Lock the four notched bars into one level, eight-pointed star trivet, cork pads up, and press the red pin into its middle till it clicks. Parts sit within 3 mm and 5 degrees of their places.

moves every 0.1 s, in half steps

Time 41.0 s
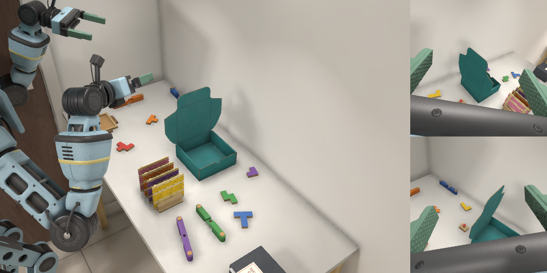C538 R450634487541525588587459471110e421685398 L413622547597518485484503401110e326680546

hold
B500499499
B502496498
B504491495
B506487492
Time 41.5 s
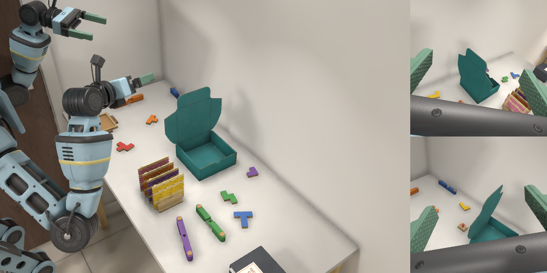C538 R452633486542525587586459471110e423685396 L415622546597517484483503401110e328680545

B507483490
B509479488
B510475486
B511472484
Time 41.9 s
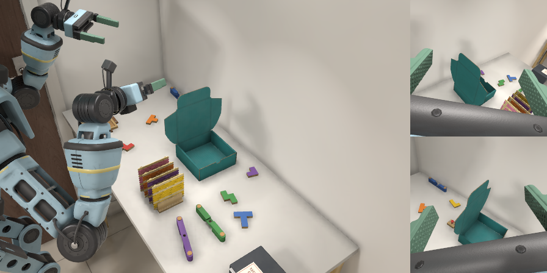C538 R462633478545525586585459468110e429685389 L427622539597518481480503402110e340680542

B512469482
B514466481
B515465480
B515464479
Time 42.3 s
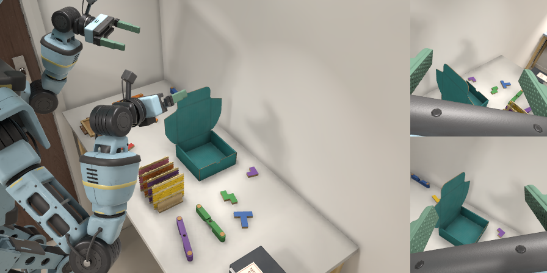C538 R477634464549525583583459463110e439685378 L446622528595518475475503403110e359680535

B515462478
B515461478
B516460477
B516462478
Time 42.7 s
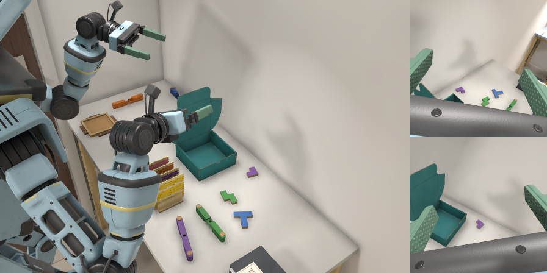C538 R494634447555525580581459457110e451685364 L467622512593518469468503405110e381680526

B516463478
B515464479
B514466480
B513468482
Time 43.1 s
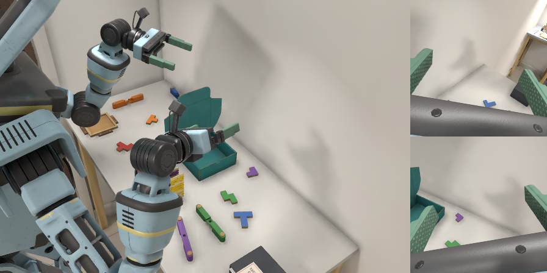C538 R509634431560525576578459452110e460685350 L487622497591518463462503407110e401680516

B511471483
B510474485
B509477487
B508480489
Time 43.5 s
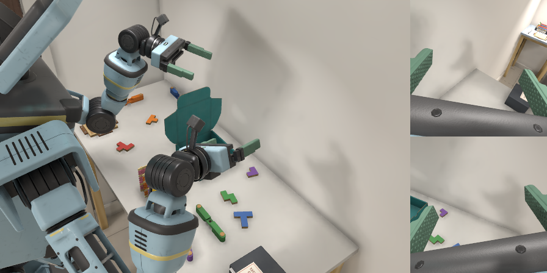C538 R519634417563525573576459449110e467685339 L500622485590518459458503409110e415680508

B507485491
B505489493
B503494496
hold
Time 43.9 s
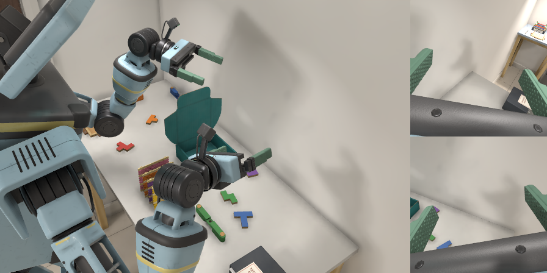C538 R524634411565525572574459447110e469685334 L506622479589518457456503410110e422680504

hold
hold
hold
hold
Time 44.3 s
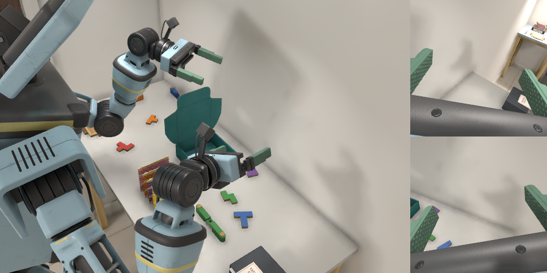C538 R523634412565525572574459447110e469685334 L505622480589518457456503410110e421680504

E503500
E521501
E552503
E585504
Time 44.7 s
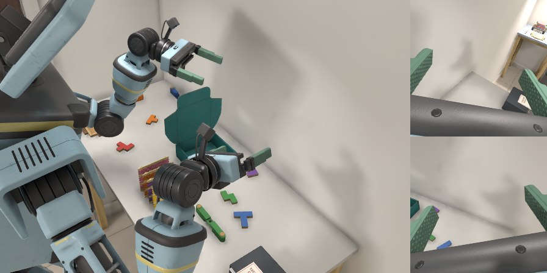C538 R523634412565525572574459447110e469685334 L506622480589518457456503410110e421680504

E607505
E613505
E598505
E565503
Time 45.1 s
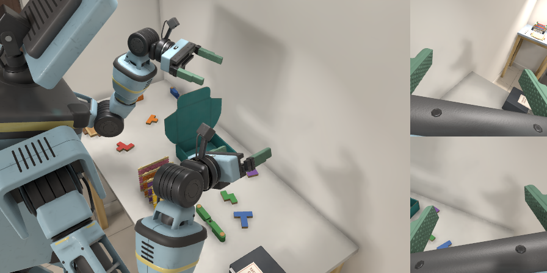C538 R524634412565525572574459447110e469685334 L506622480589518457456503410110e421680504

hold
hold
hold
hold
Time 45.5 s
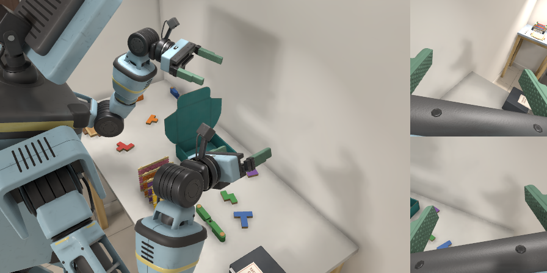C538 R524634412565525572574459447110e469685334 L506622480589518457456503410110e421680504

hold
hold
L492510517508504499500
L484524533516508499496
L477536553524514498500
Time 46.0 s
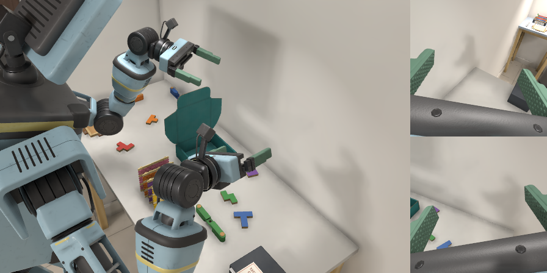C538 R524634412565525572574459447110e470685334 L503625484587521455452510413106e420681508

L472542562530518498497
L473544565532518497500
L473542560532518497500
L475540559535520497500
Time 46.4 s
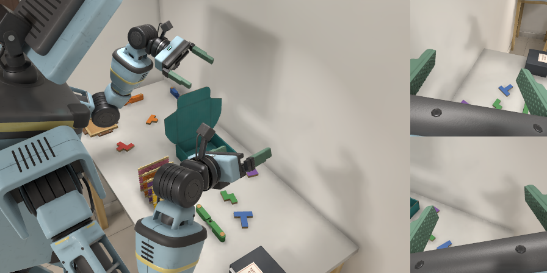C538 R523634412565525572574459447110e469685334 L497634498581530450442531425103e413683521

L476540557535520497495
L478536554532520497500
L481536551532520497497
L482532547534518499500
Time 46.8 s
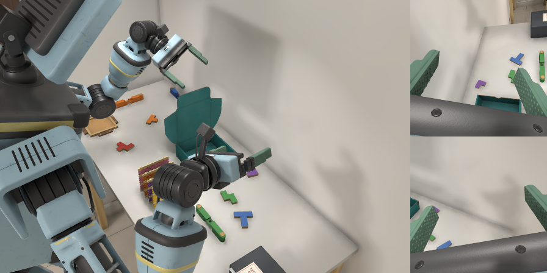C538 R523634412565525572574459447110e469685334 L493642509574541447433549445095e407682531

L484530543534520499500
L487526536530524498500
L488522531524530498496
L489520524521532499500
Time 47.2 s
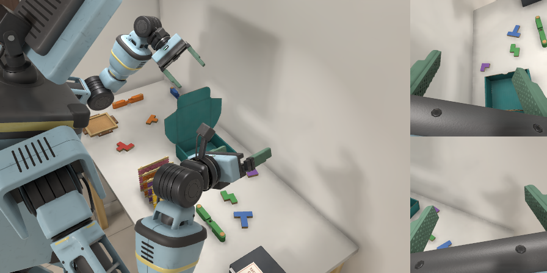C538 R523634412565525572574459447110e469685334 L490647517564551443426559470091e405678538

L489518524521532499500
L489526534523532500500
L486530547523534500495
L486530550521534499500e487460536
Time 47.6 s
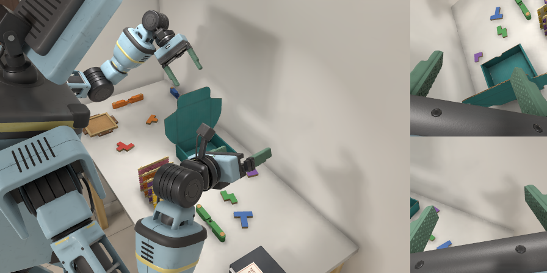C538 R523634412565525572574459447110e469685334 L487652523552559439422563495086e404672543

L486526547521532499500e488454539
L487520540521532499500e491450534
L488514529520532500496e495446529
L491510521523532500500e498442526
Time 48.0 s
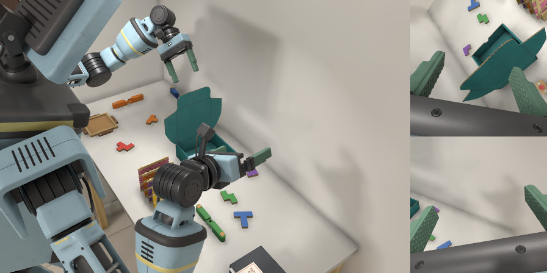C538 R523633412565525572574459447110e469685334 L484656532537568437425562523082e402661550

L492510517523532500500e505448516
L492512517521534499500e506450512
L493514519521534499496e505450509
L492520527521532499500e506456505
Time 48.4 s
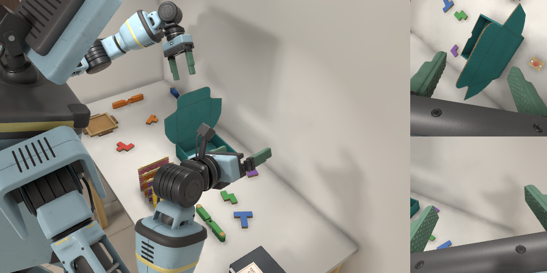C538 R524634412565525572574459447110e470685334 L483659537521579443436556553078e403650553

L491524531521532499497e506460502
L490526535521532499500e508468499
L491530538523532500500e510472497
L491536544523532500500e512478494
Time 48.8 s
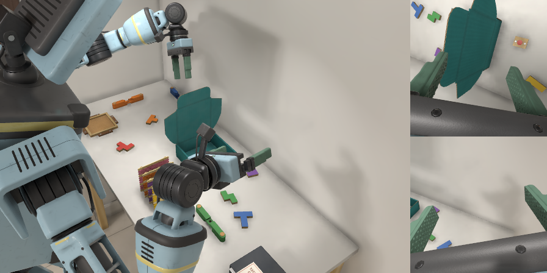C538 R524634412565525572574459447110e469685334 L480666545509587452452546575075e405643553

L490536548521534499496e511482493
L490542553521534499500
L489546557521532499500
L491550561521532499500
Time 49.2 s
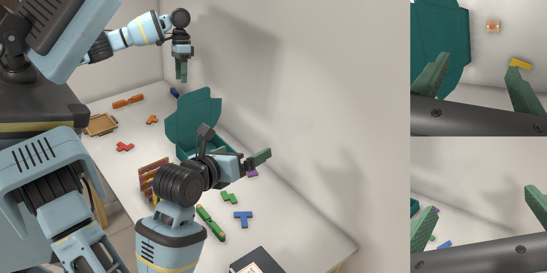C538 R524634412565525572574459447110e470685334 L478673555501593463470535589071e407640552

L490552565523534500496
L489554567523534500500
L491552567521532499500
L492546559521532499500
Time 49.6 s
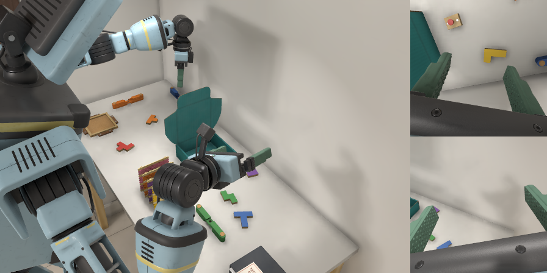C538 R524634412565525572574459447110e470685334 L476686570494598481496519598067e409640550

L494538551522532497495
L494536546522534497500
L494534546521534499500
L496534545521532499500
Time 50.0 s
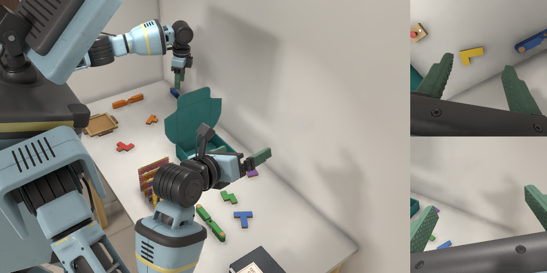C538 R523634412565525572574459447110e470685334 L474694581493600499521503598062e408642550

L496534545521532499496
L496534545521532499500
L496532548521532499500
L497534546521532499500
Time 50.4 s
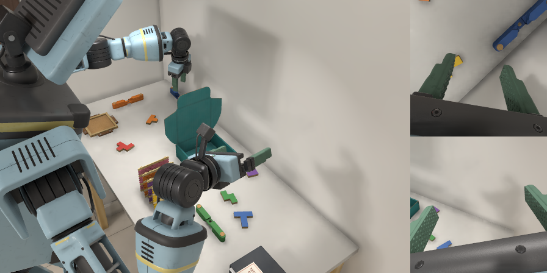C538 R523634412565525572574459447110e470685334 L473701590495599516543488589058e405646552

L497534546521532499495
L497536546521532499500
L497540546521534499500e476514514
L498540539521534499500
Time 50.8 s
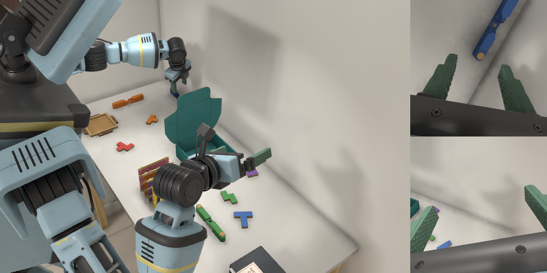C538 R524634412565525572574459447110e470685334 L473709600502595532564474573053e401649555

L499536534521532499496
L500536526520530497500
L502532517520528497500
L501524511516524499500
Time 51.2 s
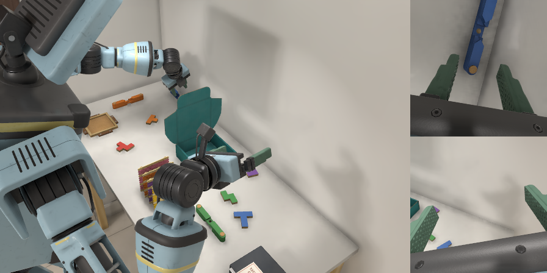C538 R523634412565525572574459447110e470685334 L473717605511589544577464553049e395653558

L502516504510516500500
L502506501504508498500
hold
hold
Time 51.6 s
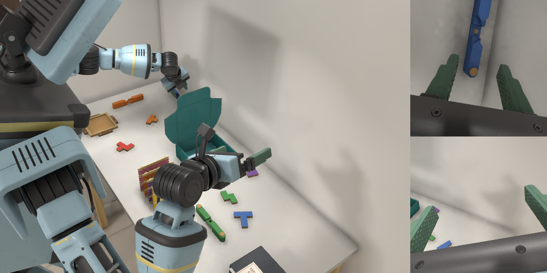C538 R523634412565525572574459447110e470685334 L473718606514588546580462547049e393655559

hold
L498518509500498500492
L499534517500496500488
L501542518500496500500
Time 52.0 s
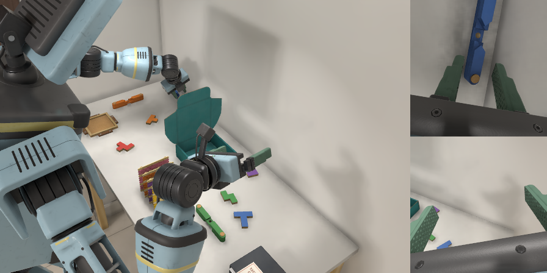C538 R523634412565525572574459447110e470685334 L473723608513588546579463549037e395656557

L505538516500496500497
L506538512
L508534509500500500492
L508526506
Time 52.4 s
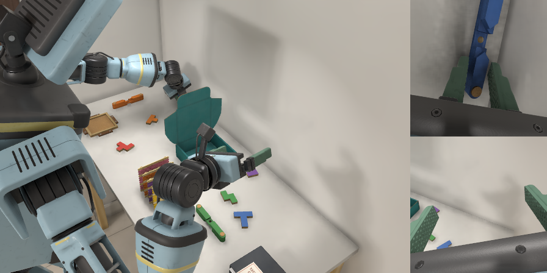C538 R524634412565525572574459447110e470685334 L474730611513588546578463550026e401660552

L508518503
L504510501
hold
hold
L499502502500500500474
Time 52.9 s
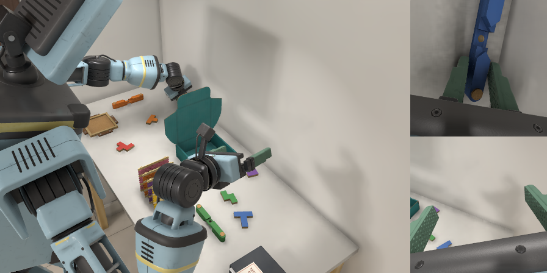C538 R523634412565525572574459447110e470685334 L475732611513588546578463549026e404661549

hold
hold
L500500500
L500496500
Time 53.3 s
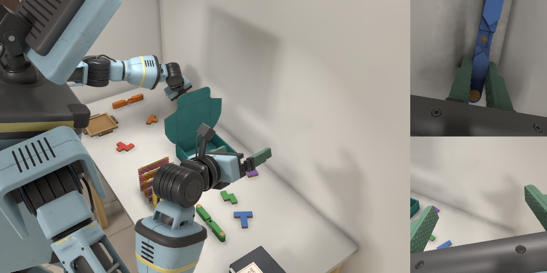C538 R524634412565525572574459447110e470685334 L475732611513588546578463549018e404661549

L494480495
L484460488
L475452470502502501500
L470456454500506503500e436472547
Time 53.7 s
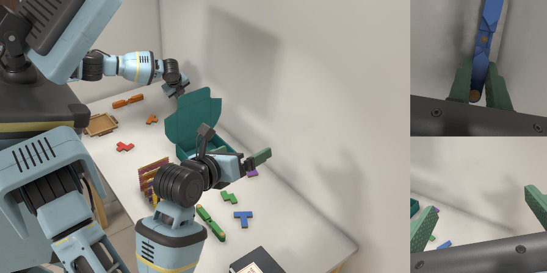C538 R524633412565525572574459447110e470685334 L472725608513588547579463549018e395659556

L468466437498512506500
L466480416498516509500
L463496401497518510500
L464500396497520510500
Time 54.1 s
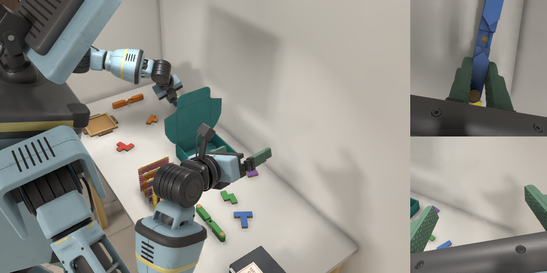C538 R524634412565525572574459447110e469685334 L465720591513588545585467540018e383655563

L464502396497520510500
L466504397498520509500
L464504396497520510500
L464502396499520512500e496498502
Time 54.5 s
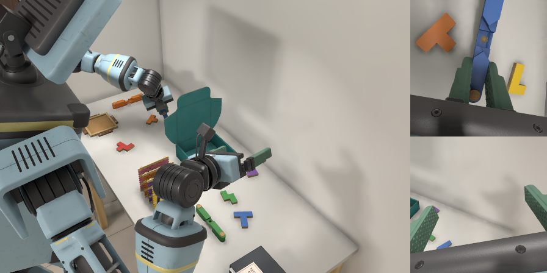C538 R524634412565525572574459447110e469685334 L457721569513590542592474527018e377656565

L464502396499520512500
L465502395497520510500
L465502395497520510500
L464502396500520510500
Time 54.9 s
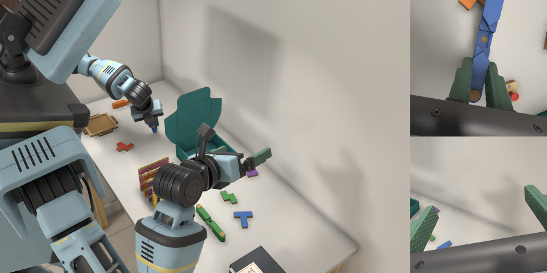C538 R523634412565525572574459447110e469685334 L449721547513591539597481514017e378657564

L466502397500520510500
L466502397497520510500e535512484
L464502396497518510500e540512481
L464502399498518509500
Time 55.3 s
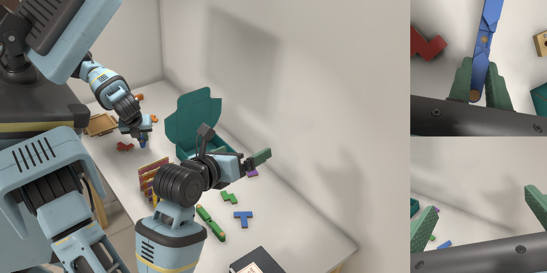C538 R524634412565525572574459447110e470685334 L443721527512592537599487501017e385660561

L464502396498520509500
L464502399497520510500e557514463
L466504403497518510500e571492461
L471510414498518509500e575478459
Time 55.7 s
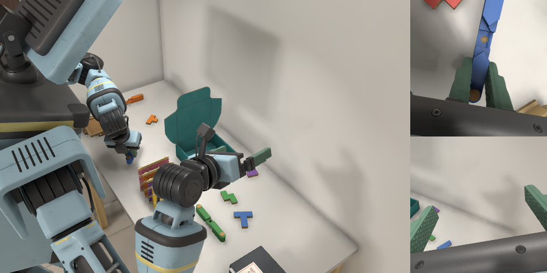C538 R523634412565525572574459447110e470685334 L434722503510594533599495485017e397662554

L475520430498516509500e563476461
L485528458499512507500e540486471
L493526479499510504500e518498483
L496516492
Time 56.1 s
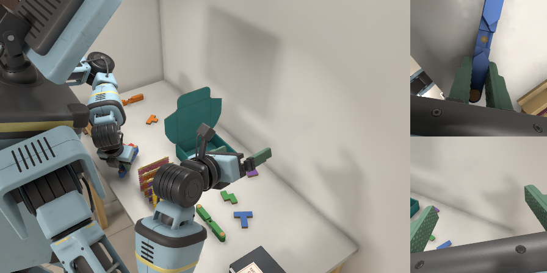C538 R524634412565525572574459447110e469685334 L431727493509594532597499476017e406659547

hold
hold
hold
L502502501
L502506501500500503500
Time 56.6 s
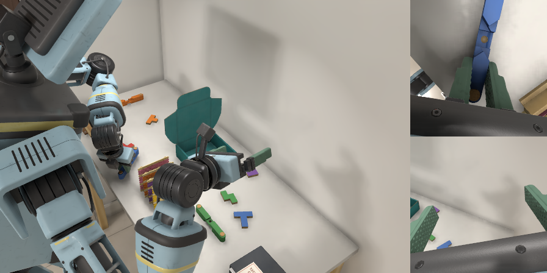C538 R524634412565525572574459447110e469685334 L431727492509594532597499475017e406660547

L500510500
L500512500
L500512500499500502500
L500510500
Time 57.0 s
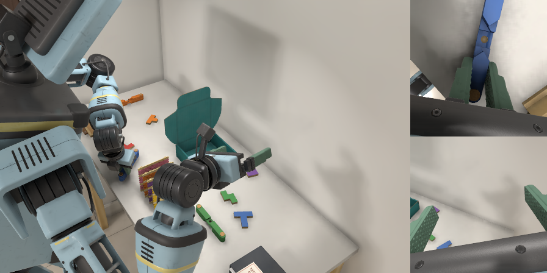C538 R524634412565525572574459447110e469685334 L431730492507595532597501475017e406661547

L500510500
L500512500502500501500
L501512498500500503500
L501510498
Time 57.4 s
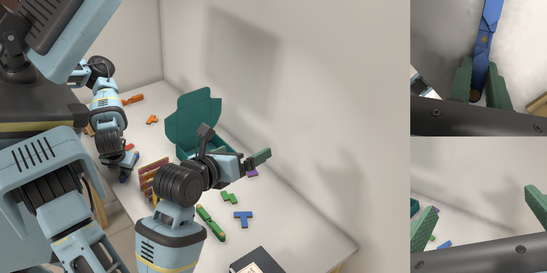C538 R524634412565525572574459447110e469685334 L431732492506595532597503475017e406662546

L500508500
L500500500
hold
hold
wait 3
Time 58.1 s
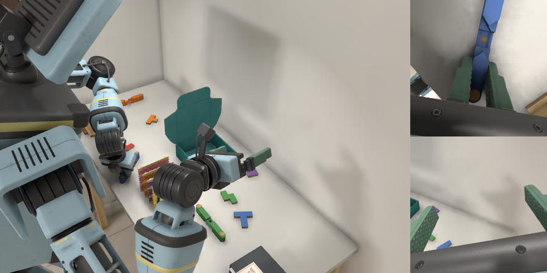C538 R523634412565525572574459447110e469685334 L431733492506595532597503475017e406662546

L500500500500500500510
L500500500500500500506
hold
hold
L500498500
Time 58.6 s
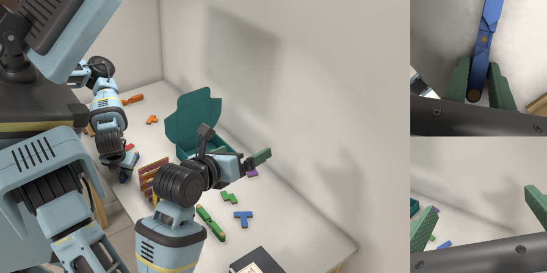C538 R524634412565525572574459447110e469685334 L431733492506595532597503475023e406662546

L499482502
L499460504
L499444524500504500500
L497440553500508500504
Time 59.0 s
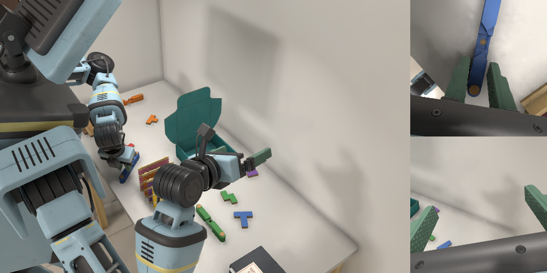C538 R524634411565525572574459447110e469685334 L431725494506595532596502474023e405658549

L494460579500512500500
L494482596500516500504
L494494606499518502500
L495496608499518502500
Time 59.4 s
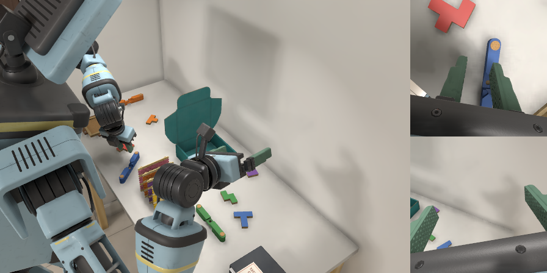C538 R523634412565525572574459447110e469685334 L429719514510595530593502463030e388648562

L495496608500516500500
L494496606500516500504
L492496608500518500500
L494496606500518500500e412472515
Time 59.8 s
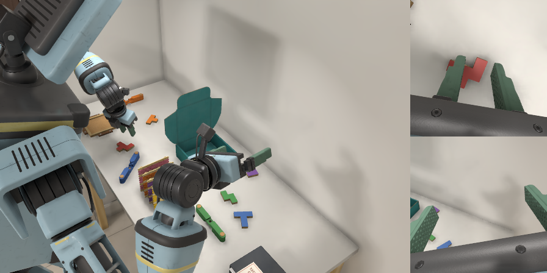C538 R524634412565525572574459447110e469685334 L428719534513595528588502453034e367642570

L495498605500518500500
L495496605500518500505
L494496606500518500500
L495496605500518500500
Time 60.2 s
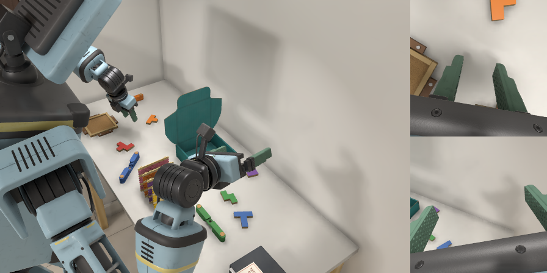C538 R524634412565525572574459447110e469685334 L427718556516595525582501442039e351638571

L494496606500518500500
L494496606500518500504
L495498605500518500500
L495496605500518500500e493492499
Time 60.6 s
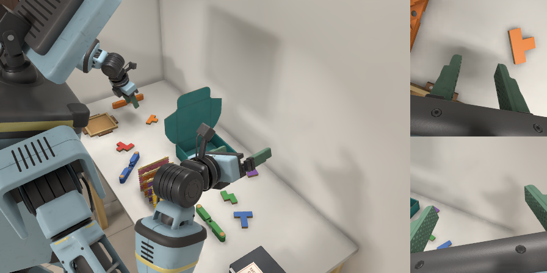C538 R523634412565525572574459447110e469685334 L425717582520595522572501431043e343637571

L493496604499516502500
L495496605500516500504
L494506599500518500500
L493516591500518500500
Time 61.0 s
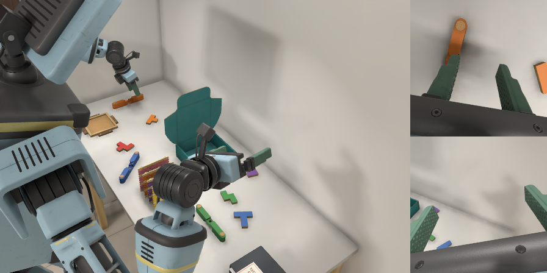C538 R523634412565525572574459447110e469685334 L424717604523596518563500423047e344637571

L497524563500516500500
L499530534500512500500
L501522516500508500500
hold
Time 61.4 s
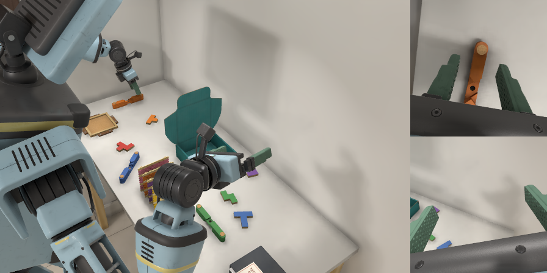C538 R524634412565525572574459447110e469685334 L423722614524596516556499417047e348640571

hold
hold
L500514497502498501495
L498528496502498501493
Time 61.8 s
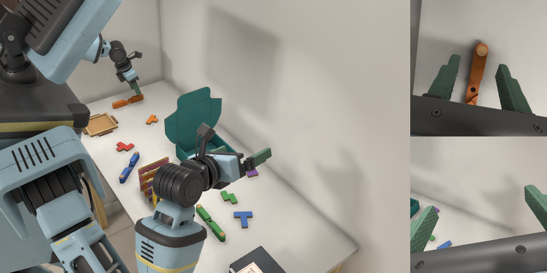C538 R523634412565525572574459447110e469685334 L423722614525596516556500417046e348640571

L496534495500498500500
L498532496
L498532496500498500500
L500526497e510504500
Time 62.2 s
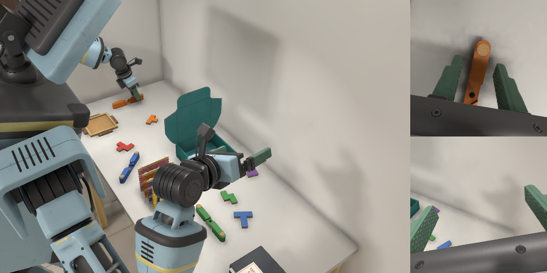C538 R523634412565525572574459447110e469685334 L423730613524596517557500418040e350643571

L500516497
L500504500500498500497
hold
hold
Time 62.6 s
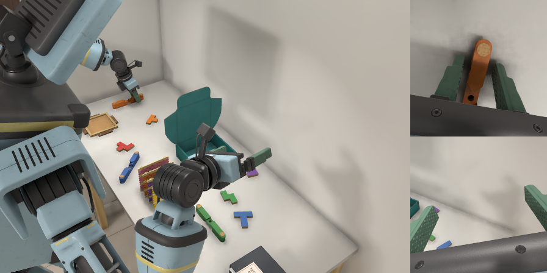C538 R523634412565525572574459447110e470685334 L423732613524596517558500419037e351643571

hold
hold
L500500500500500500463
hold
hold
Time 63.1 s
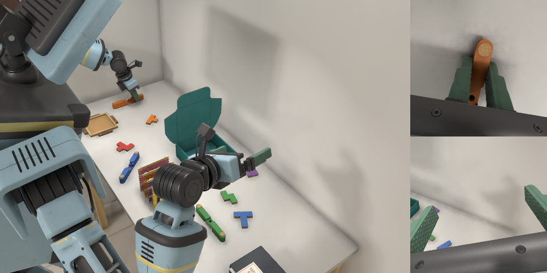C538 R524634412565525572574459447110e470685334 L423732613524596517558500419018e351643571

hold
L498486499
L500464497
L505446481501504498500
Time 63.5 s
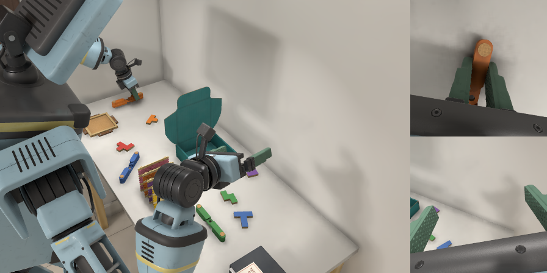C538 R524634412565525572574459447110e470685334 L423730613524596517558500419018e349642571

L509440449500512500500
L513452421502518501500
L517476402500520500500e481484498
L519494391500522500500
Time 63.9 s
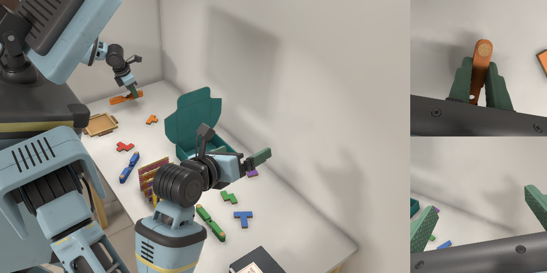C538 R523634412565525572574459447110e469685334 L425720597526595515548501413018e343637571

L520500389500524500500
L518502388499524502500
L520500389497522500500
L519500391498522499500e519500502
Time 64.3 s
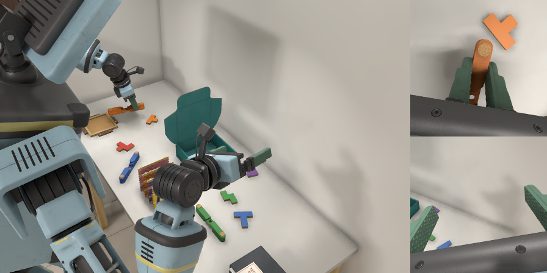C538 R524634412565525572574459447110e469685334 L430720574527596510533501406018e344638571

L520500389498524499500e530494503
L519498391500524500500e539500502
L519498391500522500500e542504502
L519498391500522500500
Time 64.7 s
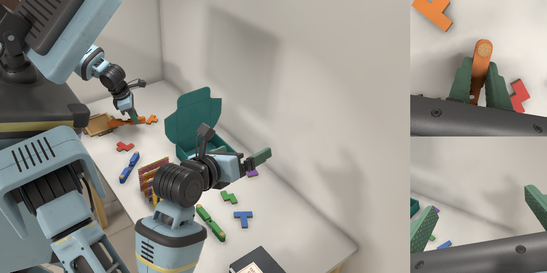C538 R524634412565525572574459447110e469685334 L433719553529595506518501402018e351637571

L517500389499524502500
L517500389497524500500
L520500389498522499500
L519500391500522500500e580510488
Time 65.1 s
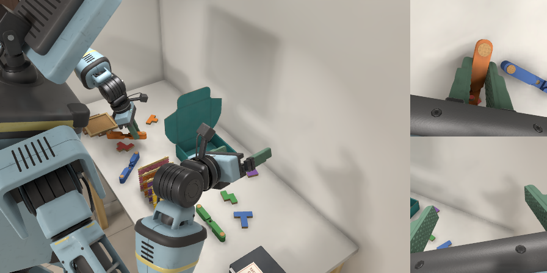C538 R524634412565525572574459447110e469685334 L437719529530596501501500400018e365640570

L518498388500524500500e592506480
L517502397500522500500
L516510404500520500500
L511520427498518499500
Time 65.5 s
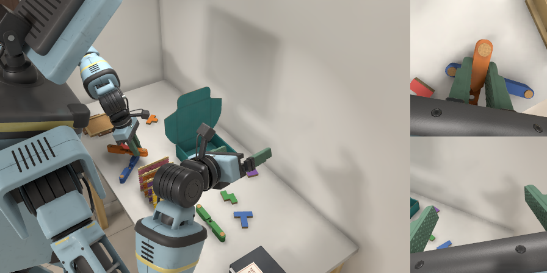C538 R524634412565525572574459447110e469685334 L442720504529596496483501401018e384642565

L507526455498516499500
L502524478500512500500
L501514493500506500500
hold
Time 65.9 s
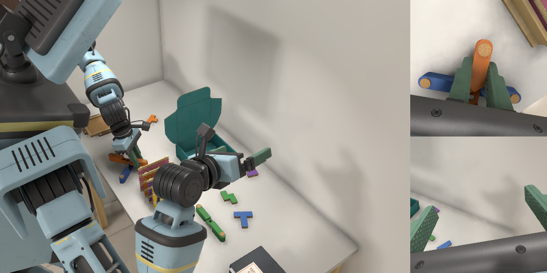C538 R523634412565525572574459447110e469685334 L443725498529595493474501403018e389646563

hold
hold
L500502500
L503506500499498502500
L503508500499496502500
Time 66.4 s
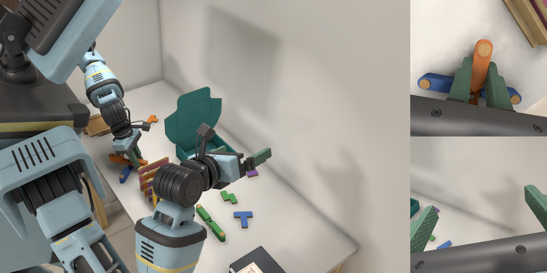C538 R523634412565525572574459447110e469685334 L443725498529596493475500403018e389646563

L502510501
L502510501
L500510500
L500510500
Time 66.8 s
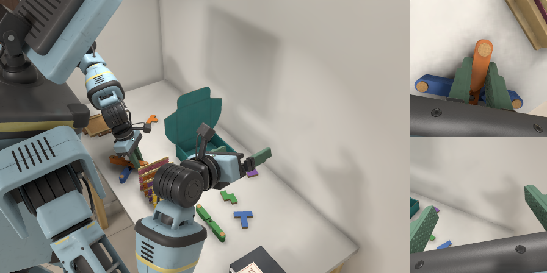C538 R523634412565525572574459447110e469685334 L443727498528596493476500403018e389648562

L500512500
L500510500
L500510500
L500510500
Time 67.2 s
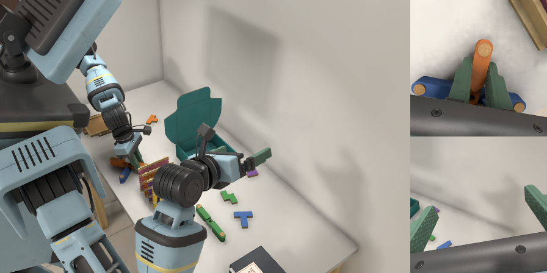C538 R524634412565525572574459447110e469685334 L443730498529596493476500403018e389649562

L500510500
L500510500
L500510500
L500508500
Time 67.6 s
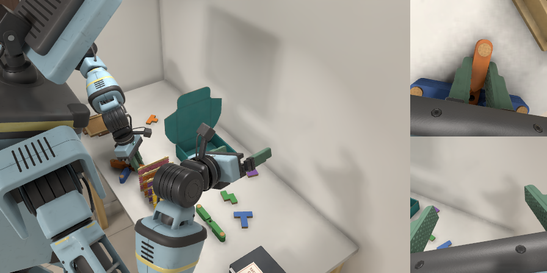C538 R524634412565525572574459447110e469685334 L443732498529596493476500403018e389651562

hold
hold
hold
L500502500500500500510
L500502500500500500506
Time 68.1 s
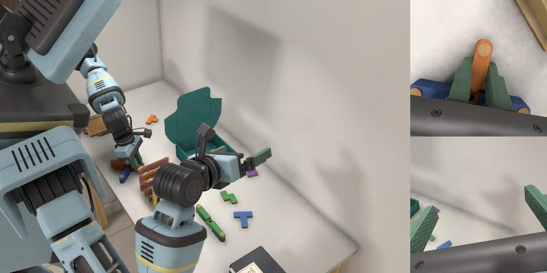C538 R524634412565525572574459447110e469685334 L443732498528596493476500403018e389651561

hold
hold
R496508505497498500497 L500486500
R492526514490494503500 L500462500
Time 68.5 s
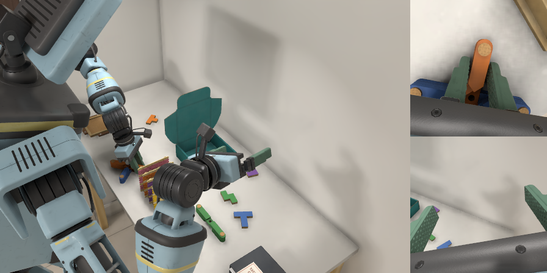C538 R523634412564525572575459448109e469685334 L443732498528596493476500403024e389650562

R487546523485488506492 L503440515500496500500
R481560531478484508500 L509428540501486498500
R477572536474482510495 L516430568501476498503
R475576539471480511500 L520446589501470498500
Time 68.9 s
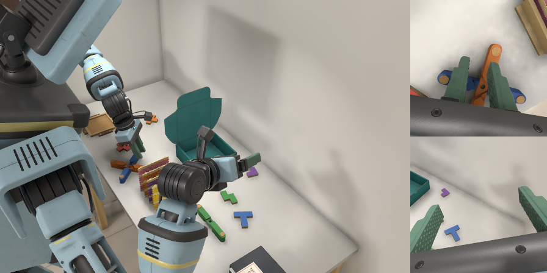C538 R520646418555540574582456463096e469683332 L445718506530595496485501401027e384641565

R475578539471480511494 L523460601500466497500
R476578537471480511500 L524462607501464496500
R476576537471480511494 L524462607502464497503
R475576536473478509500 L525460605502464497500
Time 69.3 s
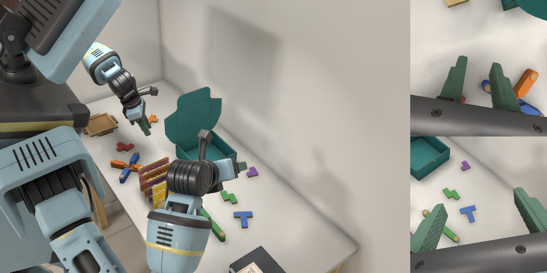C538 R514663427540559570589458485084e472678330 L450709528532595505512501401030e373636569

R476576534473478509494 L525460605501464496500e474476505
R476576534471480511500 L522462606501464496500
R476574534471480511495 L522460608502464497504
R475576536471480511500 L521462607501464498500
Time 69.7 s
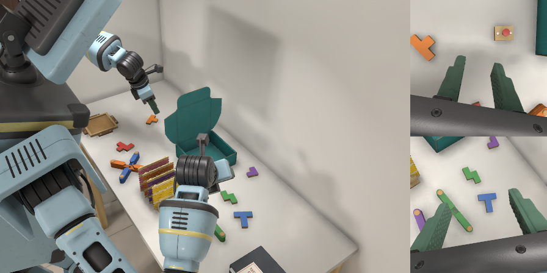C538 R509680434525575561593464508073e479675335 L455701551532594514538501407034e367632570

R475574536471480511494 L522462603501464496500
R476574534471480511500 L521464600501466496500
R476576534473480509494 L520468586502470497500
R474574533473480509500 L513476561501478498500
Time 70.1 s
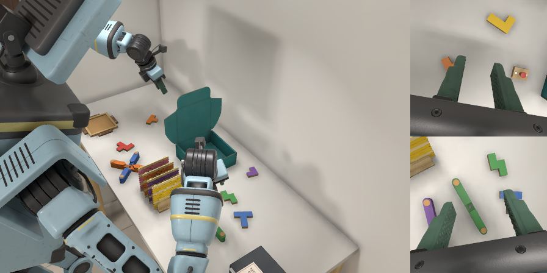C538 R505694441512587548593473526061e484680348 L459693570530593521557500418034e368630570

R476576532471480511494 L507484536501486498503
R477580533471480511500e506532571 L503492515
R480578530474480510495
R481572521475480509500 L500502500
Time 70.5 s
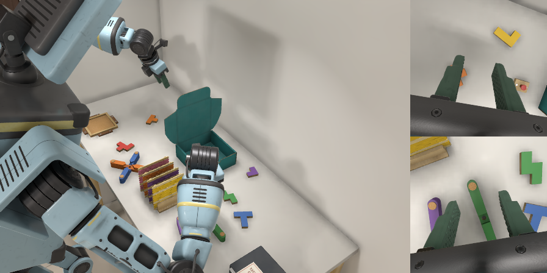C538 R499713449497596528588490546050e486686362 L460691577529593524564500423037e368629570

R490556510479484507500
R495536504484490505500 L500500500
R497520500490494503500
R498508499
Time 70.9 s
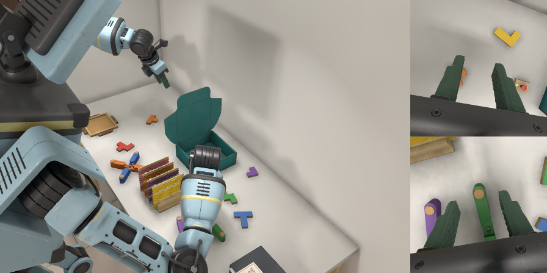C538 R498722450491598515584499554050e487687369 L460691577529593524564500423037e368629570

hold
R500500500500500500500
hold
R500506500500500500492
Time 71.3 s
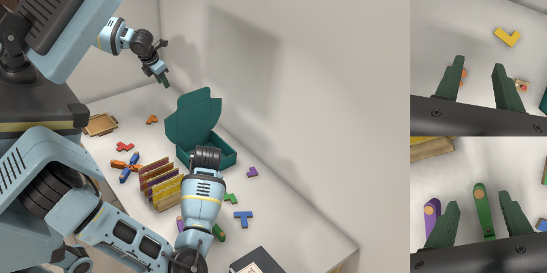C538 R498722450491598515584500554050e487687369 L460691577529593524564500423037e368629570

R502520497
R504532495499500502491
R506534495
R505532496
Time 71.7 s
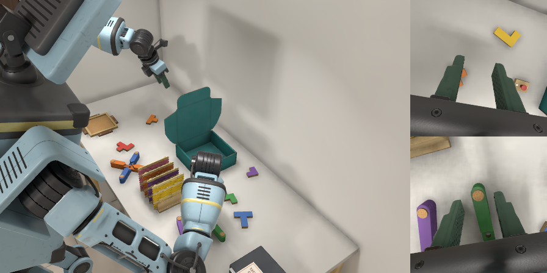C538 R498728449490599514584501554039e486688368 L460691577529593524564500423037e368629570

R504530495
R502522497
R501510498
hold
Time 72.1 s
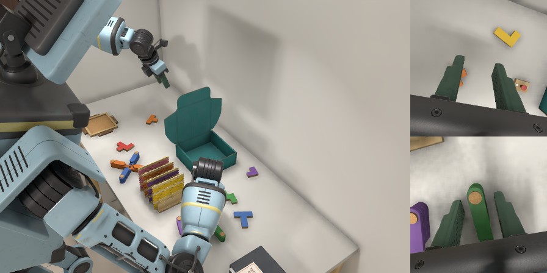C538 R499732449490599514584500554039e485689367 L460691577529593524564500423037e368629570

hold
hold
R500500500500500500461
hold
hold
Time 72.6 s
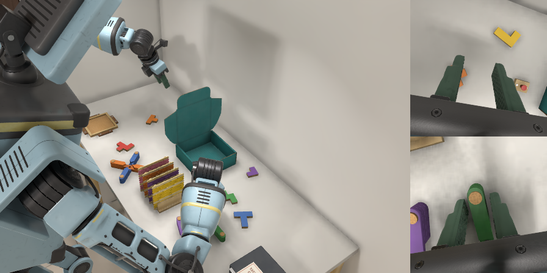C538 R499732449490599514584500554029e485689367 L460691577529593524564500423037e368629570

hold
hold
hold
R500486500
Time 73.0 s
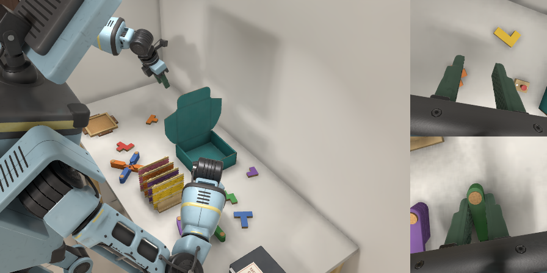C538 R499732449490599514584500554017e485689367 L460691577529593524564500423037e368629570

R502462501
R501436508
R500414523
R498404539e545448540
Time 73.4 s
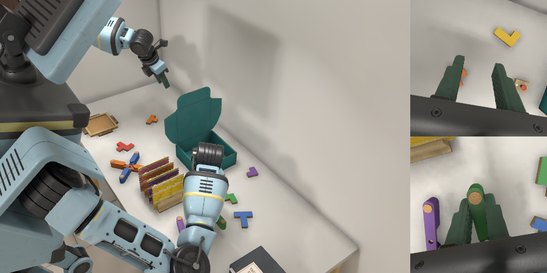C538 R499717452490598515584500554017e488686370 L460691577529593524564500423037e368629570

R497404553e559426548
R492412562500502500500e553420556 Le501494498
R481420571e540430569
R464428576e529436573
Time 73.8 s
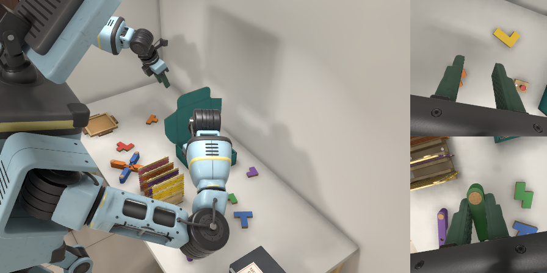C538 R497701464491598515585500553017e499670383 L460690577529593524564500423037e368628570

R446448577500502500500e520446579
R434458575e509454580
R425468574e496472583
R420476574
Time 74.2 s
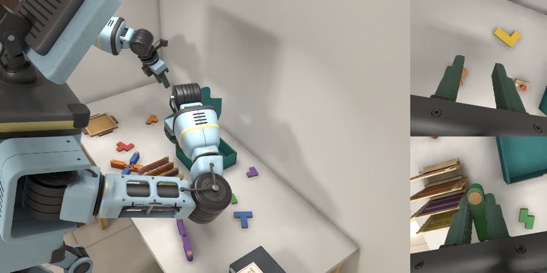C538 R481690482491599515585500553017e501660400 L460691577529593524564500423037e368629570

R416484572e481482584
R415486568e479472580
R412490568e472478582
R411498565
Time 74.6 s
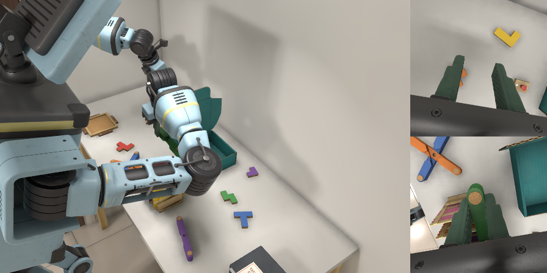C538 R463688497491599514585500553017e496656418 L460691577529593524564500423037e368629570

R409502566503502500500
R408510563
R408522560
R414538549
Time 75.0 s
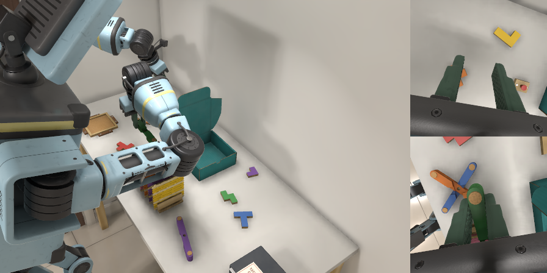C538 R443691510491598515585500552017e485656435 L460691577529593524564500423037e368629570

R422556536500502500500
R433578519
R449594501
R465596490
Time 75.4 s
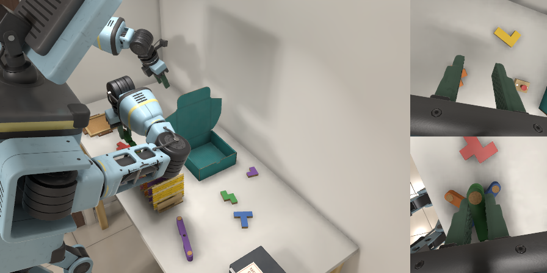C538 R430709513491599515586500551017e476664441 L460691577529593524564500423037e368629570

R474590488
R485574491
R492556494
R497534498
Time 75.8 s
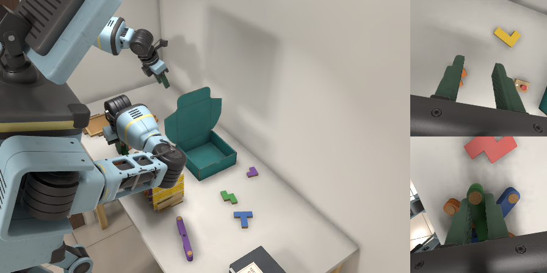C538 R427724512491598515586500551017e474672439 L460691577529593524564500423037e368629570

hold
R500502500
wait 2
R501502498500502500500
R502506497500504500500
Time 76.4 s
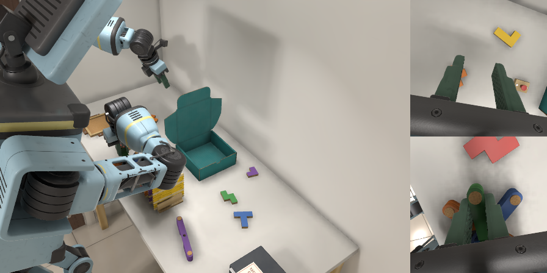C538 R427725512491598515587500550017e473672439 L460691577529593524564500423037e368629570

R504510498500504500500
R504510498
R503510500500502500500
R500510500
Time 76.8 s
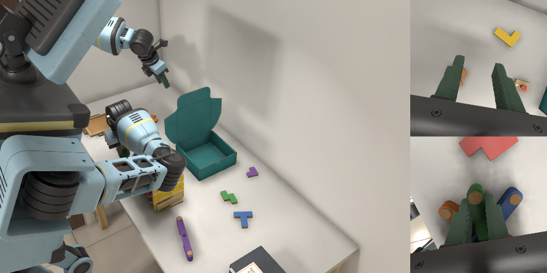C538 R428727511492598515587500548017e473674438 L460691577529593524564500423037e368629570

R500512500
R500512500
R500510500
R498510499
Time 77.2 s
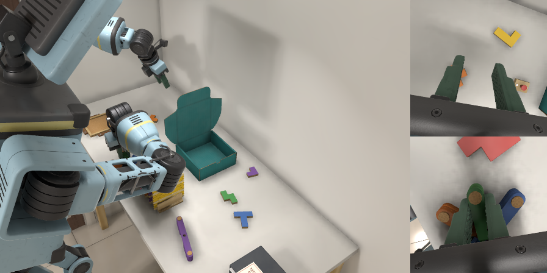C538 R428730511492598515588500548017e473675438 L460691577529593524564500423037e368629570

R498512499
R500512500
R502510501
R500510500
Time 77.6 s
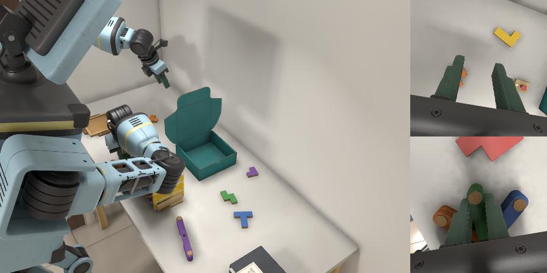C538 R428732511492598515588500548017e472676437 L460691577529593524564500423037e368629570

R500508500
hold
hold
R500504500500500500510
R500504500500500500506
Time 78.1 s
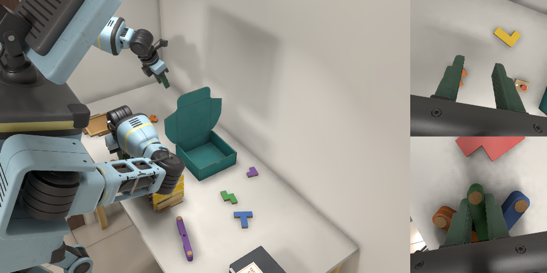C538 R427732511492598515587500548018e472676437 L460691577529593524564500423037e368629570

hold
hold
R500496500
R501476498
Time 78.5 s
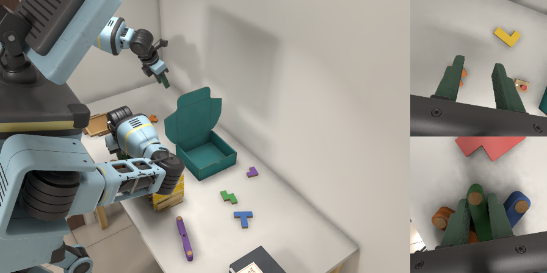C538 R427733511492598515587500548023e472676437 L460691577529593524564500423037e368629570

R502450497
R508426486
R518412471500502500504e533472483
R530412452502506501500
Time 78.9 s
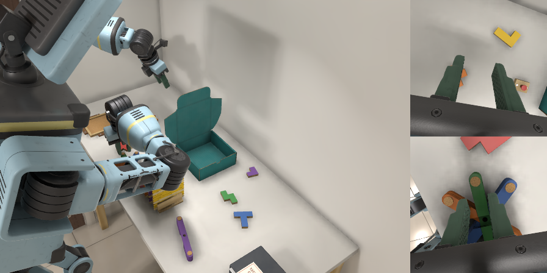C538 R429721509492598516588500548024e477671436 L460691577529593524564500423037e368629570

R537420440502506501503
R544432430502506501500
R549440424502508501500
R554452418502508501500
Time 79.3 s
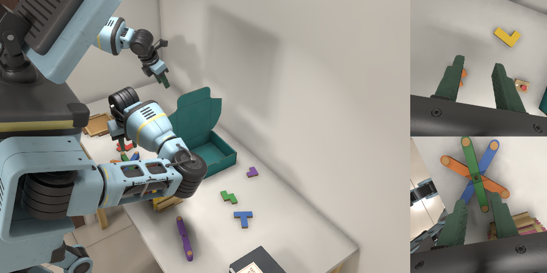C538 R438703494492598519590499543030e489666424 L460691577529593524564500423037e368628570

R559464414502506501505
R563474412502506501500
R563482412500506503500
R563488412500504503500
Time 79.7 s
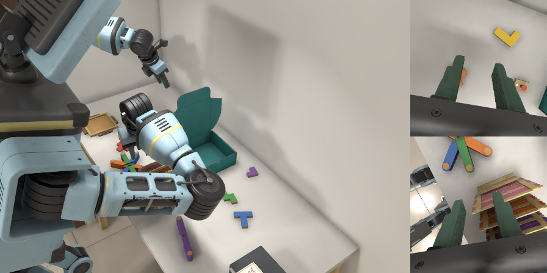C538 R451696475492597521592499539035e499664404 L460691577529593524564500423037e368628570

R564492411502504501504
R564500411502504501500
R565508413502506501503
R565520416502506501500
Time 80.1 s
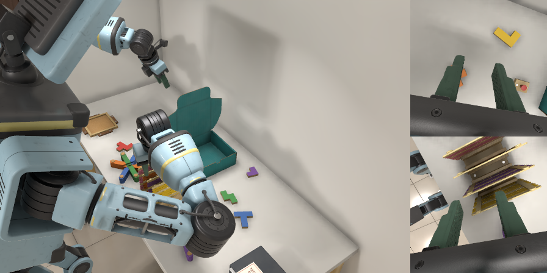C538 R465696456492597523593499536042e502662376 L460691577529593524564500423037e368628570

R563532422502506501503
R558554431502506501500
R552572442502508501500
R543584455502508501500
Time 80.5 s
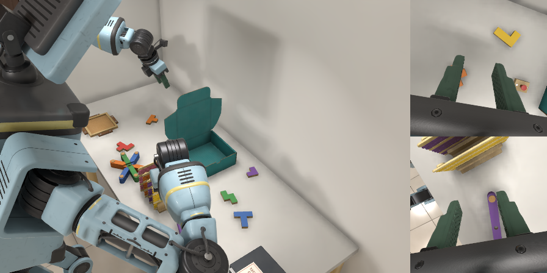C538 R478707441492597525595500531045e496661352 L460691577529593524564500423037e368628570

R533586467502506501503
R522572482502504501500
R510550490
R504524498501502498500
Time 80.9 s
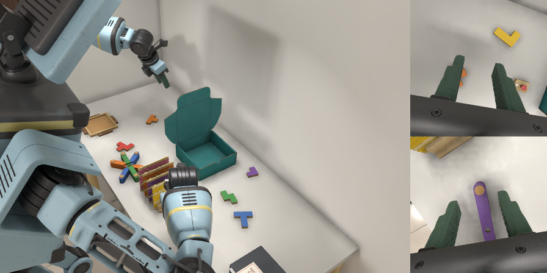C538 R483722436492596526596500528048e492664345 L460691577529593524564500423037e368628570

R500508500
hold
hold
R500512500500500500493
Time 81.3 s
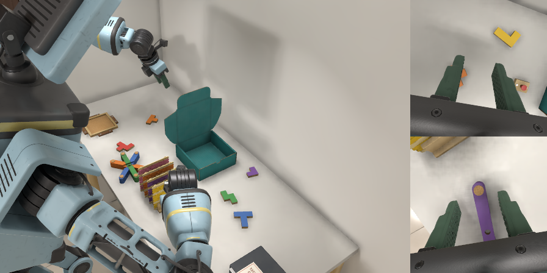C538 R483723436493596526596499528048e492664345 L460691577529593524564500423037e368628570

R500524503502500501491
R500532503
R500532503500502500500
R500528503
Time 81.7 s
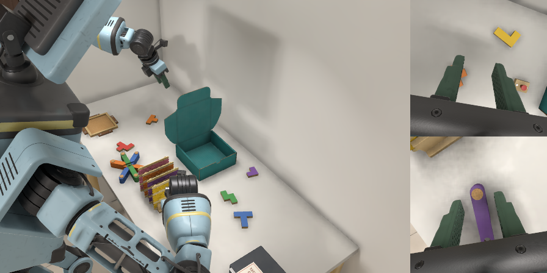C538 R483728436492596527596500528039e491667345 L460691577529593524564500423037e368628570

R500522503
R500514500
R500506500500500500497
hold
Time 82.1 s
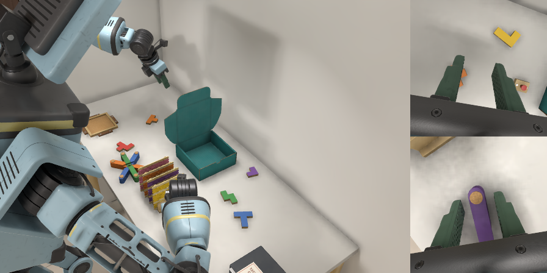C538 R483732437493596527596500527036e490668346 L460691577529593524564500423037e368628570

hold
hold
hold
R500500500500500500464
hold
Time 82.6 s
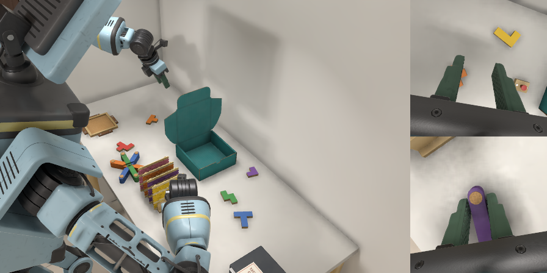C538 R483732437493596527596500527017e490668346 L460691577529593524564500423037e368628570

hold
hold
R500488500
R500466500
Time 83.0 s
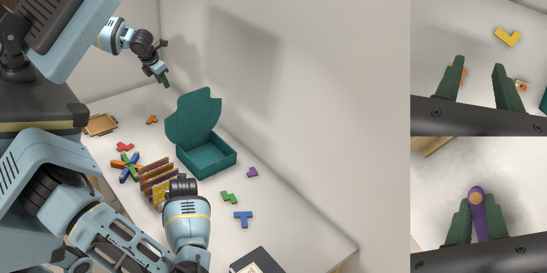C538 R483731437493596527596500527017e490668346 L460691577529593524564500423037e368628570

R499438504500504500500e514474501
R499416512500508500500
R496406522499516502500
R494402534499526502500
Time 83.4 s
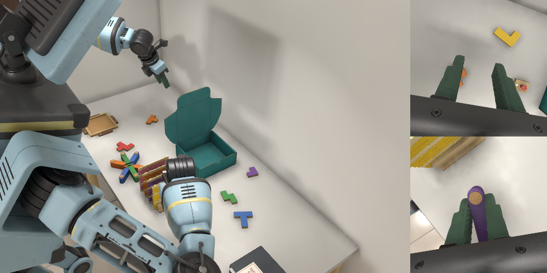C538 R483715439494596527598500520017e494663348 L460691577529593524564500423037e368629570

R492412539500532500500
R487424546500536500500
R480436555500536500500
R472446569500536500500e526500606
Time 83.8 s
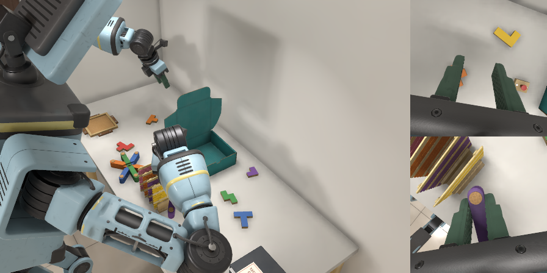C538 R479696451502596528600500492017e500662362 L460691577529593524564500423037e368629570

R463460580500536500500
R455472587500534500500
R449482589501532498500e500502634
R449488589501530498500e496480629
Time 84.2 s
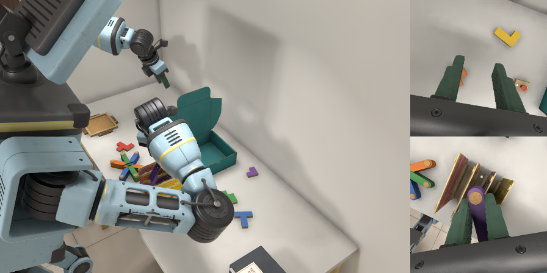C538 R469691470509596526595500468017e502663389 L460691577529593524564500423037e368629570

R449498589500530500500e485476620
R447506588500532500500e477470614
R448518584500534500500e468482607
R453532577502534501500e461502593
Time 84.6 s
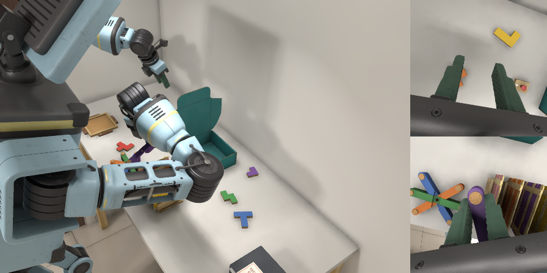C538 R458693488515596523584500446017e497657414 L460691577529593524564500423037e369628570

R456544570502536501500e459498582
R462554562503536500500e459504569
R468566551501534498500e454524556
R467582543500534500500e450544545
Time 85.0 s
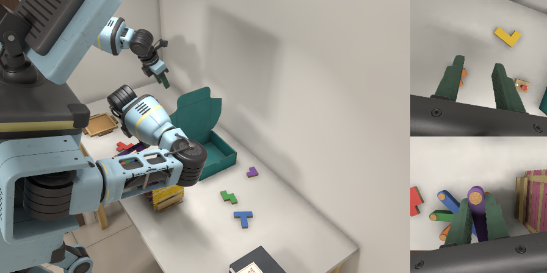C538 R450706501521596518567500426017e488660430 L460691577529593524564500423037e369629570

R471582538502530501500
R478578528502526501500
R488562519500522500500
R493548509500518500500
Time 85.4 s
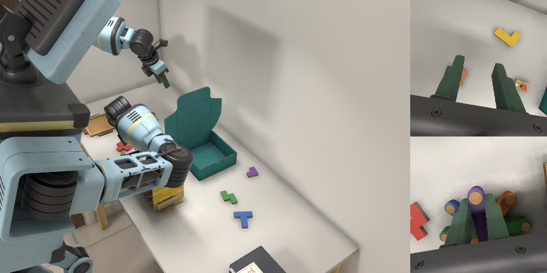C538 R446721507524596514552500414017e479668436 L460691577529593524564500423037e368629570

R496530502502510501500
R500512500
R500502500500502500500
hold
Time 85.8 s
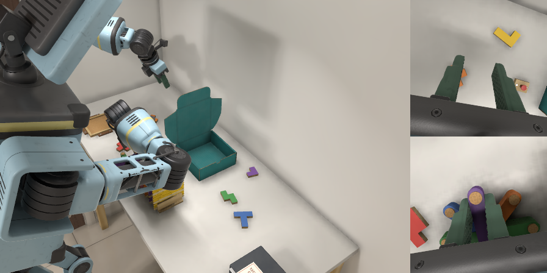C538 R446724507524596514548500413017e477670436 L460691577529593524564500423037e368629570

hold
R501502498
R501506498
R500510500
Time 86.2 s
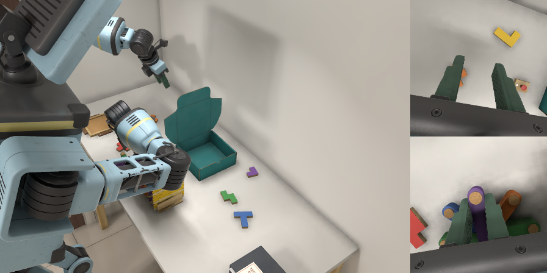C538 R446725507524596514548500413017e477671436 L460691577529593524564500423037e368629570

R500512500
R500512500
R500512500
R500510500
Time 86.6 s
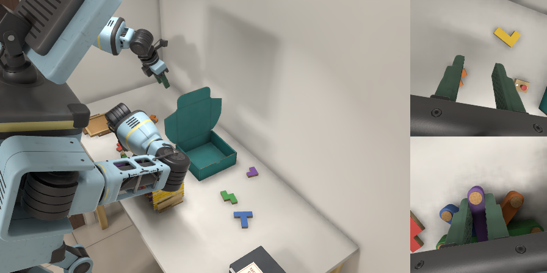C538 R446727507524596514548500413017e476672436 L460691577529593524564500423037e368629570

R500510500
R500512500
R500512500
R500510500
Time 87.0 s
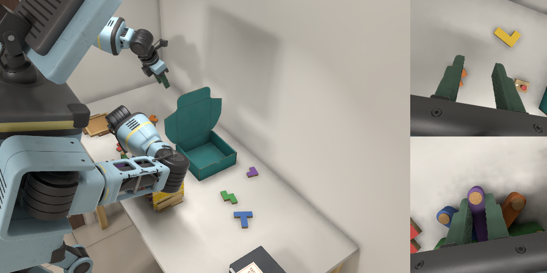C538 R446730507524596514548500412017e476673436 L460691577529593524564500423037e368629570

R498510499
R500512500
R500512500
R500508500
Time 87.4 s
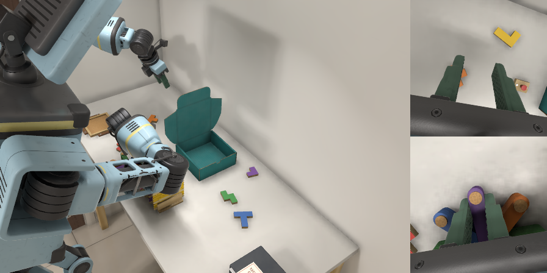C538 R446732507524596514549500413017e475674436 L460691577529593524564500423037e368629570

hold
hold
R500502500500500500510
R500502500500500500506
hold
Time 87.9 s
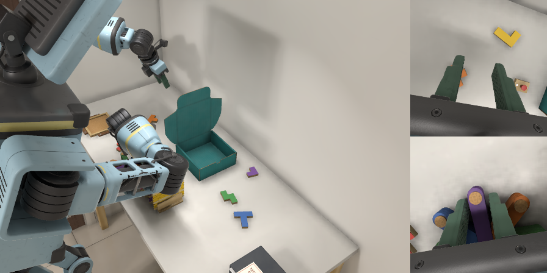C538 R446732507524596513548500413023e475674436 L460691577529593524564500423037e368629570

hold
R500486500 L503504492500504500500
R500464500 L506512479499512502500
R504436495 L511520463500522503500
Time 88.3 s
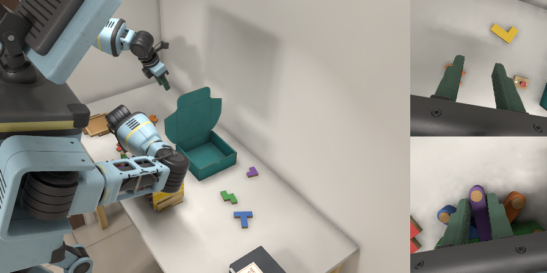C538 R446727506524596514549500413023e476673436 L461693574529593522559500420037e369629570

R508412486501496498500 L515526448500530503500
R514400475500492497503 L518530438499534504500
R520400465501488496500e548436484 L517532435499536504500e525508494
R539412459502484497500e559426467 L517534435498536503500e528508494
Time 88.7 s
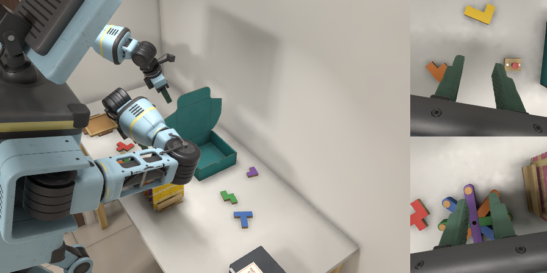C538 R449706501525595517555500416026e484663434 L465699561532594514537502407037e373631569

R563430458502482497500e563438445 L519534433498536503500
R586452461501484498503e559458430 L519538433499538504500
R600474466501486498500 L517544435499538504500
R606490471501486498500 L516544444498536503500
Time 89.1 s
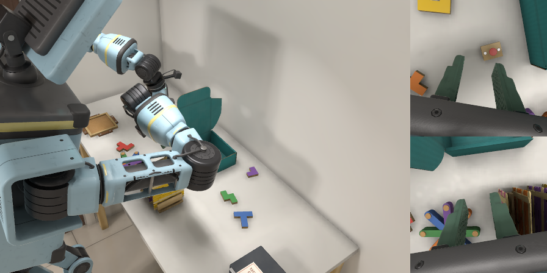C538 R465697493525595521563501422029e496653420 L468707548531595505513501401037e380635567

R608500475501488496500 L510542457498534503500
R607512476501488496504 L505536474499530504500
R607526476502486497500 L501530488500522503500
R594542479502484497500 L502516497499512502500
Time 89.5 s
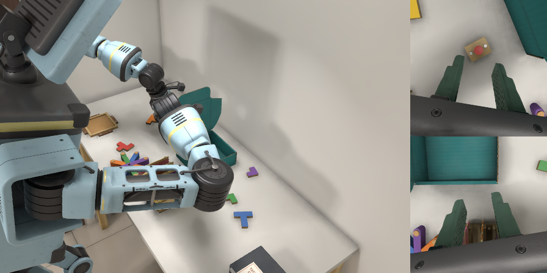C538 R491701487524594525572500430033e503652403 L470715542529596498490501400037e384639565

R580560481502484497500
R562558485502486497500 L500500500
R548540487502490497500
R532518492502494497503
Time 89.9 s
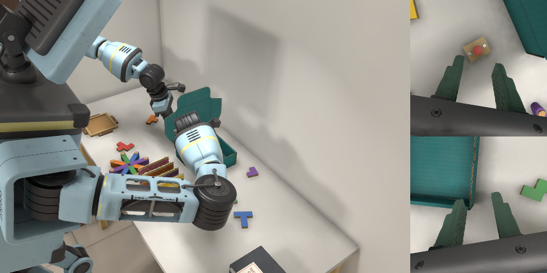C538 R504711484524593529578499437035e504656393 L470715542529596497490500401037e384639565

hold
R503500500500500500500
hold
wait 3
L511522499500500500496
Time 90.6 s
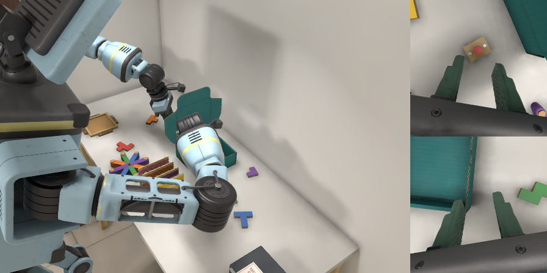C538 R504711484524592529578500438036e504656392 L470715542529596497490500401037e384639565

L521542499500500500494
L522550497
L518544499
L508540499e515516491
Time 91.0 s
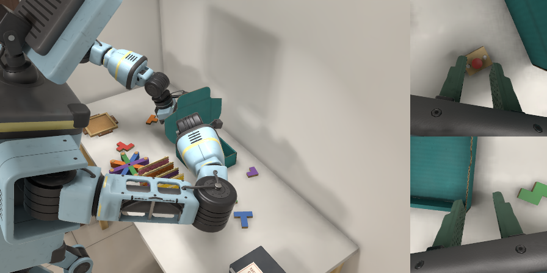C538 R505711484524593529578500437036e504656392 L474725542529596497490500401031e389645563

L503532500e509510495
L502518501
hold
L500500500
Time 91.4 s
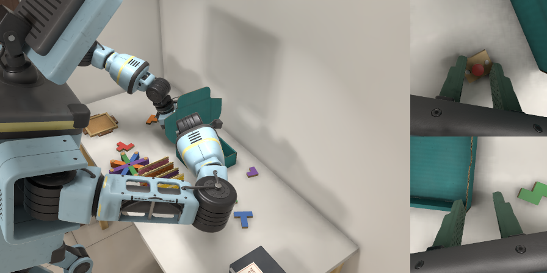C538 R504711484524592529578500438036e504656392 L474729542529596497490500401031e390646562

hold
L500500500500500500470
hold
hold
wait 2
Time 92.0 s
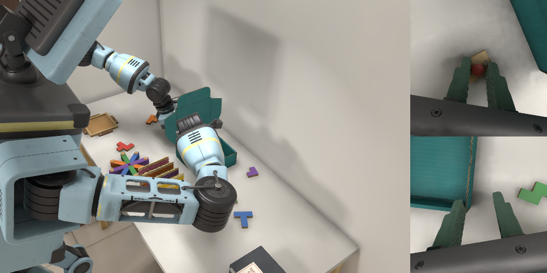C538 R504711484524592529578500437036e504656392 L474729542529596497490500401015e390646562

hold
hold
hold
L500496500
L500476500
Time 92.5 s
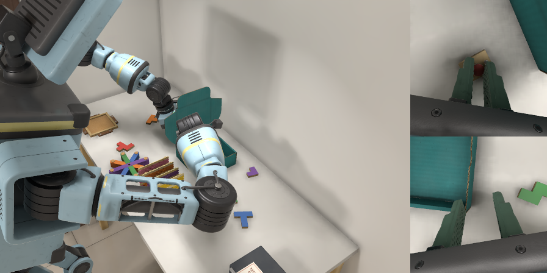C538 R504711484524593529578500437036e504656392 L474729541529596497490500401014e390646562

L494452498500502500500
L469444481500506500500
L443452463500508500500
L422476447500510500500
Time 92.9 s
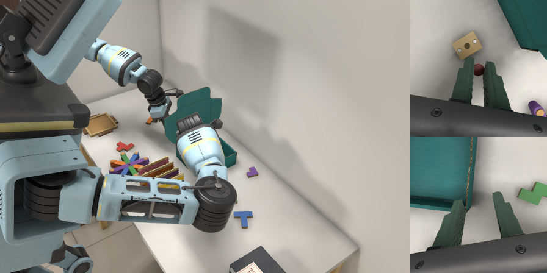C538 R504711484524592529578500438036e504656392 L466718536529596496485501401014e384641565

L411496439500512500500e448490518
L410506430500514500500e456494514
L415502424500514500500
L422498417499514502500
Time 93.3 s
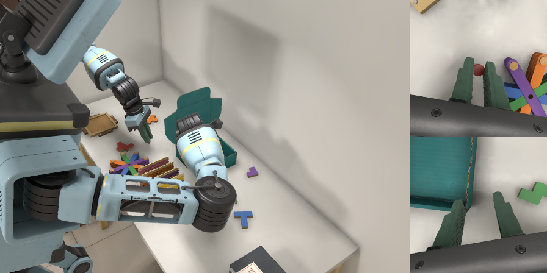C538 R504711484524593529578500438036e504656392 L447718520529595494476501403014e375640568

L432492412499514502500
L440496411499514502500
L450502418498512499500
L466514443498512499500
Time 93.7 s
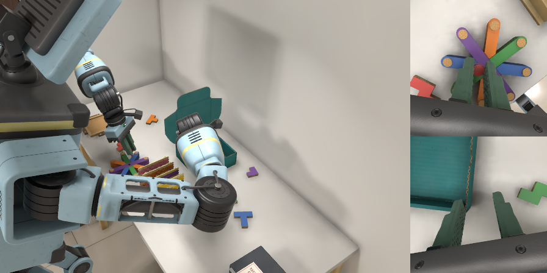C538 R504711484524593529578500437036e504656392 L435718503528595490466500406014e376642568

L482526468500510500500
L493520487
L498508496
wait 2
L500502500
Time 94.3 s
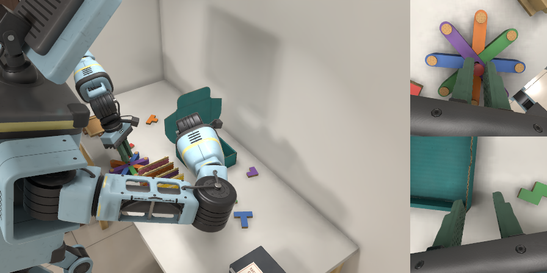C538 R504711484524592529578500437036e504656392 L434721500528595490463501407014e378646567

L500506500
L500510500
L502510501
L502510501
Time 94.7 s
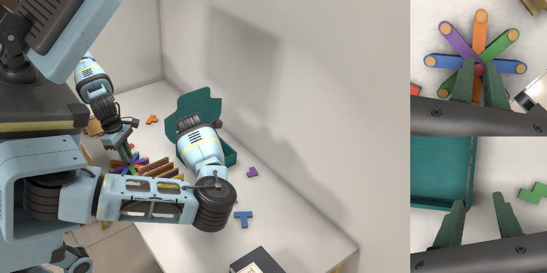C538 R504711484524592529578500437036e504656392 L434723500528595490463501407014e378647567

L500510500
L498510499
L500510500
L500510500
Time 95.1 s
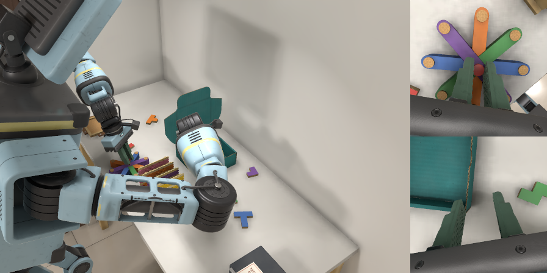C538 R504711484524592529578500437036e504656392 L434725500528595490463501407014e378648566

L500510500
L500510500
L500510500
L500508500
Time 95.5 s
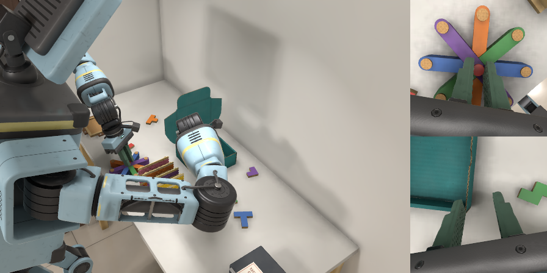C538 R504711484524592529578500437036e504656392 L434727500528595490463501407014e378649566

hold
L500502500
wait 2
L500502500499500502510
L500502500499500502508
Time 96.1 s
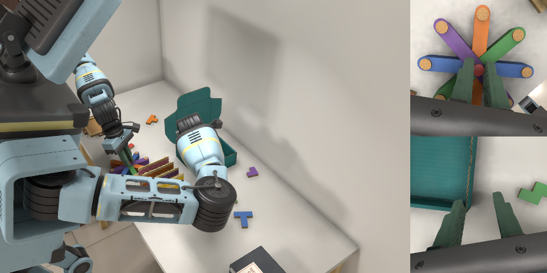C538 R504711484524592529578500437036e504656392 L434727500528595490463501407014e378649566

L500502500500500500500
hold
L500494500
L501486498
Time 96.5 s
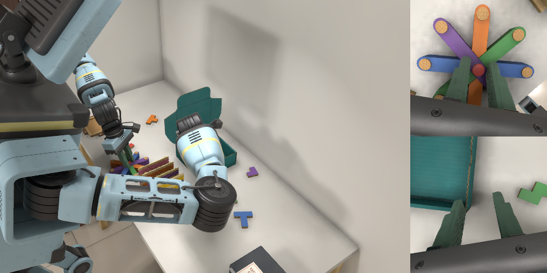C538 R504711484524593529578500437036e504656392 L434728500527596489463500407022e378649566

L504484498
L507488498
L507492498
L506496499
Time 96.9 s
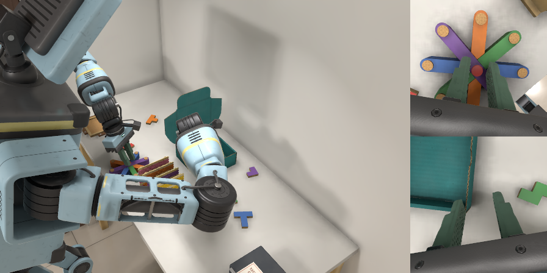C538 R504711484524592529578500437036e504656392 L435725500527596489463500407022e379648566

L503498500
hold
L500500500500500500478
hold
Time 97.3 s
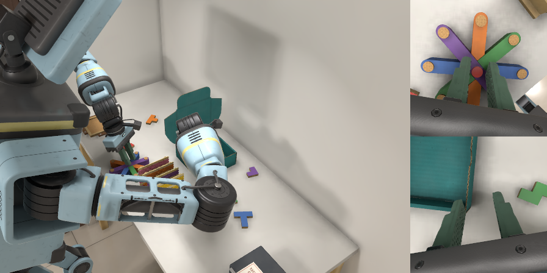C538 R504711484524592529578500437036e504656392 L435724500528596489463500407013e379648566

hold
hold
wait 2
L500502500
L500508500
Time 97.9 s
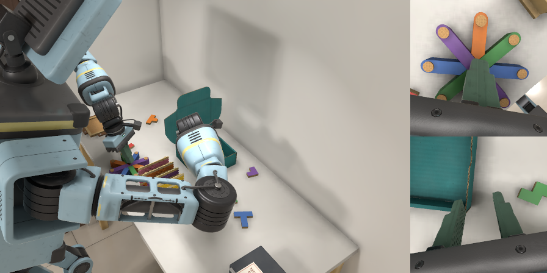C538 R504711484524592529578500437036e504656392 L435725500528596489463500407000e379648566

L500514500
L500516500
L498518499e504504498
L498520499
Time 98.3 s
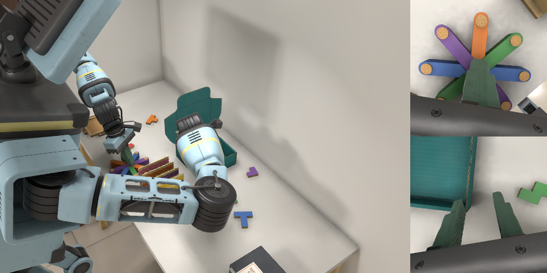C538 R504711484524592529578500437036e504656392 L435727499528595489463500407000e380649566

L497524500
L499524502
L499526502
hold
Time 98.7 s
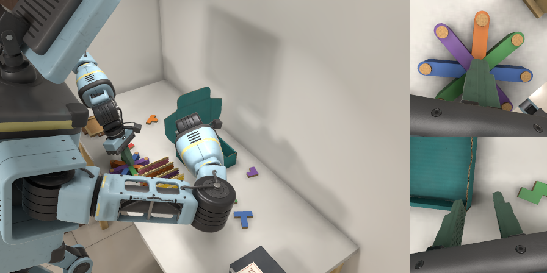C538 R504711484524592529578500438036e504656392 L435727499529595489463501407000e380649565

hold
hold
hold
L500494500
L500462500499500502524
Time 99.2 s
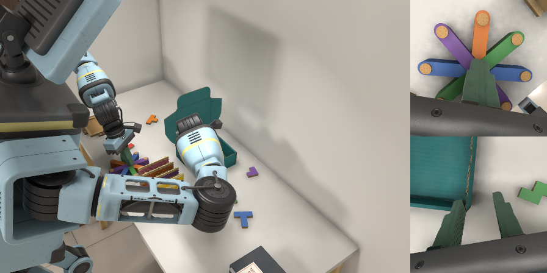C538 R504712484524593529578500438036e504656392 L435726499527596489463500407000e380649566

L503426500
L498412499501500498540
L498412499501500498533
L500420500500500500531
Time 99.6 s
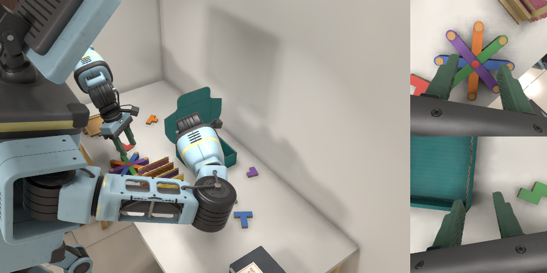C538 R504711484524592529578500437036e504656392 L435710499529595489463501407049e379639567

L499438502
R500502500 L500458500
L500480500
hold
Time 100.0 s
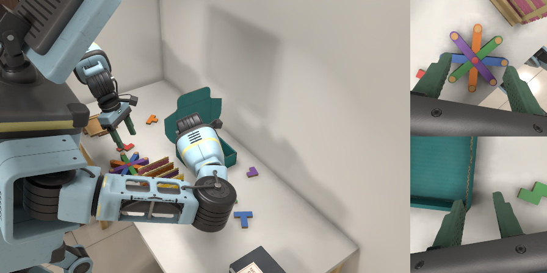C538 R504711484524592529578500437036e504656392 L435700499528595489463500407066e378633568

hold
hold
hold
hold
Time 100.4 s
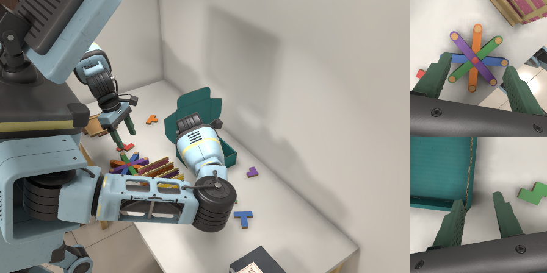C538 R504711484524592529578500437036e504656392 L435700499528595489463500407066e378633568

hold
hold
hold
hold
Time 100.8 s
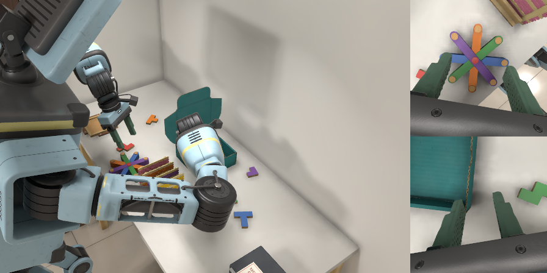C538 R504711484524592529578500437036e504656392 L435700499528595489463500407066e378633568

done
